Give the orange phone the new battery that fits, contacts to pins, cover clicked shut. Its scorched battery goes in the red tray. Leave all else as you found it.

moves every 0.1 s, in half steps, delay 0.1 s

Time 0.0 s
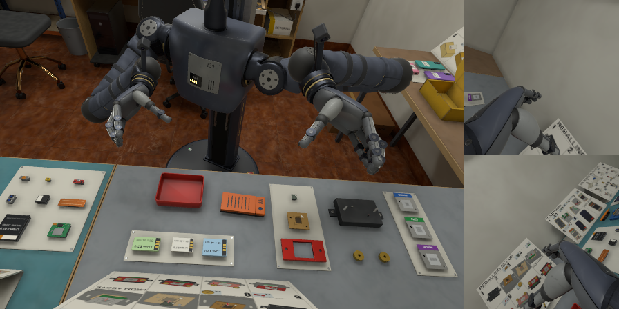C549 R460610363560515421421496439096t515488623i521606624m504606625r487607622l472604602e397660433 L554579324466527410407508537096t515512623i521394624m504394625r487393622l472396602e616590407

hold
Rm500498500
Ri498500500m500481499r500489501l500498501
Ri496500500m500456485r500458494l502476507
Ri495500500m502445462r502437467l506446496
Rm502459456r503450448l507439468
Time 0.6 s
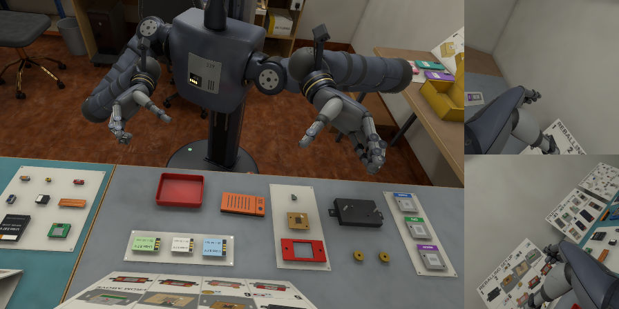C549 R460610363560515421421496439080t515488623i517606624m504561609r488562613l474577609e397660433 L554579324466527410407508537096t515512623i521394624m504394625r487393622l472396602e616590407

Ri498500500m502483469r502477457l505462455
Rl501489465
Rm500499494l500500486
Rm500500496r500500498l500501494
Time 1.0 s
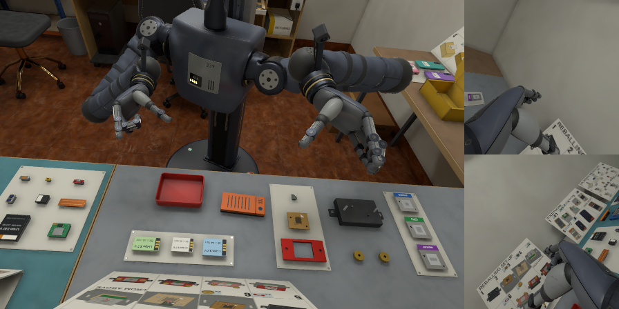C549 R460610363560515421421496439072t515488623i515605624m506544578r490539571l478538563e397660433 L554579324466527410407508537096t515512623i521394624m504394625r487393622l472396602e616590407

Rm500500497r500500498 Lt507496501i500497499m500499500
Rr500500498 Lt537474501i501491496m500491499r500496499
Rr500500498 Lt558443487i503475486m500478495r499487495l497496497
Lt550418467i505470479m500461483r497472485l494491493
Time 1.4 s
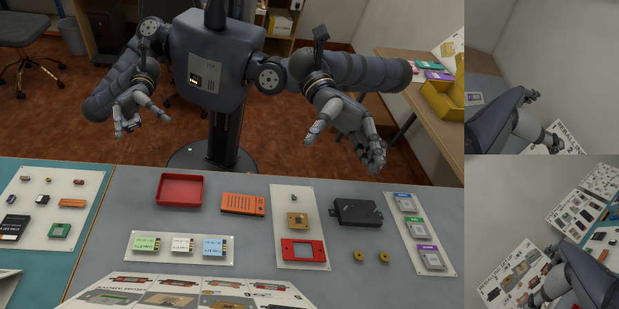C549 R460610363560515421421496439072t515488623i515605624m506544575r490539568l478539560e397660433 L554579324466527410407508537089t553488623i522385620m504383624r487388620l471395602e616590407

Rr500500498 Lt510412453i505473478m500465479r496470480l490484486
Rr500501499 Lt485439464i503484485r496479484l491484485
Rr500501499 Li501495494m501491491l494492492
Lt487491496i499500500m500499499r499498498
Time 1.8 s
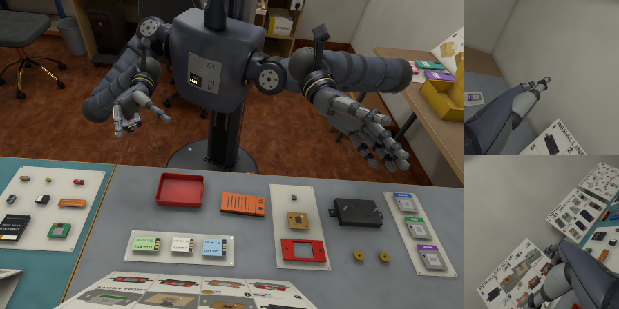C549 R460610363560515421421496439072t515488623i515605624m506544575r490540567l478539560e397660433 L554579324466527410407508537032t563401577i527359600m504348603r483358600l462381590e616590407

Lt495506506i493526520m500520515r500511509l499501501
Lt492521512i490559528m499575520r502550521l502523512
Lt483535511i492580520m501601485r506590499l511562506
Lt471543500i497562506m503580455r507585459l515575477
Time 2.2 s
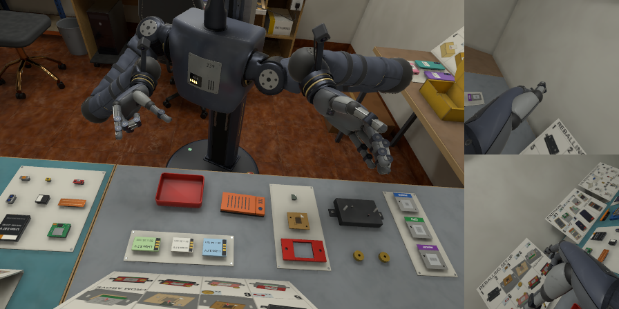C549 R460610363560515421421496439072t515488623i515605624m506544575r490540566l478539560e397660433 L554579324466527410407508537000t550418588i516415629m504422621r485412620l466410604e616590407

Lt472534495m502534454r505549450l511551457
Lt482522494r502512468l507517464
Lt492509497i500503499m500501494l503501485
Lt496503496i500503499r500500495l501500495
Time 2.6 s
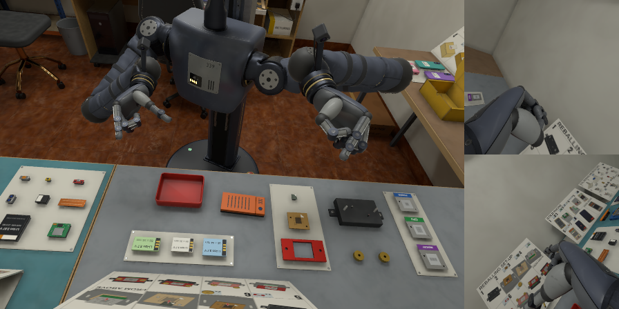C549 R460610363560515421421496439072t515488623i515605624m506544575r490540566l478539560e397660433 L554579324466527410407508537000t524453583i516447626m506456575r490460570l477461562e616590407

R500496500 L500496500t497503498
R500484500e500484500 L500484500i501504499e500486500
R500470500e500470502 L500470500i501504499e500470500
R500458502e500458500 L500458502e500458500
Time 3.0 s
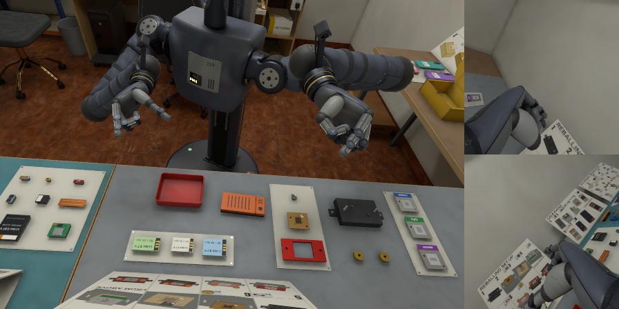C549 R460606363560515421421496439072t515488623i515605624m506544575r490540566l478539560e397657433 L554576324466527410407508537000t521456581i517451625m506457575r490460567l478461559e616587408

R500450502e501452494 L500448502e498452502
R500450500e501454494 L500450500e498452502
R498456500e500458498 L500458500e500458500
R498460500e500462502 L500462500e500462500
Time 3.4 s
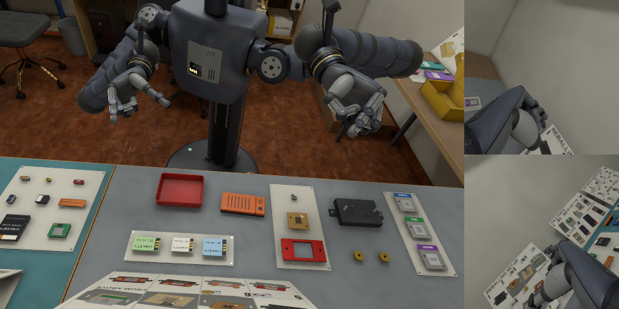C549 R460596363560515421421496439072t515488623i515605624m506544575r490540566l478539560e397647432 L554565324466527410407508537000t521456581i518452625m506457575r490460567l478461559e616576408

R500460500e500460500 L500458500e500460500
R500460500e500460500 L500460500e500460500
R500462500e500460502 L500462500e500460500
R500460500e500460502 L498460500e500460500
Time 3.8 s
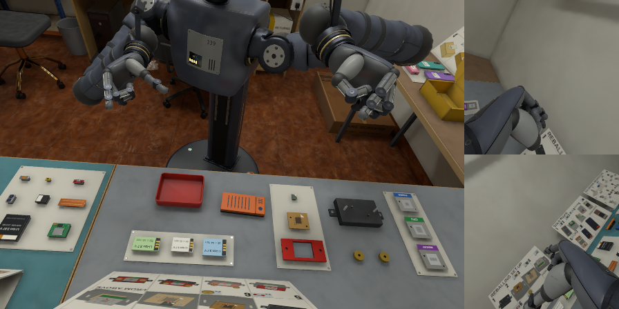C549 R460587363560515421421496439072t515488623i515605624m506544575r490540566l478539560e397638432 L554556324466527410407508537000t521456581i518452625m506457575r490460567l478461559e616567408

R500460502e500460500 L498460500e500460498
R500466502e498464504 L500468500e502466498
R500480500e497476508 L500480502e504478498
hold
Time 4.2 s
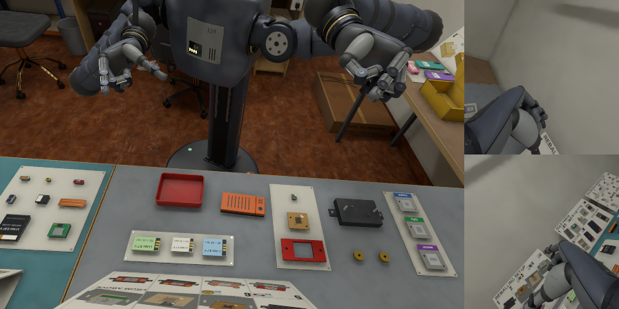C549 R460580363560515421421496439072t515488623i515605624m506544575r490540566l478539560e397630433 L554549324466527410407508537000t521456581i518452625m506457575r490460567l478461559e616560407

hold
hold
hold
L500498500
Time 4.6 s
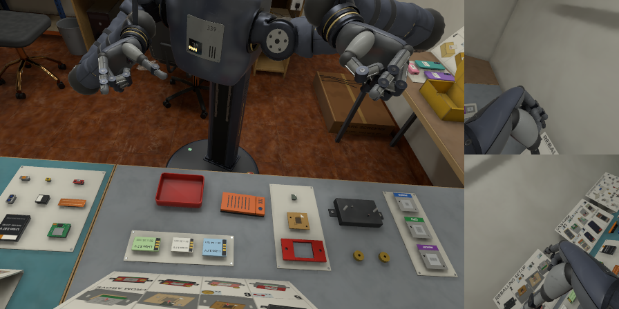C549 R460580363560515421421496439072t515488623i515605624m506544575r490540566l478539560e397630433 L554549324466527410407508537000t521456581i518452625m506457575r490460567l478461559e616560407

R504504500500498502500t500507502i500493502 L500504498500502500500
R513512493502496504500t500512501i500489501 L497518492502506498500
R525520488505494506500t500511501i500489501 L497534486506512495500
R537528483505492510500t500511500i500490500 L498548480506516495500
R540534480507490511500t500504501i500495501m500500499r500500499l501500499 L496554478506518495500
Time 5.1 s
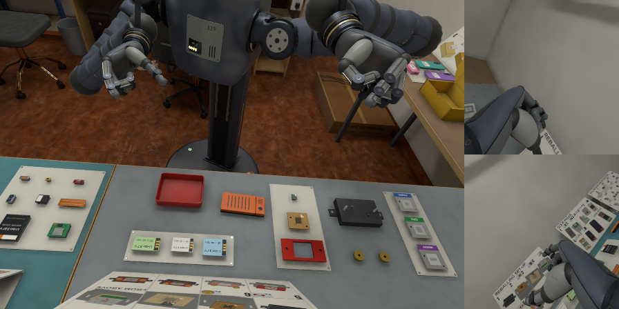C549 R464583361562519424423495436054t515500625i516594625m506544575r490540566l478539560e399631432 L553555322461530413410509543000t521456581i518452625m506457575r490460567l478461559e618572404

R546538480509488513500t500518500i500481500m500500497r500500498l501500498e509496489 L490560479507520493500e479670444
R552544479509484515500t500501500i499500500m500499500r501500500l501500500e511494487 L490570481507522493500e460688453
R556552477510484517500t501515499i501486499m500500499r500500499l500500499e515496487 L496582482509524493500e459668488
R562556478510482517500t500494499i500507499m500500501r500500501l500500501e519498484 L499590490509524493500e468636521
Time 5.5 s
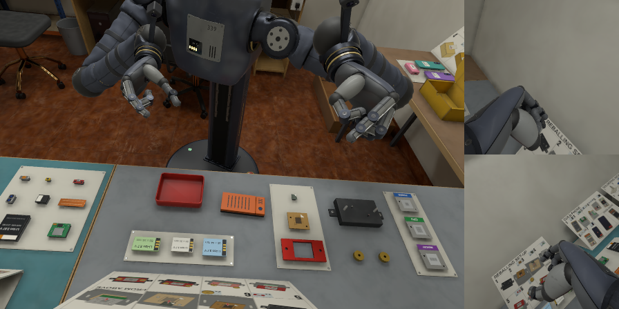C549 R475593357566531432431491428038t515510625i515583626m506543573r490540566l479539559e402630429 L551570318449537422419510558000t521456581i518452625m506457575r490460567l478461559e611609396

R567560482512480519500m500500501e520496482 L502594498507522493500e476612542
R567566484514480521500e522494482 L500596504507522493500e481596556
R565568484512480521500e522494482 L499596510507524493500e484580564
R563568486512478521500e522492482 L497596516507522493500e486568572
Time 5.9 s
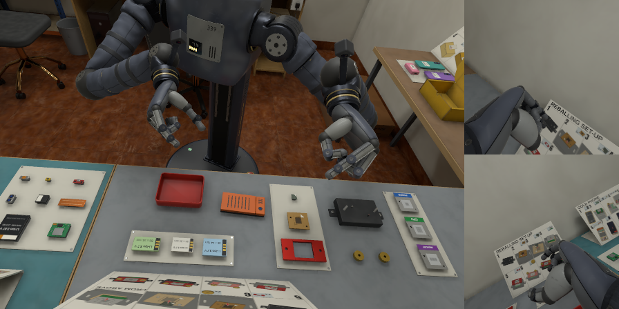C549 R490608353570546445444489418044t515506624i515587625m506543574r490540566l479539560e407630425 L550591318438544435431509572000t521456581i518452625m506457575r490460567l478461559e607631408

R561570490514478523500e524492480 L498594522507522493500e489554573
R560572493514478523500e528490479 L497590528507522493500e493542577
R558574495514478523500e528490479 L497590534507520493500
R554572495514478523500e530488479 L495586539507520493500
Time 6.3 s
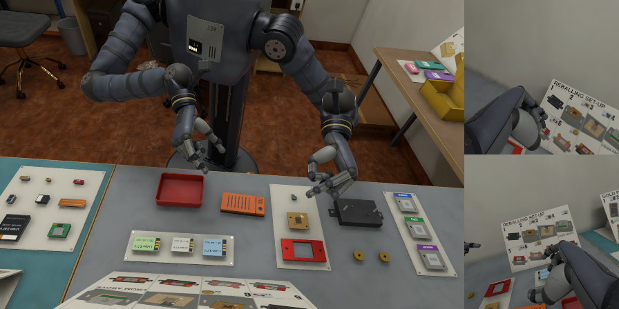C549 R504625351568563463460489409044t515506624i515587625m506543574r490540566l479539560e413628421 L550612324431551449445508583000t521456581i518452625m506457575r490460567l478461559e605641425

R552572497514478523500e532488479 L494584545507520493500
R550572501514478523500e530480477 L492580549507520493500
R547570504512478523500e523456468 L491578553509522493500
R541566504512478523500e521440464 L491576555509522493500
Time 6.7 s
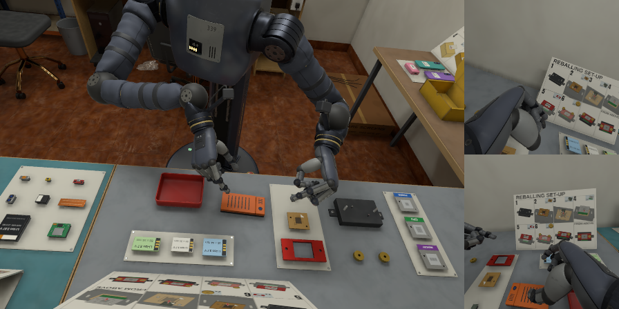C549 R515642352560578481478494403044t515506624i515587625m506543574r490540566l479539560e419622415 L548631335427557463459506591000t521456581i518452625m506457575r490460567l478461559e605643442

R532560503512482521500e526452472 L489572557508520495500
R522542502509486515500 L487566559508520495500
R512526503507492509500 L489558557507520493500
R506512501502496504500 L492542543506516495500
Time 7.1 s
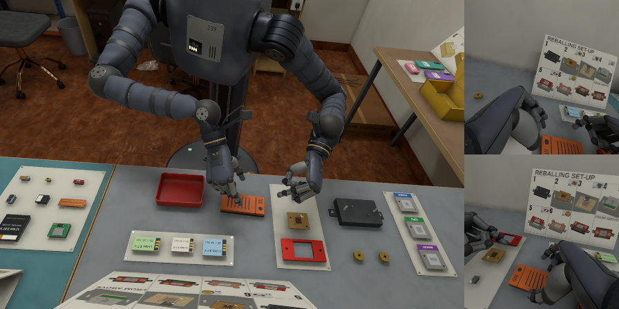C549 R521653353551586495491499400044t515506624i515587625m506543574r490540566l479539560e424616411 L546647348425563478474502596000t521456581i518452625m506457575r490460567l478461559e606638455

L494528527504510498500
L497514512
hold
hold
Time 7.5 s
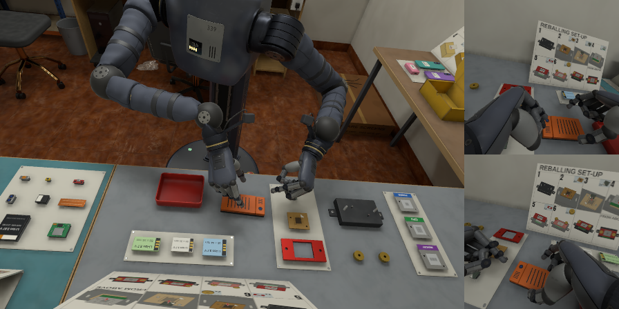C549 R522654353550587496492500400044t515506624i515587625m506543574r490540566l479539560e425616411 L545652353425564484480500598000t521456581i518452625m506457575r490460567l478461559e607637458

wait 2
R506510499 L494506499
R516520497 L488514495
R526534494 L477526492
R527544491 L471536491
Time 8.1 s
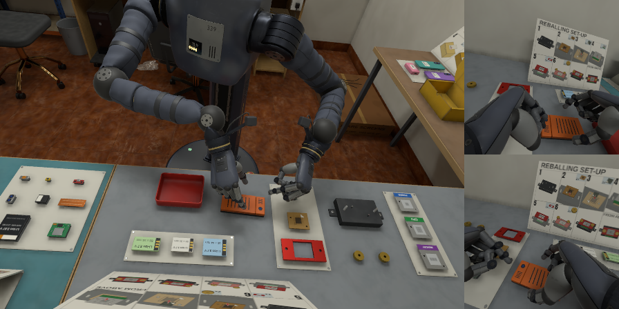C549 R525659352550587496492500400044t515506624i515587625m506543574r490540566l479539560e428618411 L542655352425564484480500598000t521456581i518452625m506457575r490460567l478461559e605639457

R524542496e528516501 L471540491
R514536497500502500500 L475540492500502500500
R506526499 L486534495
R500516500e509518507 L494526499
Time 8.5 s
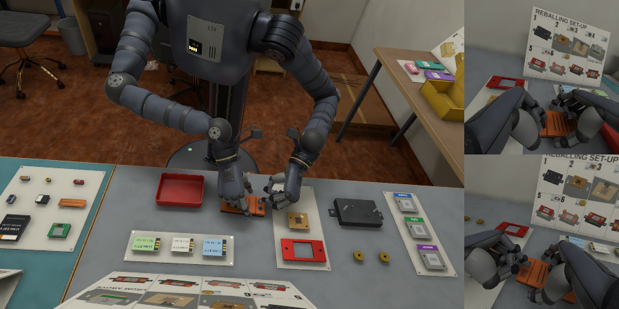C549 R529667351550587496491500400044t515506624i515587625m506543574r490540566l479539560e433622412 L537664351425564485481500598000t521456581i518452625m506457575r490460567l478461559e602644455

R500506500e505520510 L498518500
Re503516508 L500510502
L498512502
Li499499500
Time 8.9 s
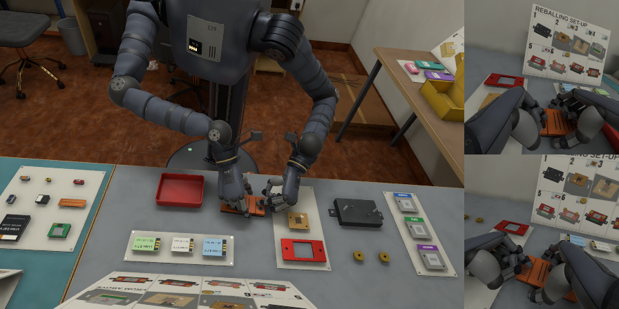C549 R529668351550587496492500400044t515506624i515587625m506543574r490540566l479539560e434625413 L536665350425564484480501598000t521456581i518453624m506457575r490460567l478461559e601644455

hold
Li499498501
hold
hold
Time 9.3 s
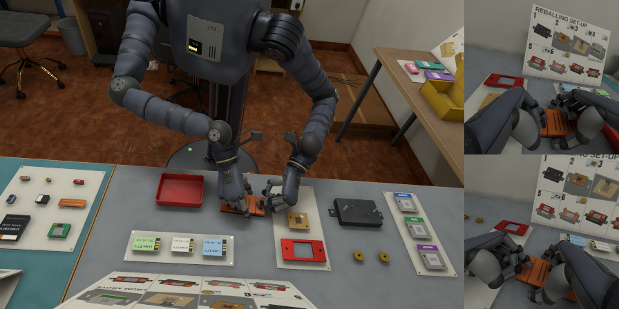C549 R529668351550587496491500400044t515506624i515587625m506543574r490540566l479539560e434625413 L536665350424564484480501598000t521456581i517454624m506457575r490460567l478461559e601644455

Li499497501
R498500498502498500500t500505500i500495500
Rt500506500i500494500 Li499496501
Rt500506500i500494500
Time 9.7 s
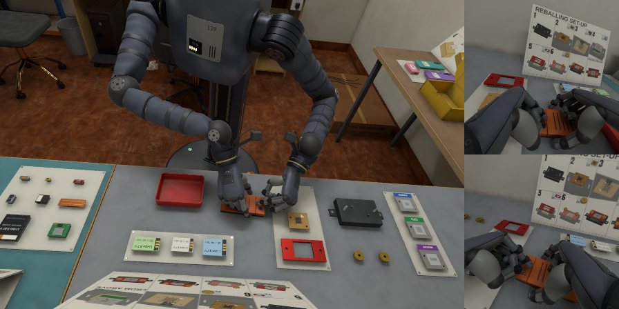C549 R528668351550587497492501400039t515509624i515584625m506543574r490540566l479539560e433624413 L536665350424564484480501598000t521456581i517454624m506457575r490460567l478461559e601644455

Rt500505500i500494500 Li499495501
Ri500499500
Rt500503500i500495500
Rt501516498i501482498m500500497r500500498l500500498
Rt502528495i503470494r500500497
Rt503532493i504467492m500500497l501500497 Li498494502
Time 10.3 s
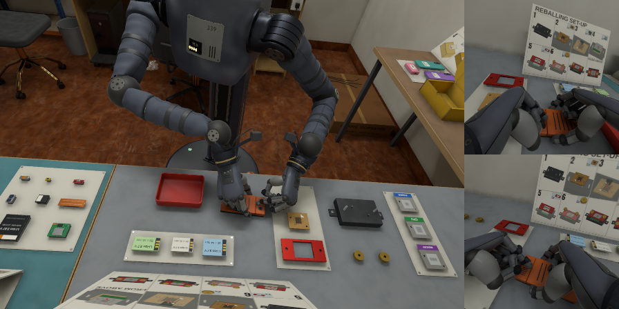C549 R528668351550587497492501400033t515513624i515581625m506543572r490540565l479539558e433624413 L536665350424564484481501598000t521456581i518454624m506457575r490460567l478461559e601644455

R500498500t503534492i504465491m500500497r500500497 L500512502
R500496500m500500497r500500497l501501497 L500516502
R500490500t502533492m500500497r500500497 Li498493502
R500484500m500500497r500500497l500500498 L500516504
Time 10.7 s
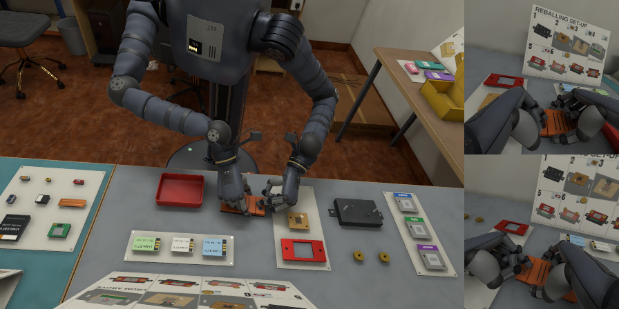C549 R528667351550587497492501400033t515514624i515580625m506543569r490540561l479540555e433624413 L536665350424563484480501598000t521456581i518454624m506457575r490460567l478461559e601644455

R496480498m500500497r500500497l500500498 Li498492502
R490478497 L500514502i498492502
R474474498m501500497r500501498l500501498 L502502502
R456472502 L508486503
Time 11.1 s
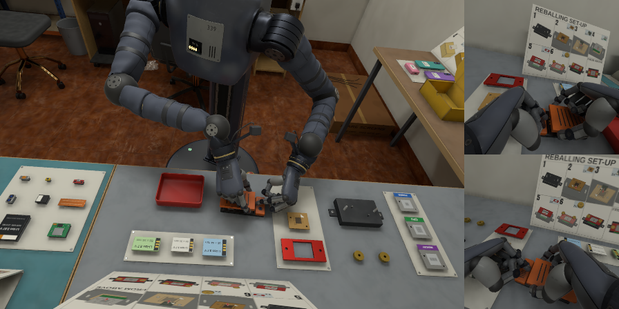C549 R525661351550587497492501400033t515514624i515580625m506543565r490540558l479540553e430622413 L536665351425564485481501598000t521456581i517453624m506457575r490460567l478461559e601644455

R442470503 L518464504i498492502
R436472506m500501499r499501499l500501499 L527448506i500499500
R448480505 L529454507i500502499
R468488503 L525466506i500502499
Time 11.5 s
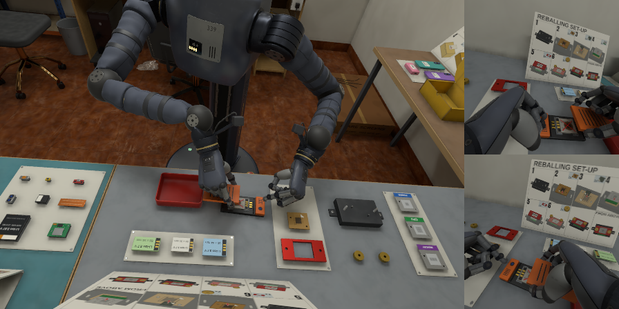C549 R513656352550586497492501400033t515514624i515580625m507544563r490541557l478541551e418620415 L542656352425564485480500598000t521456581i517453624m506457575r490460567l478461559e606639456

R486494501m500501499r500501499 L514482503
R496498500 L506494499i500498501
Li500498501
hold
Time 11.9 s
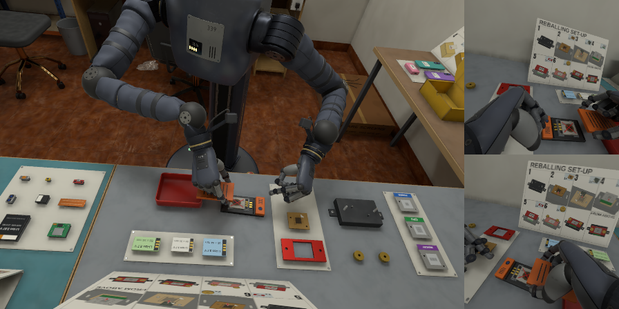C549 R511655352550587497492501400034t515514624i515580625m507545562r490542556l478542551e416620415 L544654352425564485481500598000t521456581i518453624m506457575r490460567l478461559e607637456

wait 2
Lt500499507i498491502
Lt498508529i497472505
Lt496532542i497459503l501500500
Lt495551534i499452498
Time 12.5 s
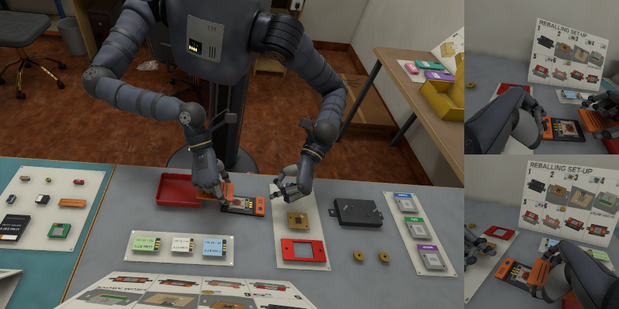C549 R511655352550587497492501400034t515514624i515580625m507545562r490542556l478542551e416620415 L544654352425564485481500598006t519464609i515429629m506457575r490460567l478461559e607637456

Lt497545515i500466495
Lt499527500
Lt499511498
hold
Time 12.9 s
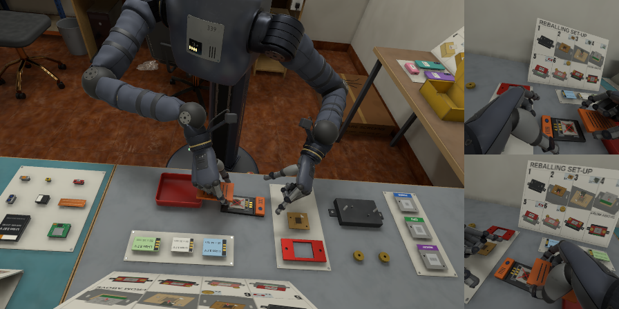C549 R511655352550587497492501400034t515514624i515580625m507545562r490542556l478542551e416620415 L544654352425564485481500598069t515510624i515395624m506457575r490460567l478462560e607637456

R496500500t503532492i503468492r500501499 Lt499494501i500504502
R484498499500502498500t503529493i503470493 Lt500486501i500512501
R466496497498504496500t503527494i503472494e469498511 Lt500486501i500512501
R437494496497506492500t502526495i503473495e446498523 L496500500502500496500i500513494
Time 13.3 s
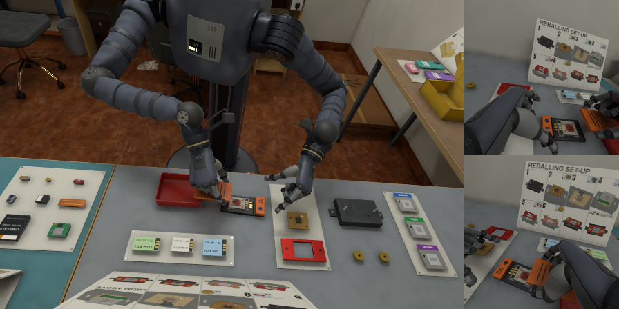C549 R508655352551586495491500400034t516513624i515580625m507545562r490543556l478542551e413620416 L544654352425564485481500598054t514501624i515406625m506457575r490460567l478462560e607637456

R415494496499508490500t501525495i503474495e429504539 L492502501501502492500i500513487
R403492495499510486500i503475495e424506547 L486504499501506488500i501511484
R399492493497510486500t501524496e425504553 L482508500501508484500t500501497i500503492
R397492493497510486500t501523496i502476495e429500555 L480508498500508482500t501496493i501502495
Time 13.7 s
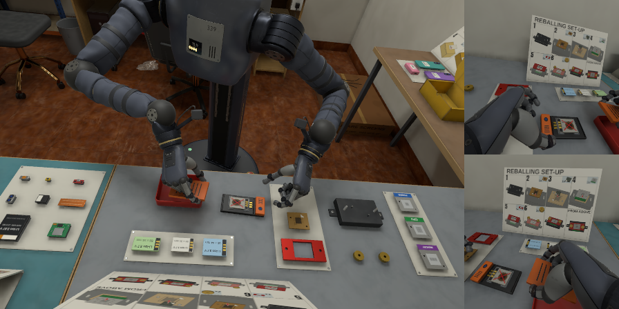C549 R487653350558581490484499401034t516514624i515580625m507545562r490543556l478542551e397621426 L541655352430571488484501599042t515496624i516420610m506457575r490460567l478462560e608637452

R397490493497512486500e433496556 L478508498500510480500t501490486i500501498
R397490493497512486500i502476496 L476508498502510480500t501489490i500502499m500500499r500500499
R397490493497510486500i503477496 L478510498502510480500t500493501i501506498m500500498r500499498l501499499
R399492493497510486500 L478510498500510480500t499502501i500499500m501500500r500499500l501499500
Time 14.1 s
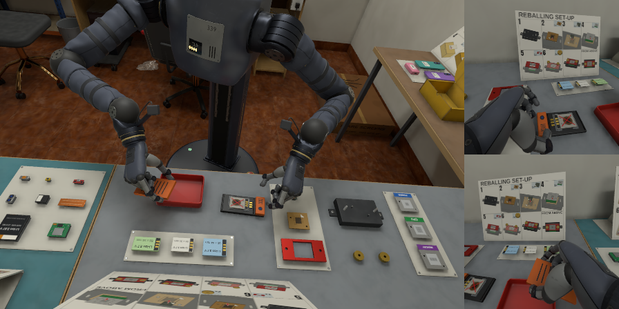C549 R465650349565574483475499403034t516513624i515580625m507545562r490543556l478542551e383620439 L537658352441581494492502600030t516485614i516423608m506457574r490460566l478461559e610637444

R399492493497510486500 L478510498500508482500t500500494i500498500m500500501
R401492493499510488500e458478548 L478508498502508482500t500500492m500500501r500500501l500500501
R409492494499510488500e466476541 L476508498502510480500
R433494496497506490500e477482530 L476510498500510480500t500500497
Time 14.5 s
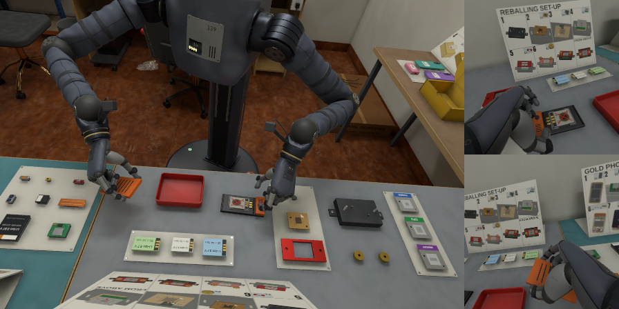C549 R444648347571567476468500405034t516513624i515580625m507545562r490543556l478542551e374616450 L532660352454589498499501600031t516485609i516421608m506457574r490459566l479461560e610636433

R456498498497504494500 L478510500500510480500
R478498498 L480510500502508482500t500500499
L480508498502508482500
L486506497501506486500
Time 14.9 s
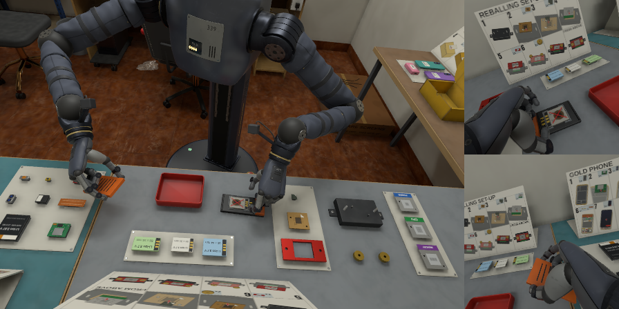C549 R438648346572564474466500406034t516513624i515580625m507545562r490543556l478542551e372614453 L528663351467594502506500600030t516485608i516421608m506457574r490459566l479461560e609634422

L492504499499504492500
L496502502
L498500502
hold
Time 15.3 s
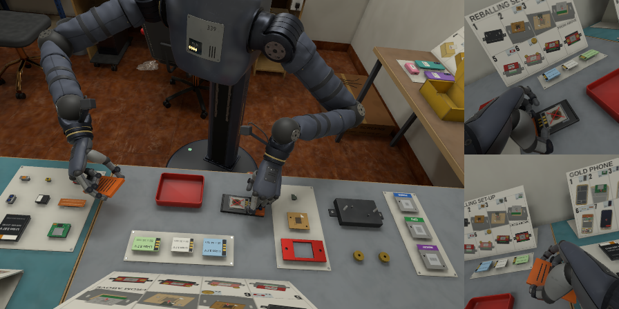C549 R438648346572565474466500406034t516513624i515580625m507545562r490543556l478542551e372614453 L527663351471596502508500600030t516485608i516421608m506457574r490459566l479461560e609634420

hold
hold
L498500498502502500500
L496500496
L493498495500502498500
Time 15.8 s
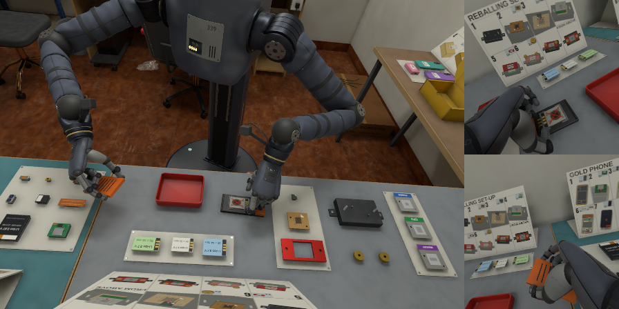C549 R438648346572565474466500406034t516513624i515580625m507545562r490543556l478542551e372614453 L526663351471596503509499600030t516485608i516421608m506457574r490459566l479461560e609634419

L493498495
hold
hold
hold
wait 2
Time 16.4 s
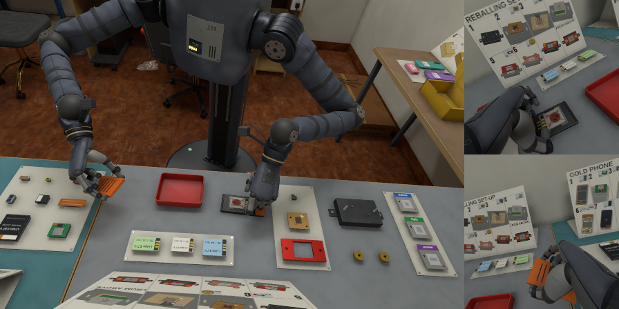C549 R438648346572565474466500406034t516513624i515580625m507545562r490543556l478542551e372614452 L525663350471596503509499600030t516485608i516421608m506457574r490459566l479461560e608634417

L494506501t500499500i500501500
L488512503t500497500i500504499m500500498r500500498l500500499
L484520503t500499500i500501500m500500499r500501500l501500500
L482526506498498502500t500498500i500502500m500500499r500500499l500500499
L486524503t500499499i500501500m500500501r500500501l500500501
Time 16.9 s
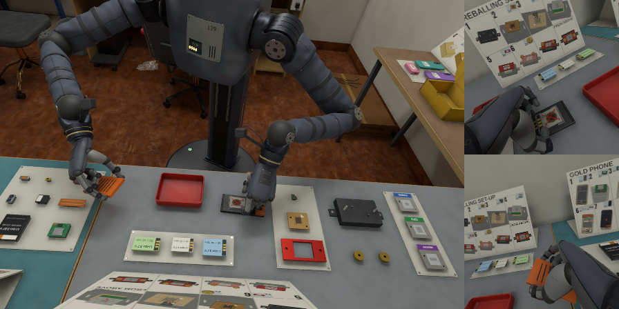C549 R438648346572565474466500406034t516513624i515580625m507545562r490543556l478542551e372614452 L523667351471596503509500600028t516483608i516423608m506457573r490460566l479461559e605638418

L492520503t500501500i500503499l500501500
Rt500523497 L496514502t500499499i500501499l500500501
L500510500
Li500499500
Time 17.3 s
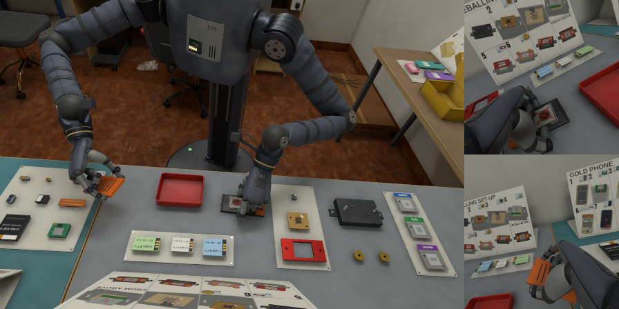C549 R438648346572565474466500406034t515513624i515580625m507545562r490543556l478542551e372614452 L521671351470596502508500600026t516482607i516425607m506457574r490460566l479461560e604640419

hold
Lt501496500i501504500
Lt501495500
Li500505500
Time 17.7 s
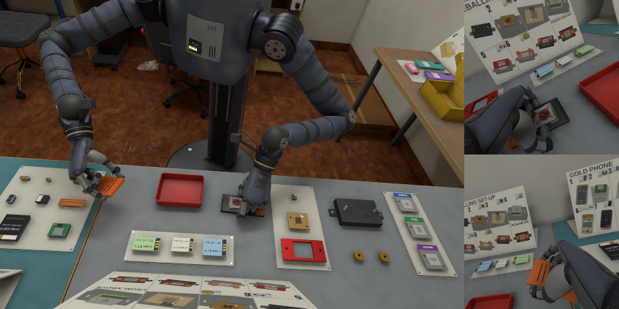C549 R438648346572565474466500406034t514513625i515580625m507545562r490543556l478542551e372614452 L521671351471596502508500600023t517480606i517427607m506457574r490460566l478461560e604640419

Rt503523496 Li500505500
Lt499503500
Lt499502500i500501500r500500499l500500499
Lt499498499i500502499m500500497r500500497l501500497
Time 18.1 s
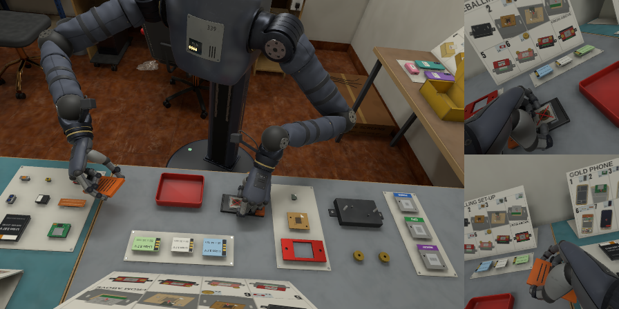C549 R438648346572565474466500406034t515513625i515580625m507545562r490543556l478542551e372614452 L521671351471596502508500600020t517479606i517431608m506457574r490460566l478461560e604640419

Lt500495499i500503498
Lt500496499m500500497r500500497l501499497
Lt500495499i501506498m500500497r500500497l501500497
Lt500497500i501506499m500500497r500500497
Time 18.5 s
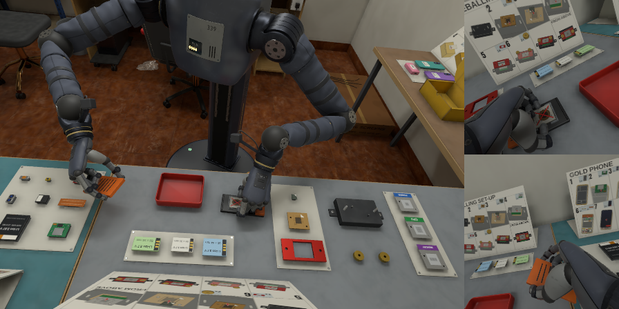C549 R438648346572565474466500406034t515513625i515580625m507545562r490543556l478542551e372614452 L521671351471596502508500600018t517477606i517430607m506457571r490460563l479460557e604640419

Lt500499500i501504500m500500497r500500497l500500498
Lm500500497l500499498
Lt500498499i501504499r500499498e505492493
Lt500497499i500505498m500499498l500499499e520468476
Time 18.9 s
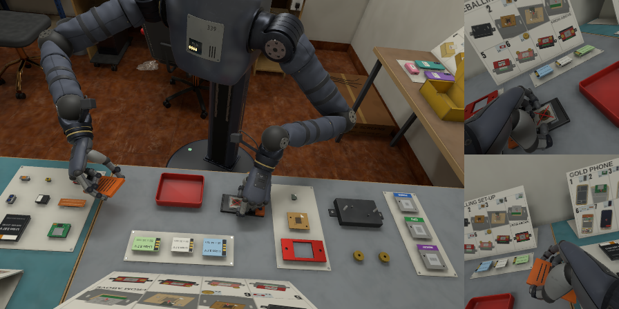C549 R438648346572565474466500406034t515513625i515580625m507545562r490543556l478542551e372614452 L521671351470596502508500600018t517477607i517431608m506456567r490460560l479460554e605639419

Lm500499498r499499498l500499499e531446463
Lt500499499i500504498e530436459
Li501504499m500500501r500499500e524434458
Lt500498499m500500501e518436458
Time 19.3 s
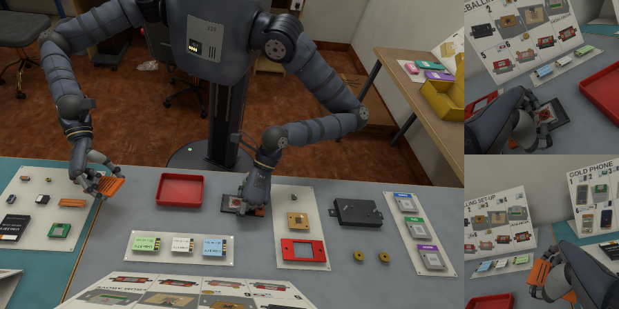C549 R438648346572565474466500406034t515513625i515580625m507545562r490543556l478542551e372614452 L521671351471596502508500600019t517477606i517431608m506455565r490459558l478459553e611626410

Lt500499499m500500502l500501501e515440463
Li500503499r500500501e509446467
Le505450469
Ll501500501e502458474
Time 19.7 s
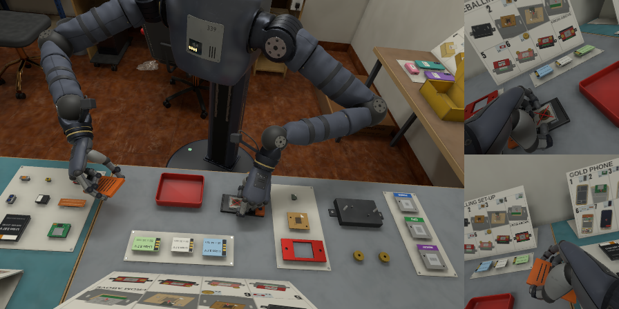C549 R438648346572565474466500406034t515513625i515580625m507545562r490543556l478542551e372614452 L521671351471596502508500600019t517477606i517431608m506456567r490458559l478460553e613614402

Lt499499500r500500501e500462476
Lm500501501e498466478
Le498472482
Le497476484
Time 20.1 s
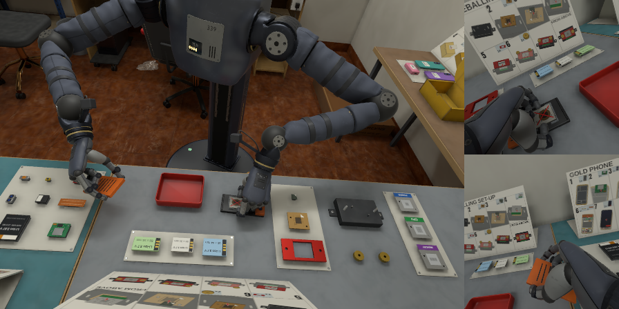C549 R438648346572565474466500406034t515513625i515580625m507545562r490543556l478542551e372614452 L521671351471596502508500600019t517477606i517431608m506456567r490458560l479460554e613606398

Lt500498499i501504499m500500499e497478486
Lt500499499r499500499e497482488
Le495484488
L498498502t499498499
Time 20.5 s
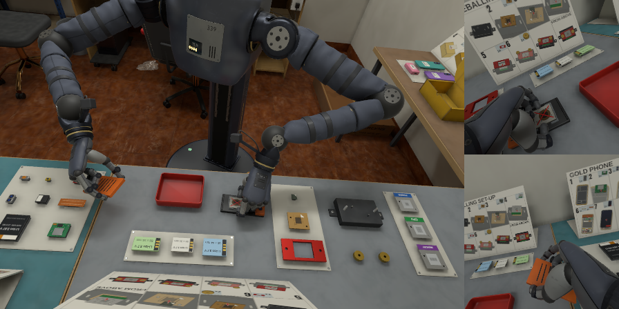C549 R438648346572565474466500406034t515513625i515580625m507545562r490543556l478542551e372614452 L521671351471596502508500600018t517477606i517431608m506456567r490458560l479460554e613602395

L498492502t499499499i500503499
L496482500500498500500m500500501
L492472501500494500500
L478466504500486500500r500500501
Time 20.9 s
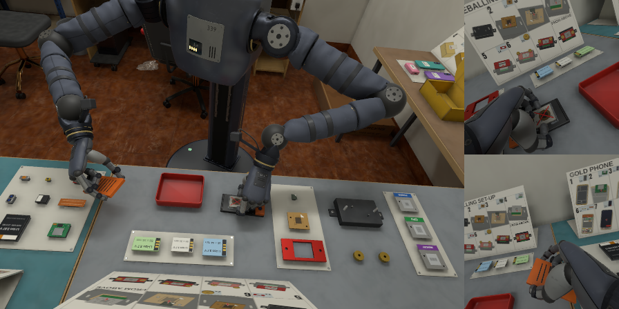C549 R438648346572565474466500406034t515513625i515580625m507545562r490543556l478542551e372614452 L521668351471596502507500600019t517477606i517431608m506456567r490458559l479460554e612601395

L463462507500478500500
L449464509500472500500i501504499
L445472509502468500500t500498500m500500499r500500499
L443478509500466500500t500497499i501505498m500499498r500500498l500500499e413576448
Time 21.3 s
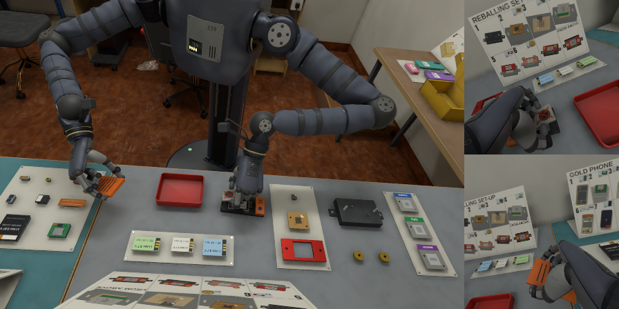C549 R438648346572565474466500406034t515513625i515580625m507545562r490543556l478542551e372614452 L512661353470595497489500599019t517478606i517431608m506456568r490458560l479460554e602615387

L441482509500466498500r500499497l500499498
L441488509500466498500t500496498i500506498m500500497
L443496509500468500500m500500497r500499498l500499498
L447502511500470500500i501506498e403540473
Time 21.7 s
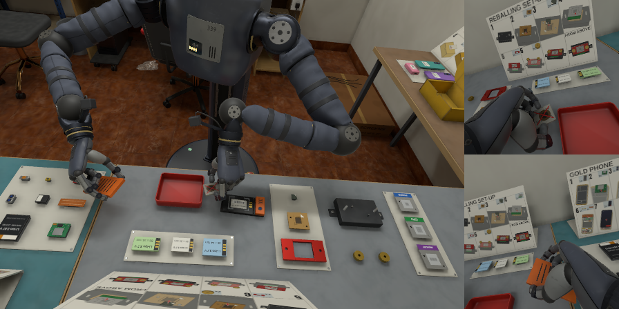C549 R438648346572565474466500406034t515513625i515580625m507545562r490543556l478542551e372614452 L499657355472595489464500593019t517477607i517431608m506456565r490458558l478459552e580629378

L451504511502474500500t500498499i501505498e417482449
L455506510502476500500t500499499i501503499m500500501l501500501e425418425
L453508508500472498500m500500503r500501502l501501502e411392422
L448512507500468498500i500504499e396402439
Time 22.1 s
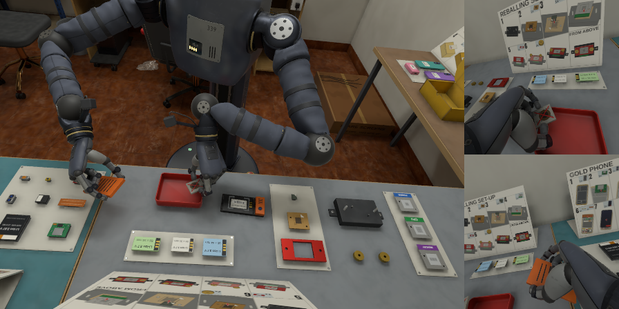C549 R438648346572565474466500406034t515513625i515580625m507545562r490543556l478542551e372614452 L489658357475595484445500584019t517477607i517431608m506456564r490457557l478458552e560617364

L447514509502466500500t499498499i500505498m500500501r500500501e394430463
L451512509502470500500t500497499m500500499r500499499l500500499e406454482
L464506505500478500500i501506498m500500498r500499498l500499498e433470492
L478504504500486500500t500496498e460486498
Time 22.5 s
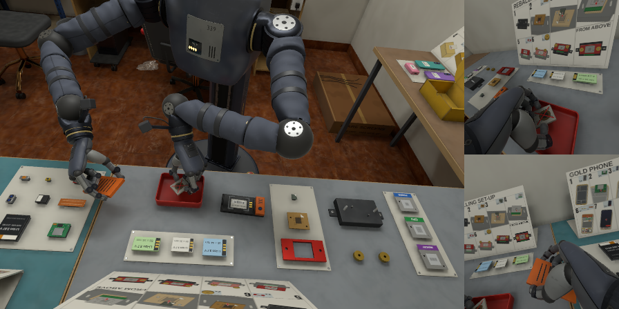C549 R438648346572565474466500406034t515513625i515580625m507545562r490543556l478542551e372614452 L478661358480596478428500569019t517477607i517431608m506456565r490458558l478459553e540605358

L490502503t500497499m500499498e480492500
Lt499499499i501504499m500499500e492488499
L500500502m500500502r500501501l500501501
Li500503499m500501503r500501502l501501502
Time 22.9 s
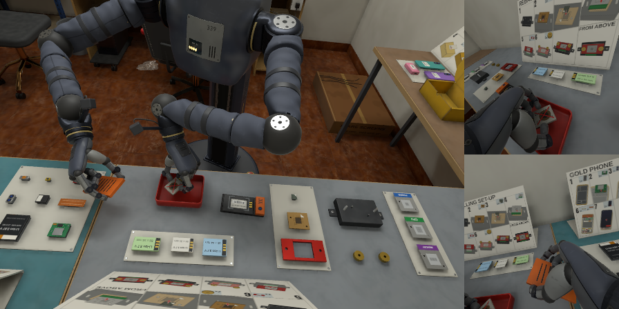C549 R438648346572565474466500406034t515513625i515580625m507545562r490543556l478542551e372614452 L476662358481596478425500566019t517477607i517431608m506455564r490457557l478458551e538603358

L500500500m500501503r500501503
Ll501500502
L500500500
L500500500500498500500
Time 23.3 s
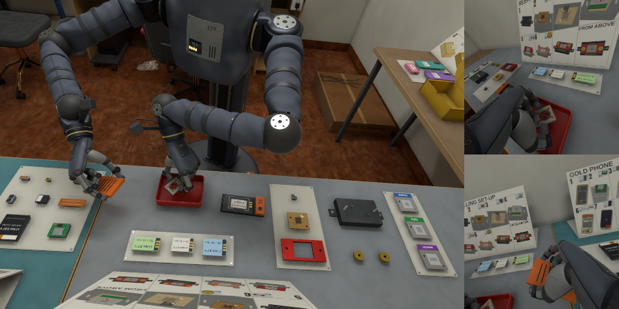C549 R438648346572565474466500406034t515513625i515580625m507545562r490543556l478542551e372614452 L476662358481596478425500566019t517477607i517431608m506456567r490459560l479459554e538603358

hold
L500502500
L500508502
L502516502
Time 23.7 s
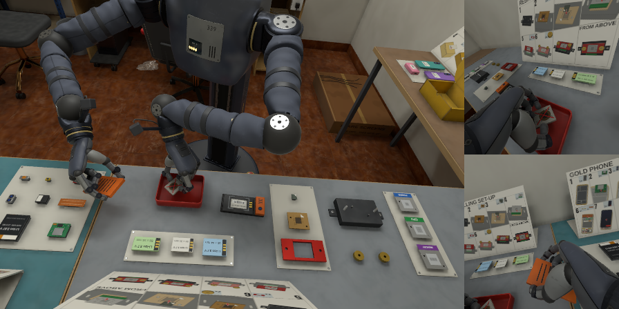C549 R438648346572565474466500406034t515513625i515580625m507545562r490543556l478542551e372614452 L476663358481596478424500565019t517477607i517431608m506456567r490459560l479459554e537604358

L502528502
L502534500
L500534502
L500528502e498508502
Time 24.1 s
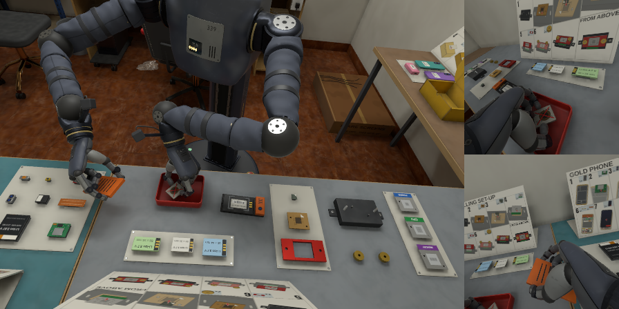C549 R438648346572565474466500406034t515513625i515580625m507545562r490543556l478542551e372614452 L476669359481596478424500565019t517477607i517431608m506456567r490459560l479459554e537608359

L500518500
L500508500
Lt500499500i500501500
Lt500501500i500499501
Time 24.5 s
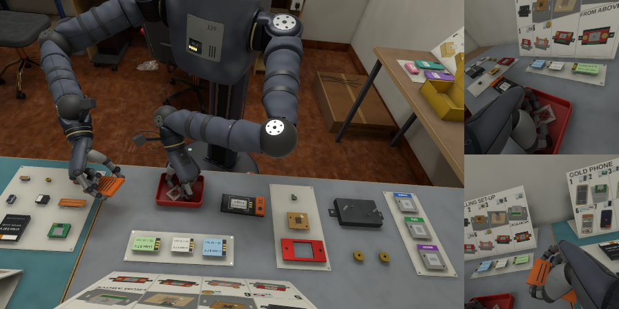C549 R438648346572565474466500406034t515513625i515580625m507545562r490543556l478542551e372614453 L476672359481595477424500565019t517477607i517431608m506456567r490459560l479459554e537608360

Lt500502500i500497501
Lt499504500i499496500
Lt499504500i499496500
L500500500t500502500i500496500m500500502r500500502l500501501
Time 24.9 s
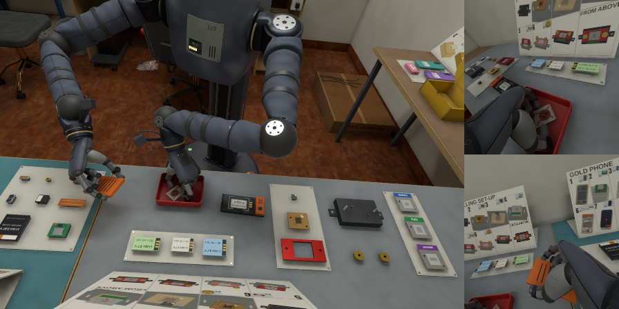C549 R438648346572565474466500406034t515513625i515580625m507545562r490543556l478542551e372614452 L476672359481596478424500565024t516481607i516427608m506456567r490459560l479459554e537608360

Li500498500m500501504
Lt500499500m500501505l500500503
Lr500500502l500500502
hold
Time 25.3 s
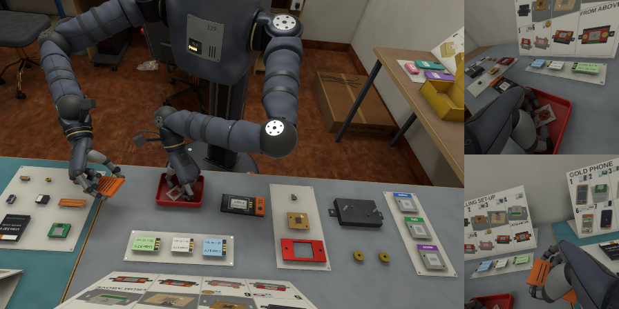C549 R438648346572565474466500406034t515513625i515580625m507545562r490543556l478542551e372614452 L476672359481596478424500565025t516481607i516425608m506457572r490459563l478460557e537608360

Lr500500502l500500501
Lr500501501
L500498500r500501501l500501501
L500492500m500500501r500501501
L500480500r500500501l501500501
L502466498500502500500m500500501r500500501l501500501
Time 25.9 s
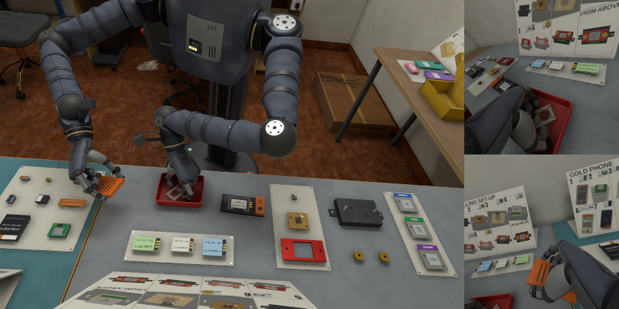C549 R438648346572565474466500406034t515513625i515580625m507545562r490543556l478542551e372614452 L476671359481596478424500565024t516481607i516425608m506457573r490460565l478461558e537608359

L503456492500506500500t501501500r500500501
L508456477500514500500m500500501
L513462463500522500500t500501500
L515472448500530500500e559452491
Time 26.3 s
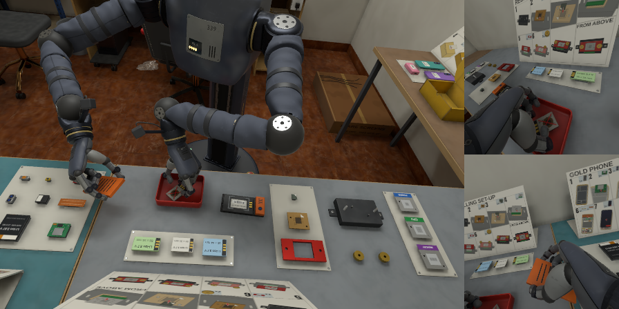C549 R438648346572565474466500406034t515513625i515580625m507545562r490543556l478542551e372614453 L477662355479596479429500571025t517481607i516425608m506457574r490460566l479461559e543601358

Rt503523496 L517480442500536500500
L519484440500538500500
L519490440500538500500
L519496440500536502500
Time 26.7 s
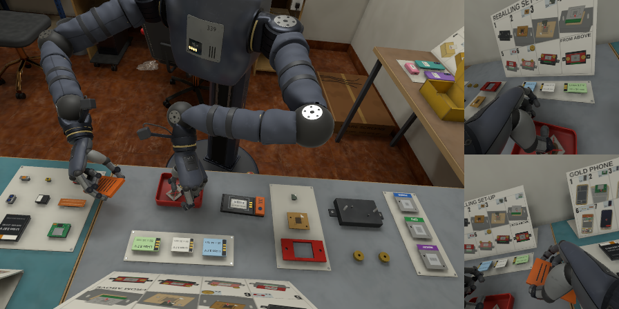C549 R438648346572565474466500406034t516513625i515580625m507545562r490543556l478542551e372614452 L481658343475596486451500587025t516482607i516425608m506457574r490460566l479461559e559593358

L518502438500536502500
L518508438500538500500e560484515
L519512440500538500500
L517514442500536502500
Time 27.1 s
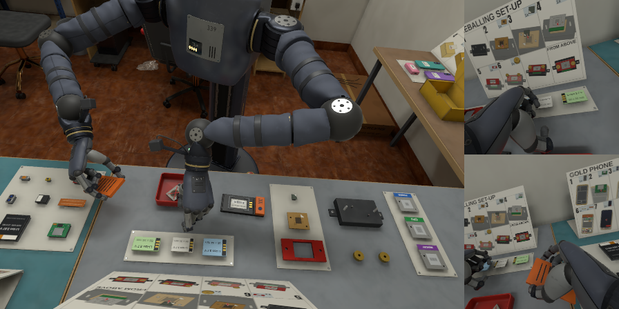C549 R438648346572565474466500406034t517513625i515580625m507545562r490543556l478542551e372614453 L484659329472596494478500598025t516482607i516425608m506457574r490460566l479461559e571590361

L517516446498532502500
L512514461498524500500
L508508475500516500500
L503504488
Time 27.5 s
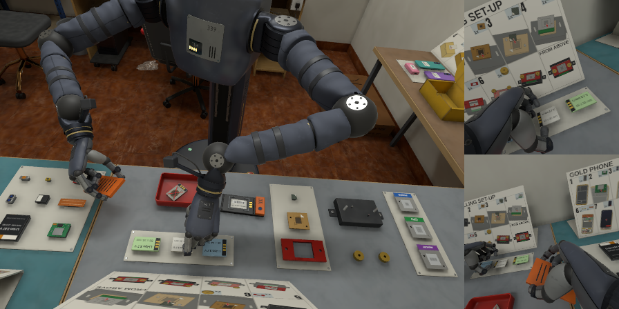C549 R438648346572565474466500406034t517513625i515580625m507545562r490543556l478542551e372614452 L487662320471596500500500600025t516482607i516425608m506457574r490460566l479461559e576590363

hold
Rt501523496
hold
hold
L496506500
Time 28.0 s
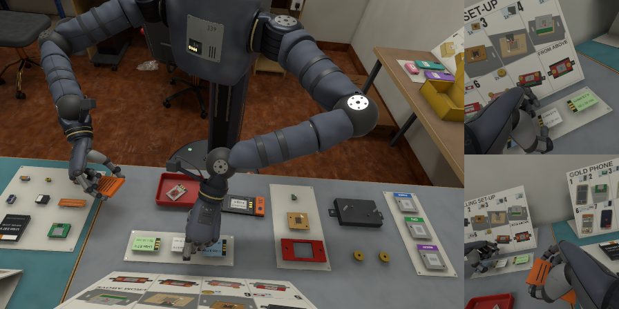C549 R438648346572565474466500406034t517513625i515580625m507545562r490543556l478542551e372614452 L488662318471596501501500600025t516482607i516425608m506457574r490460566l479461559e577591363

L492514501
L488522499
L488526499
Rt500523496 L490524501e486508495
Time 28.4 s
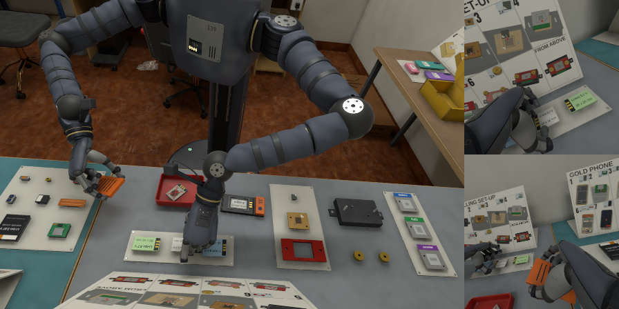C549 R438648346572565474466500406034t517513625i515580625m507545562r490543556l478542551e372614452 L485666318471596501501500600025t516482607i516425608m506457574r490460566l479461559e574593362

L496520500e490506497
L498514500e496502498
L500508500e500504500
L500502500e500502500
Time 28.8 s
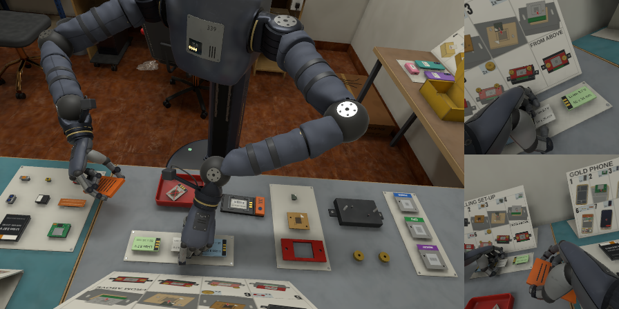C549 R438648346572565474466500406034t515513625i515580625m507545562r490543556l478542551e372614452 L485670318471596501501500600025t516482607i516425608m506457574r490460566l479461559e572594361

hold
hold
Lt500496500i500505500
Lt501495500
Li501506500
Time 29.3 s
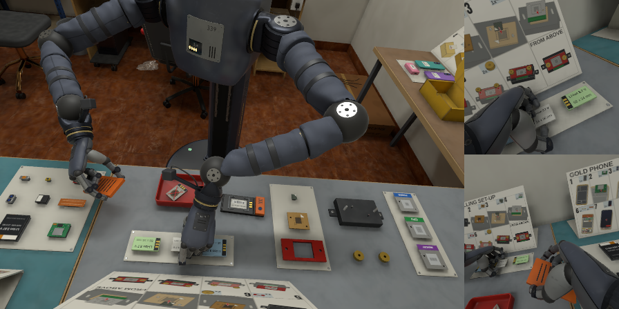C549 R438648346572565474466500406034t515513625i515580625m507545562r490543556l478542551e372614452 L485670318471596501501500600022t516480607i516428608m506457574r490460566l479461559e572594361

Li501506500
Lt499502499i500502499
Lt499499499i500503498m500500499r500500499l500500499
Lt500496498i501504497m500500497r500500497l500500497
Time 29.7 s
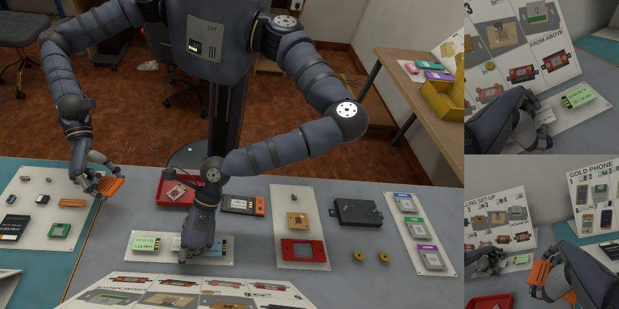C549 R438648346572565474466500406034t515513625i515580625m507545562r490543556l478542551e372614452 L485670318471596501501500600020t516479607i517432608m506457574r490460566l479461559e572594361

hold
Lt501494498i501506498m500500497r500500497l501500497
Lm500500497r500500497l501499498
Lm500500497l501499498
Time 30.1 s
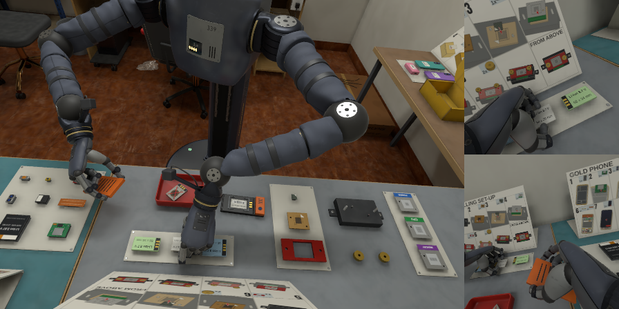C549 R438648346572565474466500406034t515513625i515580625m507545562r490543556l478542551e372614452 L485670318471596501501500600018t517477606i517431608m506457571r490460562l479461556e572594361

Lt500496499m500500497r500500497l500500498
hold
Lm500500497r500499497l500500498
L500496500
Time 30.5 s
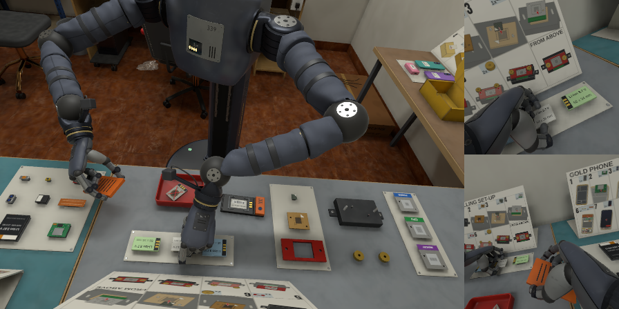C549 R438648346572565474466500406034t515513625i515580625m507545562r490543556l478542551e372614452 L485670318471596501501500600018t517477607i517431608m506457567r491460559l479460553e572594361

L500492500m500500497
L507482505m500499498r499499499l500499499
L515474515
R504498502 L533474531500502500500
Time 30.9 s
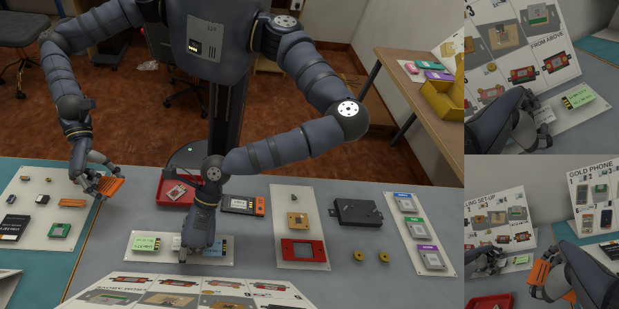C549 R438648346572565474466500406034t515513625i515580625m507545562r490543556l478542551e372614452 L486667319471596501501500600018t517477607i517431608m506456564r490459557l479459552e575592362

R512498501 L550476546500504500500m500499499r500499499l500499499
R534500499500496500500 L563482556500504500500e572484536
R556500499500492500500 L570488564500504500500
R574500499500488500500 L572496568500504500500
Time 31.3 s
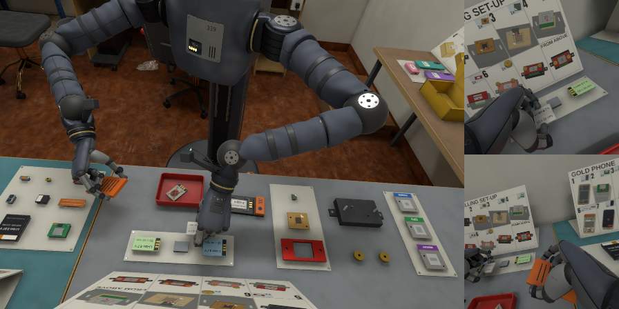C549 R443648346572565476468500405034t515513625i515580625m507545562r490543556l478542551e374616449 L498662330471596501503500600019t517477607i517431608m506455563r490458556l478458551e590590370

R584500498500486500500 L572500568502504500500
R588500498500486500500 L572506566502506500500
R590500500500486500500e536508455 L568510562
R590500500500486500500e538504454 L555512551500504500500
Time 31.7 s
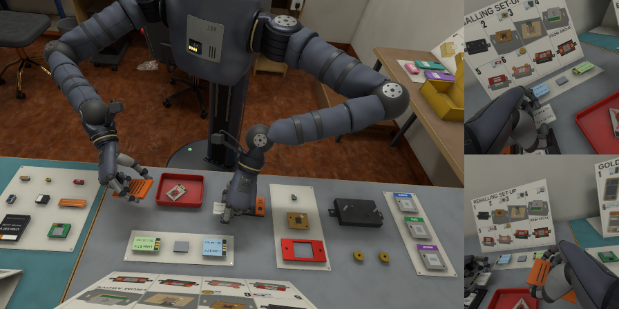C549 R461648346575564483478500402034t515513625i515580625m507545562r490543556l478542551e382619440 L514663345471596502507500600019t517477607i517431608m506455563r490458556l478458551e606590384

R586500498500488500500e542508456 L540516539
R584500496500488500500 L522516520
R580500499500488500500 L507512507502500500500
R560500499500490500500 L500506500
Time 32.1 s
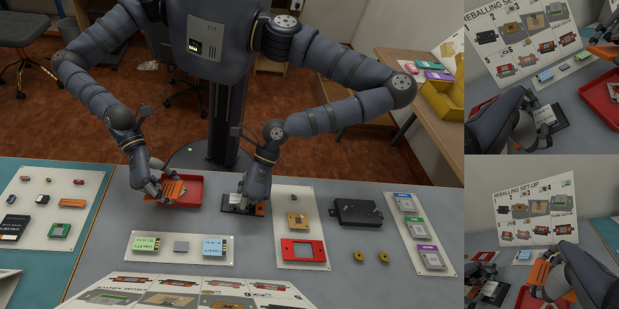C549 R481648346576564491488500401034t515513625i515580625m507545562r490543556l478542551e391621431 L521666352471596502508500600019t517477607i517431608m506455563r490458556l478458551e611591390

R538500499500494500500
R518498500 L500500500
Lt499495497i501507498r500499500
hold
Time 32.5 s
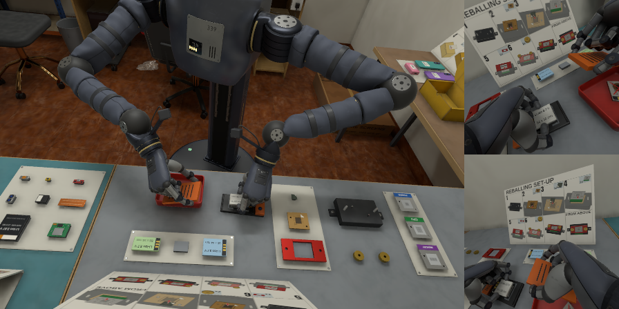C549 R488648346576565494492500400034t515513625i515580625m507545562r490543556l478542551e395621428 L521667352471596503508500600019t517477607i517431608m506455563r490458556l478458551e611591390

hold
R500500500
hold
hold
hold
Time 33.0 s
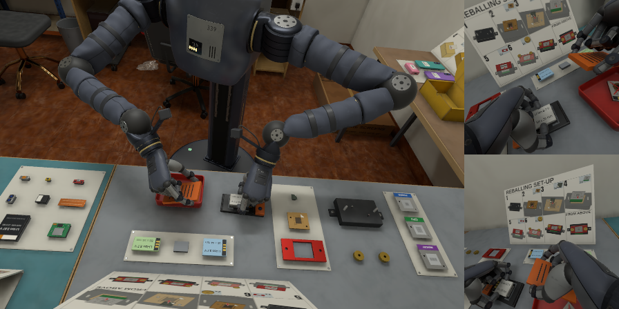C549 R488648346576565494492500400034t515513625i515580625m507545562r490543556l478542551e395621429 L521667352471596503508500600019t517477607i517431608m506455563r490457556l478458551e611591390

L500502500500500502500
L500506500502500504500
L502510500502500504500
L502512500502502504500
L500512500
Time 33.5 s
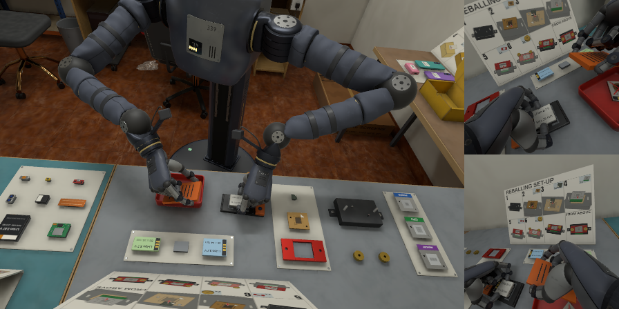C549 R488648346576565494492500400034t515513625i515580625m507545562r490543556l478542551e395621429 L521668352468595504508498600019t517477607i517431608m506455563r490457556l478458551e611591391

L500510500500500502500
L500508500
L500506500t500497499i501506498
Lt500499500i500502500
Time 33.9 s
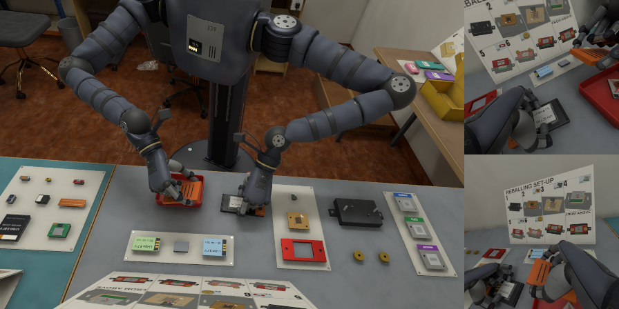C549 R488648346576565494492500400034t515513625i515580625m507545562r490543556l478542551e395621429 L521670351467594505509498600019t517477607i517431608m506455563r490457556l478458551e611591390

Lt500501500i500499500
Lt500502500i500498500
Lt500504500i500496499
Lt499505500i499496500
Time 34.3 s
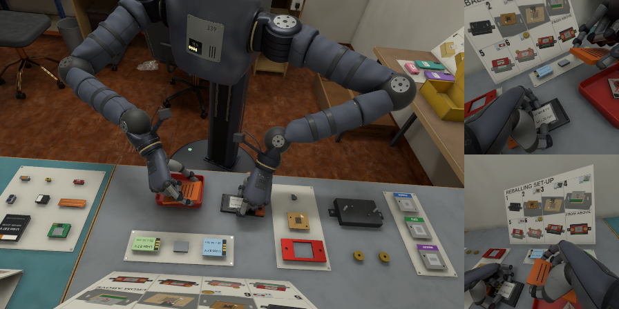C549 R488648346576565494492500400034t515513625i515580625m507545562r490543556l478542551e395621429 L521670351467594505509498600021t517478607i517429608m506455563r490457556l478458551e611591390

Lt499502500i499496500m500501503r500502502l500501502
Lm500501506r500503504l500501503
Ll500501503
Lm500500504r500500502
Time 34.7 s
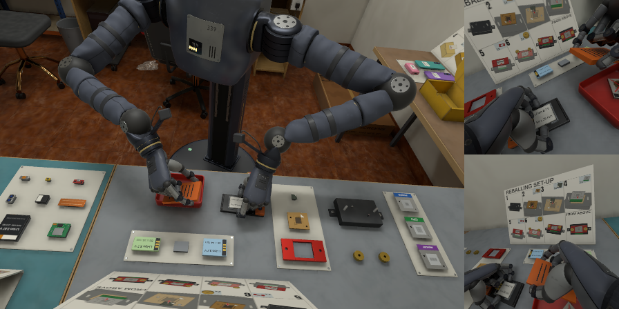C549 R488648346576565494492500400034t515513625i515580625m507545562r490543556l478542551e395621429 L521670351467594505509498600025t516481607i516425608m506456567r490459559l478459553e611591390

Lr500500502l500500502
hold
Li500500499r500500502
hold
L500496500m500500501r500500501l501500501
L500492500m500500503r500500502l500500502
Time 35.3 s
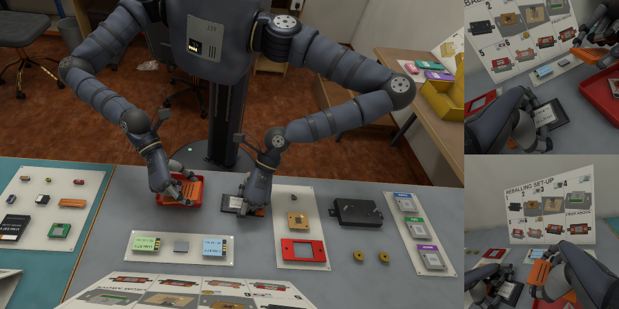C549 R488648346576565494492500400034t515513625i515580625m507545562r490543556l478542551e395621429 L521671351467594505509498600025t516481607i516425607m506456570r490459562l478459555e611591390

L504484500m500500503
L508476499m500500503r500500502l500500502
L514472499r500500502
L518472498l501501502
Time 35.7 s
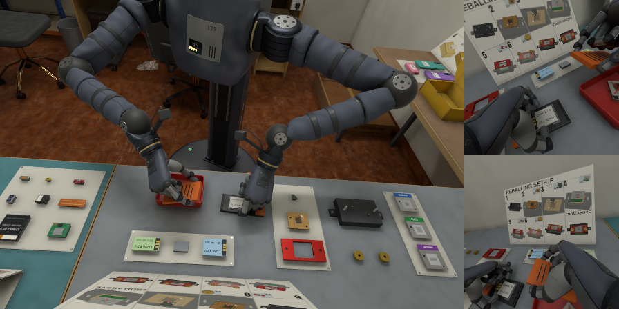C549 R488648346576565494492500400034t515513625i515580625m507545562r490543556l478542551e395621429 L522666351467594505509498600025t516481607i516425607m506456573r490459564l478460558e613590394

L516478499m500500501
L512484499r500500501
hold
L502498500
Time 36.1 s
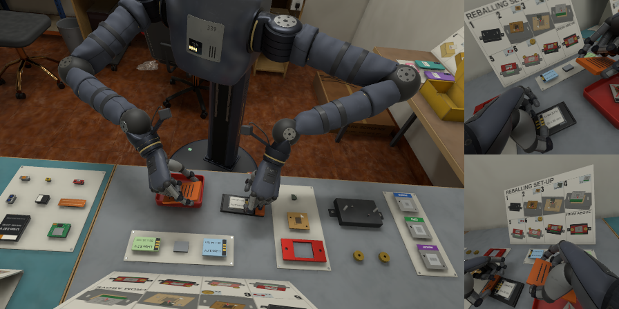C549 R488648346576565494492500400034t515513625i515580625m507545562r490543556l478542551e395621429 L526662351467594504509498600025t516481607i516425607m506456574r490460566l479460559e616589398

hold
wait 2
L506498501500498504500
R502500500 L514494505499494508500
R514502503501500506500 L529490509499490514500
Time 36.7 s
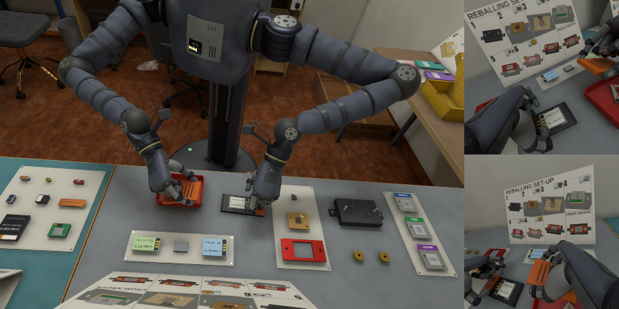C549 R488648346576565494492500400034t515513625i515580625m507545562r490543556l478542551e395621428 L526662351465594504508498600025t516481607i516425607m506456574r490460566l479460559e617589400

R535508507501500512500 L541488512498486520500
R563514512502498520500e545498466 L547486512496484524500e534496583
R586522514503498528500e568496454 L549484514498484526500
R598524515503500532500e586492448 L551484513499484528500
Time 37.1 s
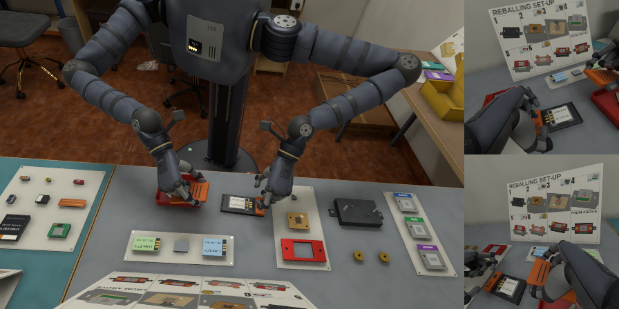C549 R498651348568573496493501400034t515513625i515580625m507545562r490543556l478542551e404621422 L535659353451587498497501600025t516481607i516425607m506456574r490460566l479460559e624587418

R598526517501500532500e596488449 L551486513498482526500
R590526514501500528500 L547484514496482524500
R577528509502500522500 L541486514496486522500
R559528505501500512500 L531490509500490518500
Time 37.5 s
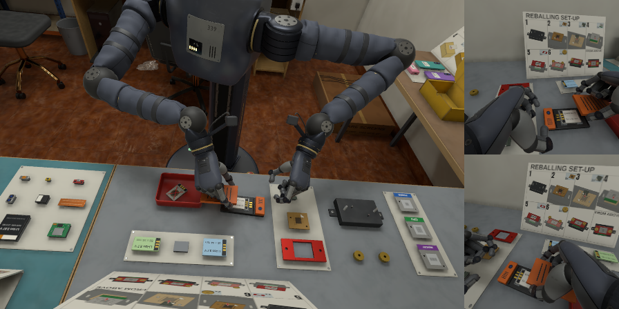C549 R518657351551586497493501400034t515513625i515580625m507545562r490543556l478542551e425620413 L545655356436576489484501599025t516481607i516425607m506456574r490460566l479460559e627588437

R542526502 L518494504501494512500
R526520500 L508498501
R516512499 L502500500500498500500
R508506499
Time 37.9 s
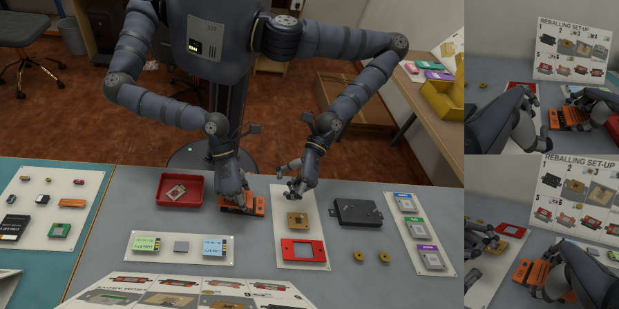C549 R527662351548588497493501400034t515513625i515580625m507545562r490543556l478542551e432622412 L549654357431571486480499598025t516481607i516425607m506456574r490460566l479460559e627588441

hold
hold
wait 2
Lt504498501i500497502m500500501
Lt523487504i500481507m499501515r500501505l500501501
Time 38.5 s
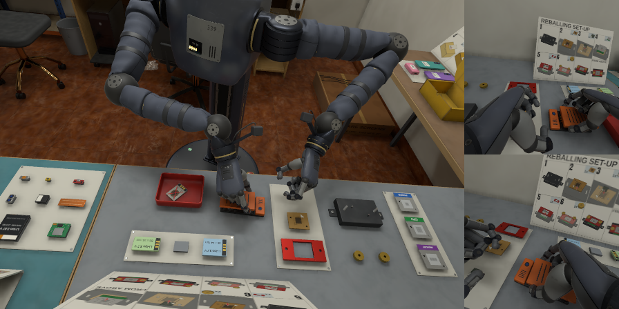C549 R527663351548588497493501400034t515513625i515580625m507545562r490543556l478542551e432622412 L549654357431571486479500598025t517481607i516424608m506456575r490460566l479460559e627588441

Lt543467498i502460507m498471545r498491534l499500516
Lt547449484i507444492m498418543r493449553l493479540
Lt527439470i508456485m499399513r493405531l482435536
Lt498444467i508477486m500425486r495412501l481420509
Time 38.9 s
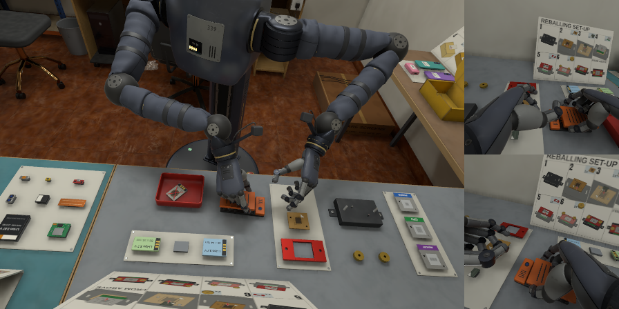C549 R527663351548588497493501400034t515513625i515580625m507545562r490543556l478542551e432622412 L549654357431571486479500598041t571432596i522367606m504383624r484411622l472438601e627588441

Lt490466477i505492493m501468482r499450482l485441486
Lt492488491i501501501m500493494
Lt498507507i494522518m499521513r500505503l498497496
Lt494522514i491555528m499570515r502543516l503521513
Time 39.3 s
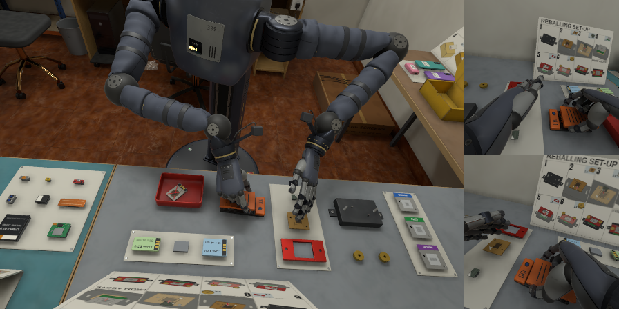C549 R527663351548588497493501400034t515513625i515580625m507545562r490543556l478542551e432622412 L549654357431571486479500598024t562400575i524366606m504357611r483363605l458380588e627588441

Lt481534514i493581520m501596481r505586497l513562511
Lt469542503i498568507m503576454r506584461l518575484
Lt471535493i501540497m502533455r505550451l514555462
Lt481523495l509520462
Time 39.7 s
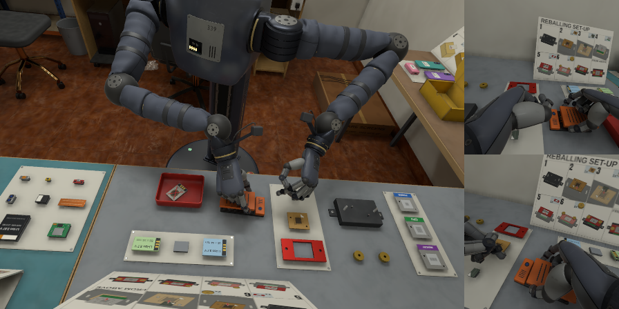C549 R527663351548588497493501400034t515513625i515580625m507545562r490543556l478542551e432622412 L549654357431571486479500598000t532444586i517448626m506456581r489458580l474459579e627588441

Lt490511498i500504499m500501494
Lt495503499m500500498r500500494
R502502500500500502500 Lt497501497i500502499r500500495l501500498
R504504500 Lt499501497
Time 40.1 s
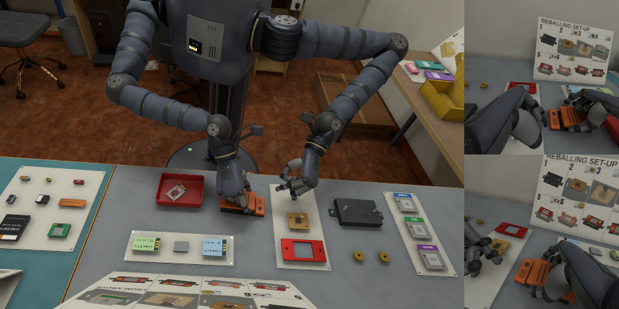C549 R527663351547588497493501400034t515513625i515580625m507545562r490543556l478542551e433622412 L549654357431571486479500598000t522455582i517451625m506456575r490460567l477461560e627588441

R504508500500502502500 Lt499501498
R502512500 Li500501500
R502514500 Li499500500
R502512500 Li500501500
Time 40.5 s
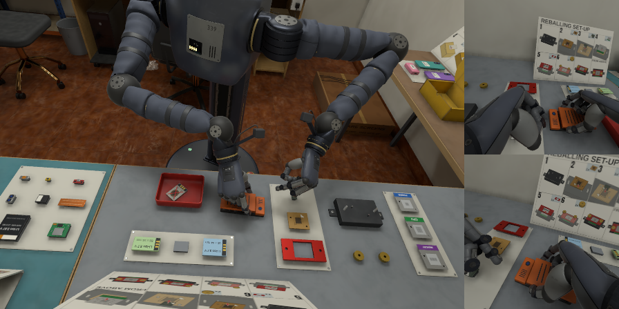C549 R528666351547588497492501400034t515513625i515580625m507545562r490543556l478542551e434623413 L549654357431571486479500598000t521456580i517452625m506456575r490460566l478461560e627588441

R502510500e502498498
R500508500 Li500499500
R500504500t501512499i501488499
Rt500501500i500500501
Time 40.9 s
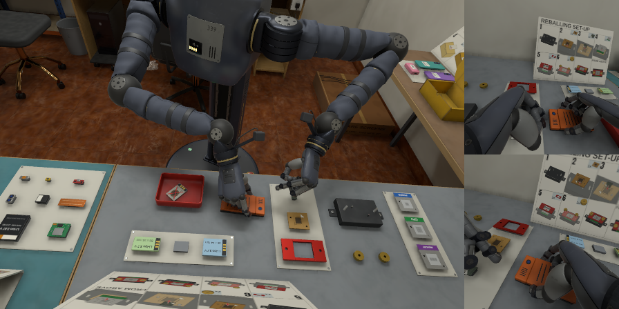C549 R528667351547588497492501400034t515513625i515580625m507545562r490543556l478542551e434623412 L549654357431571486479500598000t521456580i518454624m506456575r490460566l478461560e627588441

Rt500498500i500501500
Rt500497500i500502500 Li500498501
Rt500496500i500503500
Ri500503500
Rm500499503r500499502l500499501
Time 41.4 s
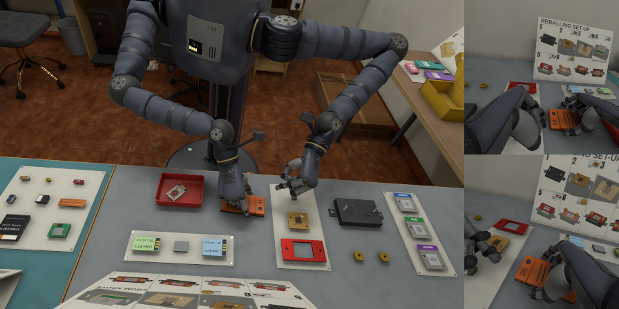C549 R528667351547588497492501400040t515509625i515584626m507545562r490543556l478542551e434623412 L549654357431571486479500598000t521456580i518453624m506456575r490460566l478461560e627588441

Rm500499506r500498506l500499504 Li499499500
Rr500499504l500499503
Rm499500506r500499503l501499505
Rm499500506r500499505l500500503
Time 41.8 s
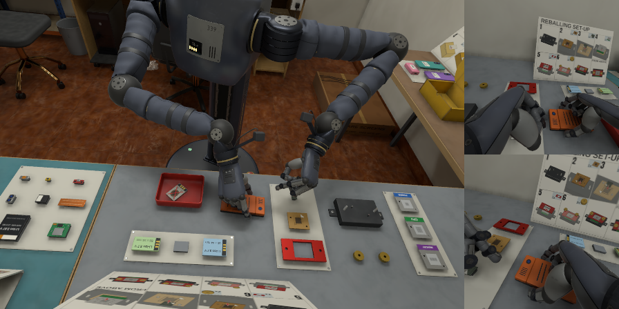C549 R528667351547588497492501400042t515508625i515585626m507544568r490541560l478540554e435623412 L549654357431571486479500598000t521456580i518454624m506456575r490460566l478461560e627588441

Rt500501500l500500503 Li500498501
Rm500500503r500500504l500500502
R498496500
R498490500
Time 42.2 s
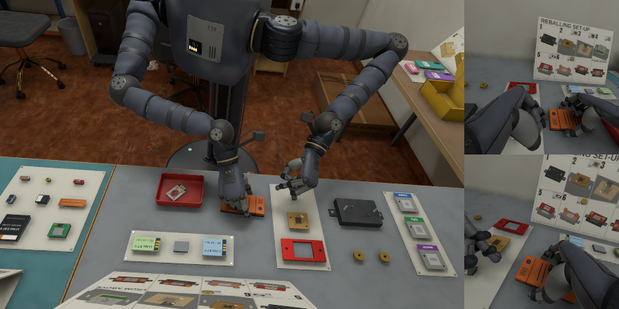C549 R528667351547588497492501400041t515508625i515585626m506544574r490540565l478540558e434623412 L549654357431571486479500598000t521456580i518453624m506456575r490460566l478461560e627588441

R494478501l501499501
R486464501
R470452501500500498500
R448448501499500494500
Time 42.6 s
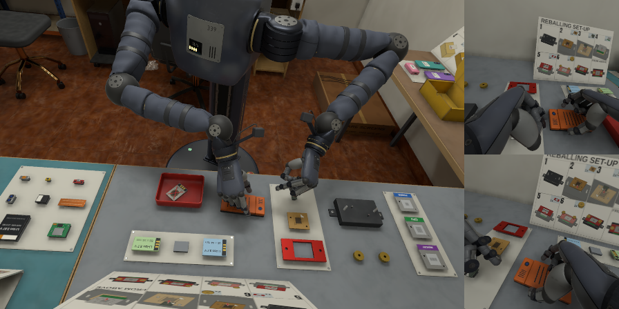C549 R526661351547588497492501400041t515508625i515585626m506544574r490540566l479539559e430620412 L549654357431571486479500598000t521456580i518452624m506456575r490460566l478461560e627588441

R423454497499500486500e415488516 L492500501
R407464492498500476500e398500531 L482502498
R399470489497500468500e394512548 L467506493498500500500
R394474488499500466500 L449512491
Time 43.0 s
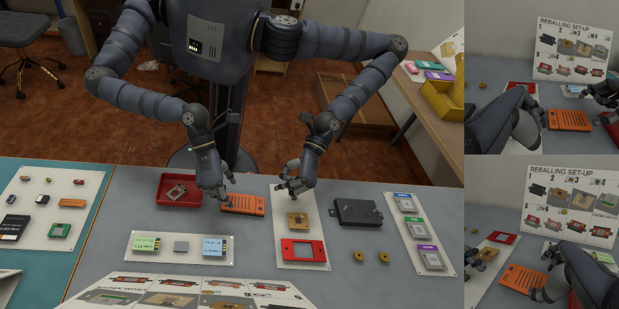C549 R509652350558581495491500400041t515508625i515585626m506544574r490540566l479539559e409620418 L546654356431571486479500598000t521456580i518452624m506456575r490460566l478461560e627592439

R396474487497500466500 L439516490
R398478487497500466500 L437516488e493518420
R415482490497498470500 L445512491e490494415
R439486492498500480500 L461510493e488494435
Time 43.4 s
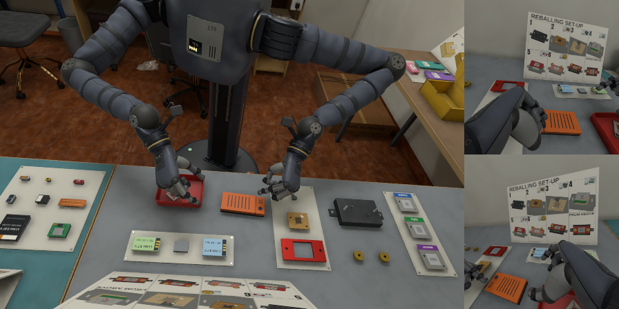C549 R487646347577564493491500400041t515508625i515585626m506544574r490540566l479539559e392621431 L533657354431571485480500598000t521456580i518452624m506456575r490460566l478461560e625596423

R468492497499500488500 L480506496e493496463
R490496499 L494502499e496492480
R498500500 Le499492492
hold
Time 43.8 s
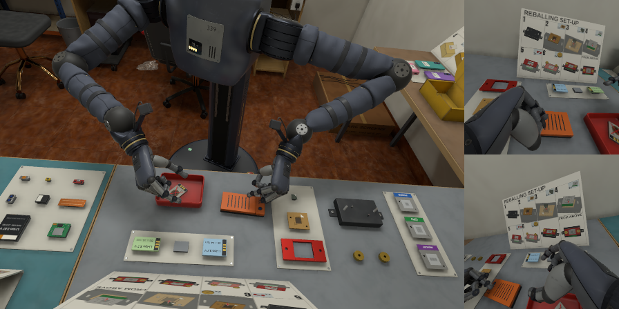C549 R481644346581558493492500400041t515508625i515585626m506544574r490540566l479539559e389620433 L529658353431571485479500598000t521456580i518452624m506456575r490460566l478461560e624595417

hold
hold
hold
L492504499
L484510497
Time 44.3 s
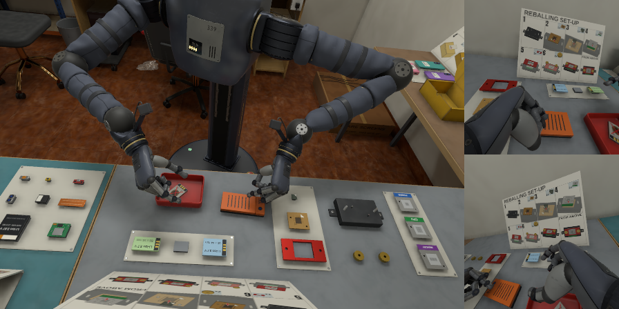C549 R481644346581558493492500400041t515508625i515585626m506544574r490540566l479539559e389620433 L528659353431571485479500598000t521456580i518452624m506456575r490460566l478461560e623595416

L477516494
L473522494
L480524496500502502500
L488524499
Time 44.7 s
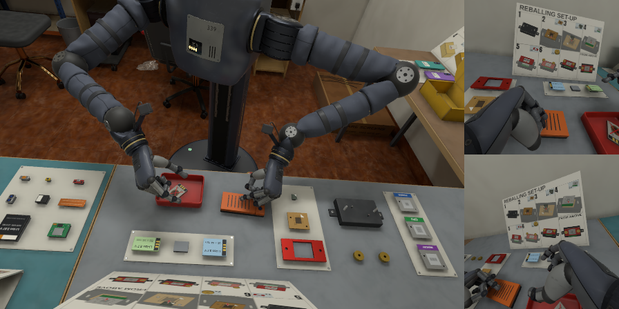C549 R481644346581558493492500400041t515508625i515585626m506544574r490540566l479539559e389620433 L523663352430570486480500598000t521456580i518452624m506456575r490460566l478461560e618590402

L494522501
L498518500
L500522502
L500528502i499497501
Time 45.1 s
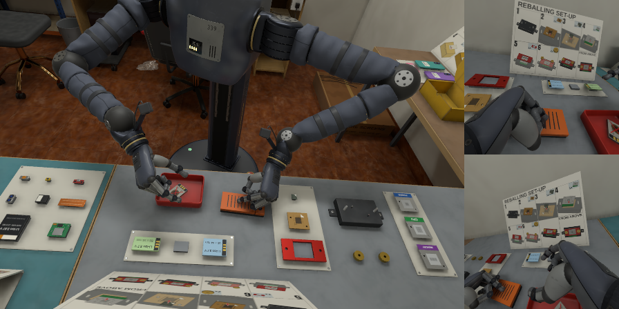C549 R481644347581558493492500400041t515508625i515585626m506544574r490540566l479539559e389620433 L523665351430569484480502598000t521456580i518455624m506456575r490460566l478462559e616589398

L500532504e486504483
L500532504l499499501e489508485
L500534504i498495502e491506485
Le489506487
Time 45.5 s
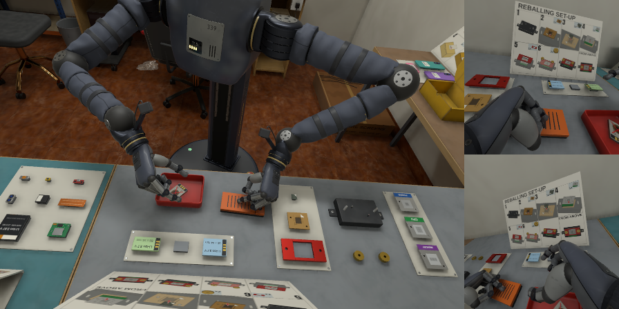C549 R481644347581558493492500400041t515508625i515585626m506544574r490540566l479539559e389620433 L523665351430570483480503598000t521456580i518455624m506456575r490460566l479461559e616590397

Ll498499501
hold
hold
L500526504i498494502l499500501
L500518504
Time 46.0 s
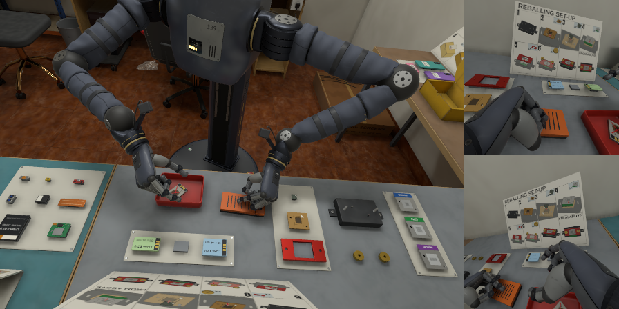C549 R481644347581558493492500400041t515508625i515585626m506544574r490540566l479539559e389620433 L523665351430569484480503598000t521456580i518455624m506456575r490460566l477461559e616590398

L502500504i498494502l499501501
L511482505i497493502
L528460503i498494502l501500500
L547446504500500504500i500501500
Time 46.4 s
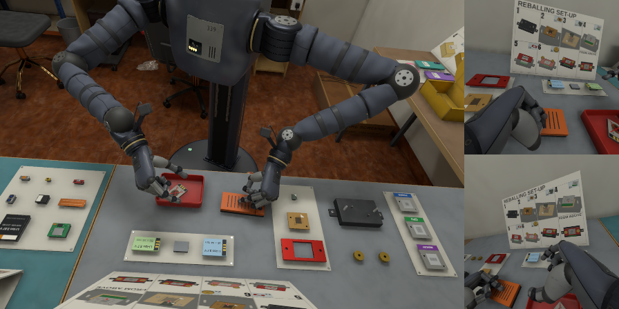C549 R481644346581558493492500400041t515508625i515585626m506544574r490540566l479539559e389620433 L524663352430570486480500598000t521456580i517448626m506456575r490460566l476461561e620590407

L568446498499500510500i501504499l501500499
L586452492497500514500
L593456487495500516500
L589460488496500518500
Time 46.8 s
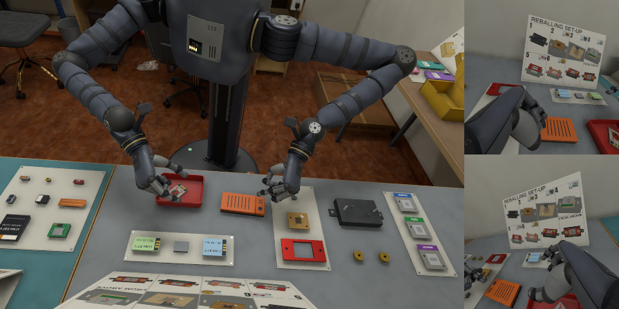C549 R481644346581558493492500400041t515508625i515585626m506544574r490540566l479539559e389620433 L540651351425564485480500598000t521456580i517451625m506456575r490460566l478461560e627587432

L568470492497500514500
L542480494499500508500
L520490496498500504500
hold
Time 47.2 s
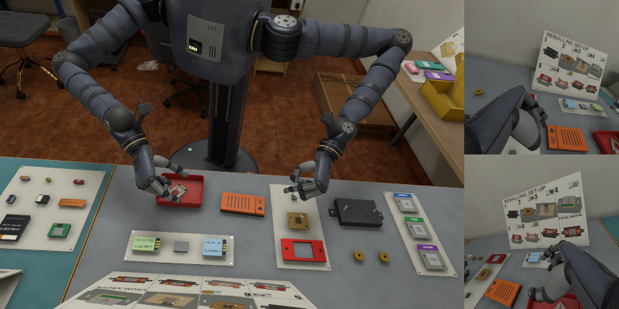C549 R481644346581558493492500400041t515508625i515585626m506544574r490540566l479539559e389620433 L553645349420558484480500598000t521456580i517452625m506456575r490460566l478461560e627584441

L500500500
hold
hold
R500500500
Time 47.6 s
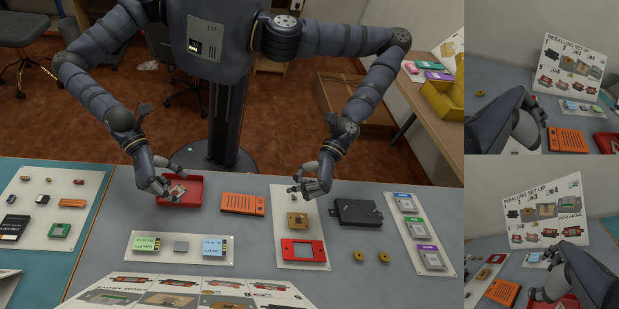C549 R481644346581558493492500400041t515508625i515585626m506544574r490540566l479539559e389620433 L554645349420557483480500598000t521456580i517452625m506456575r490460566l478461560e627584441

hold
hold
hold
hold
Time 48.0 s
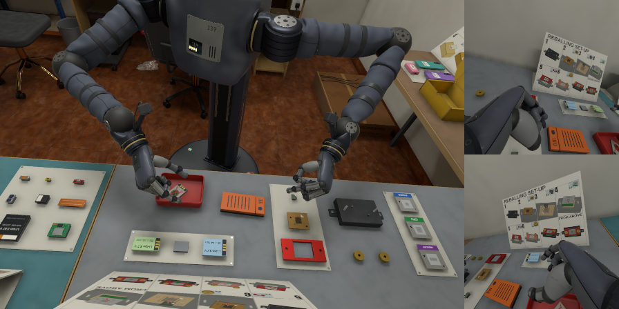C549 R481644346581558493492500400041t515508625i515585626m506544574r490540566l479539559e389620433 L554645349420557483480500598000t521456580i517452625m506456575r490460566l478461560e627584441

hold
hold
hold
hold
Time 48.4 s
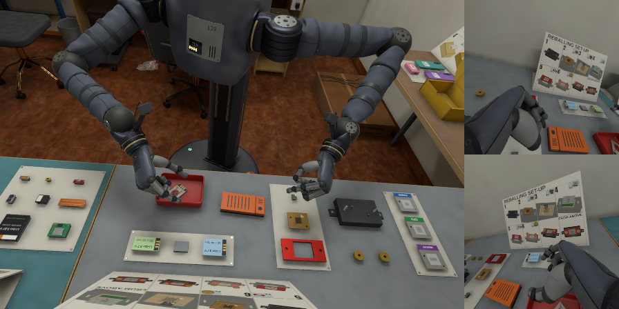C549 R481644346581558493492500400041t515508625i515585626m506544574r490540566l479539559e389620433 L553645349420557483480500598000t521456580i517452625m506456575r490460566l478461560e627584441

done
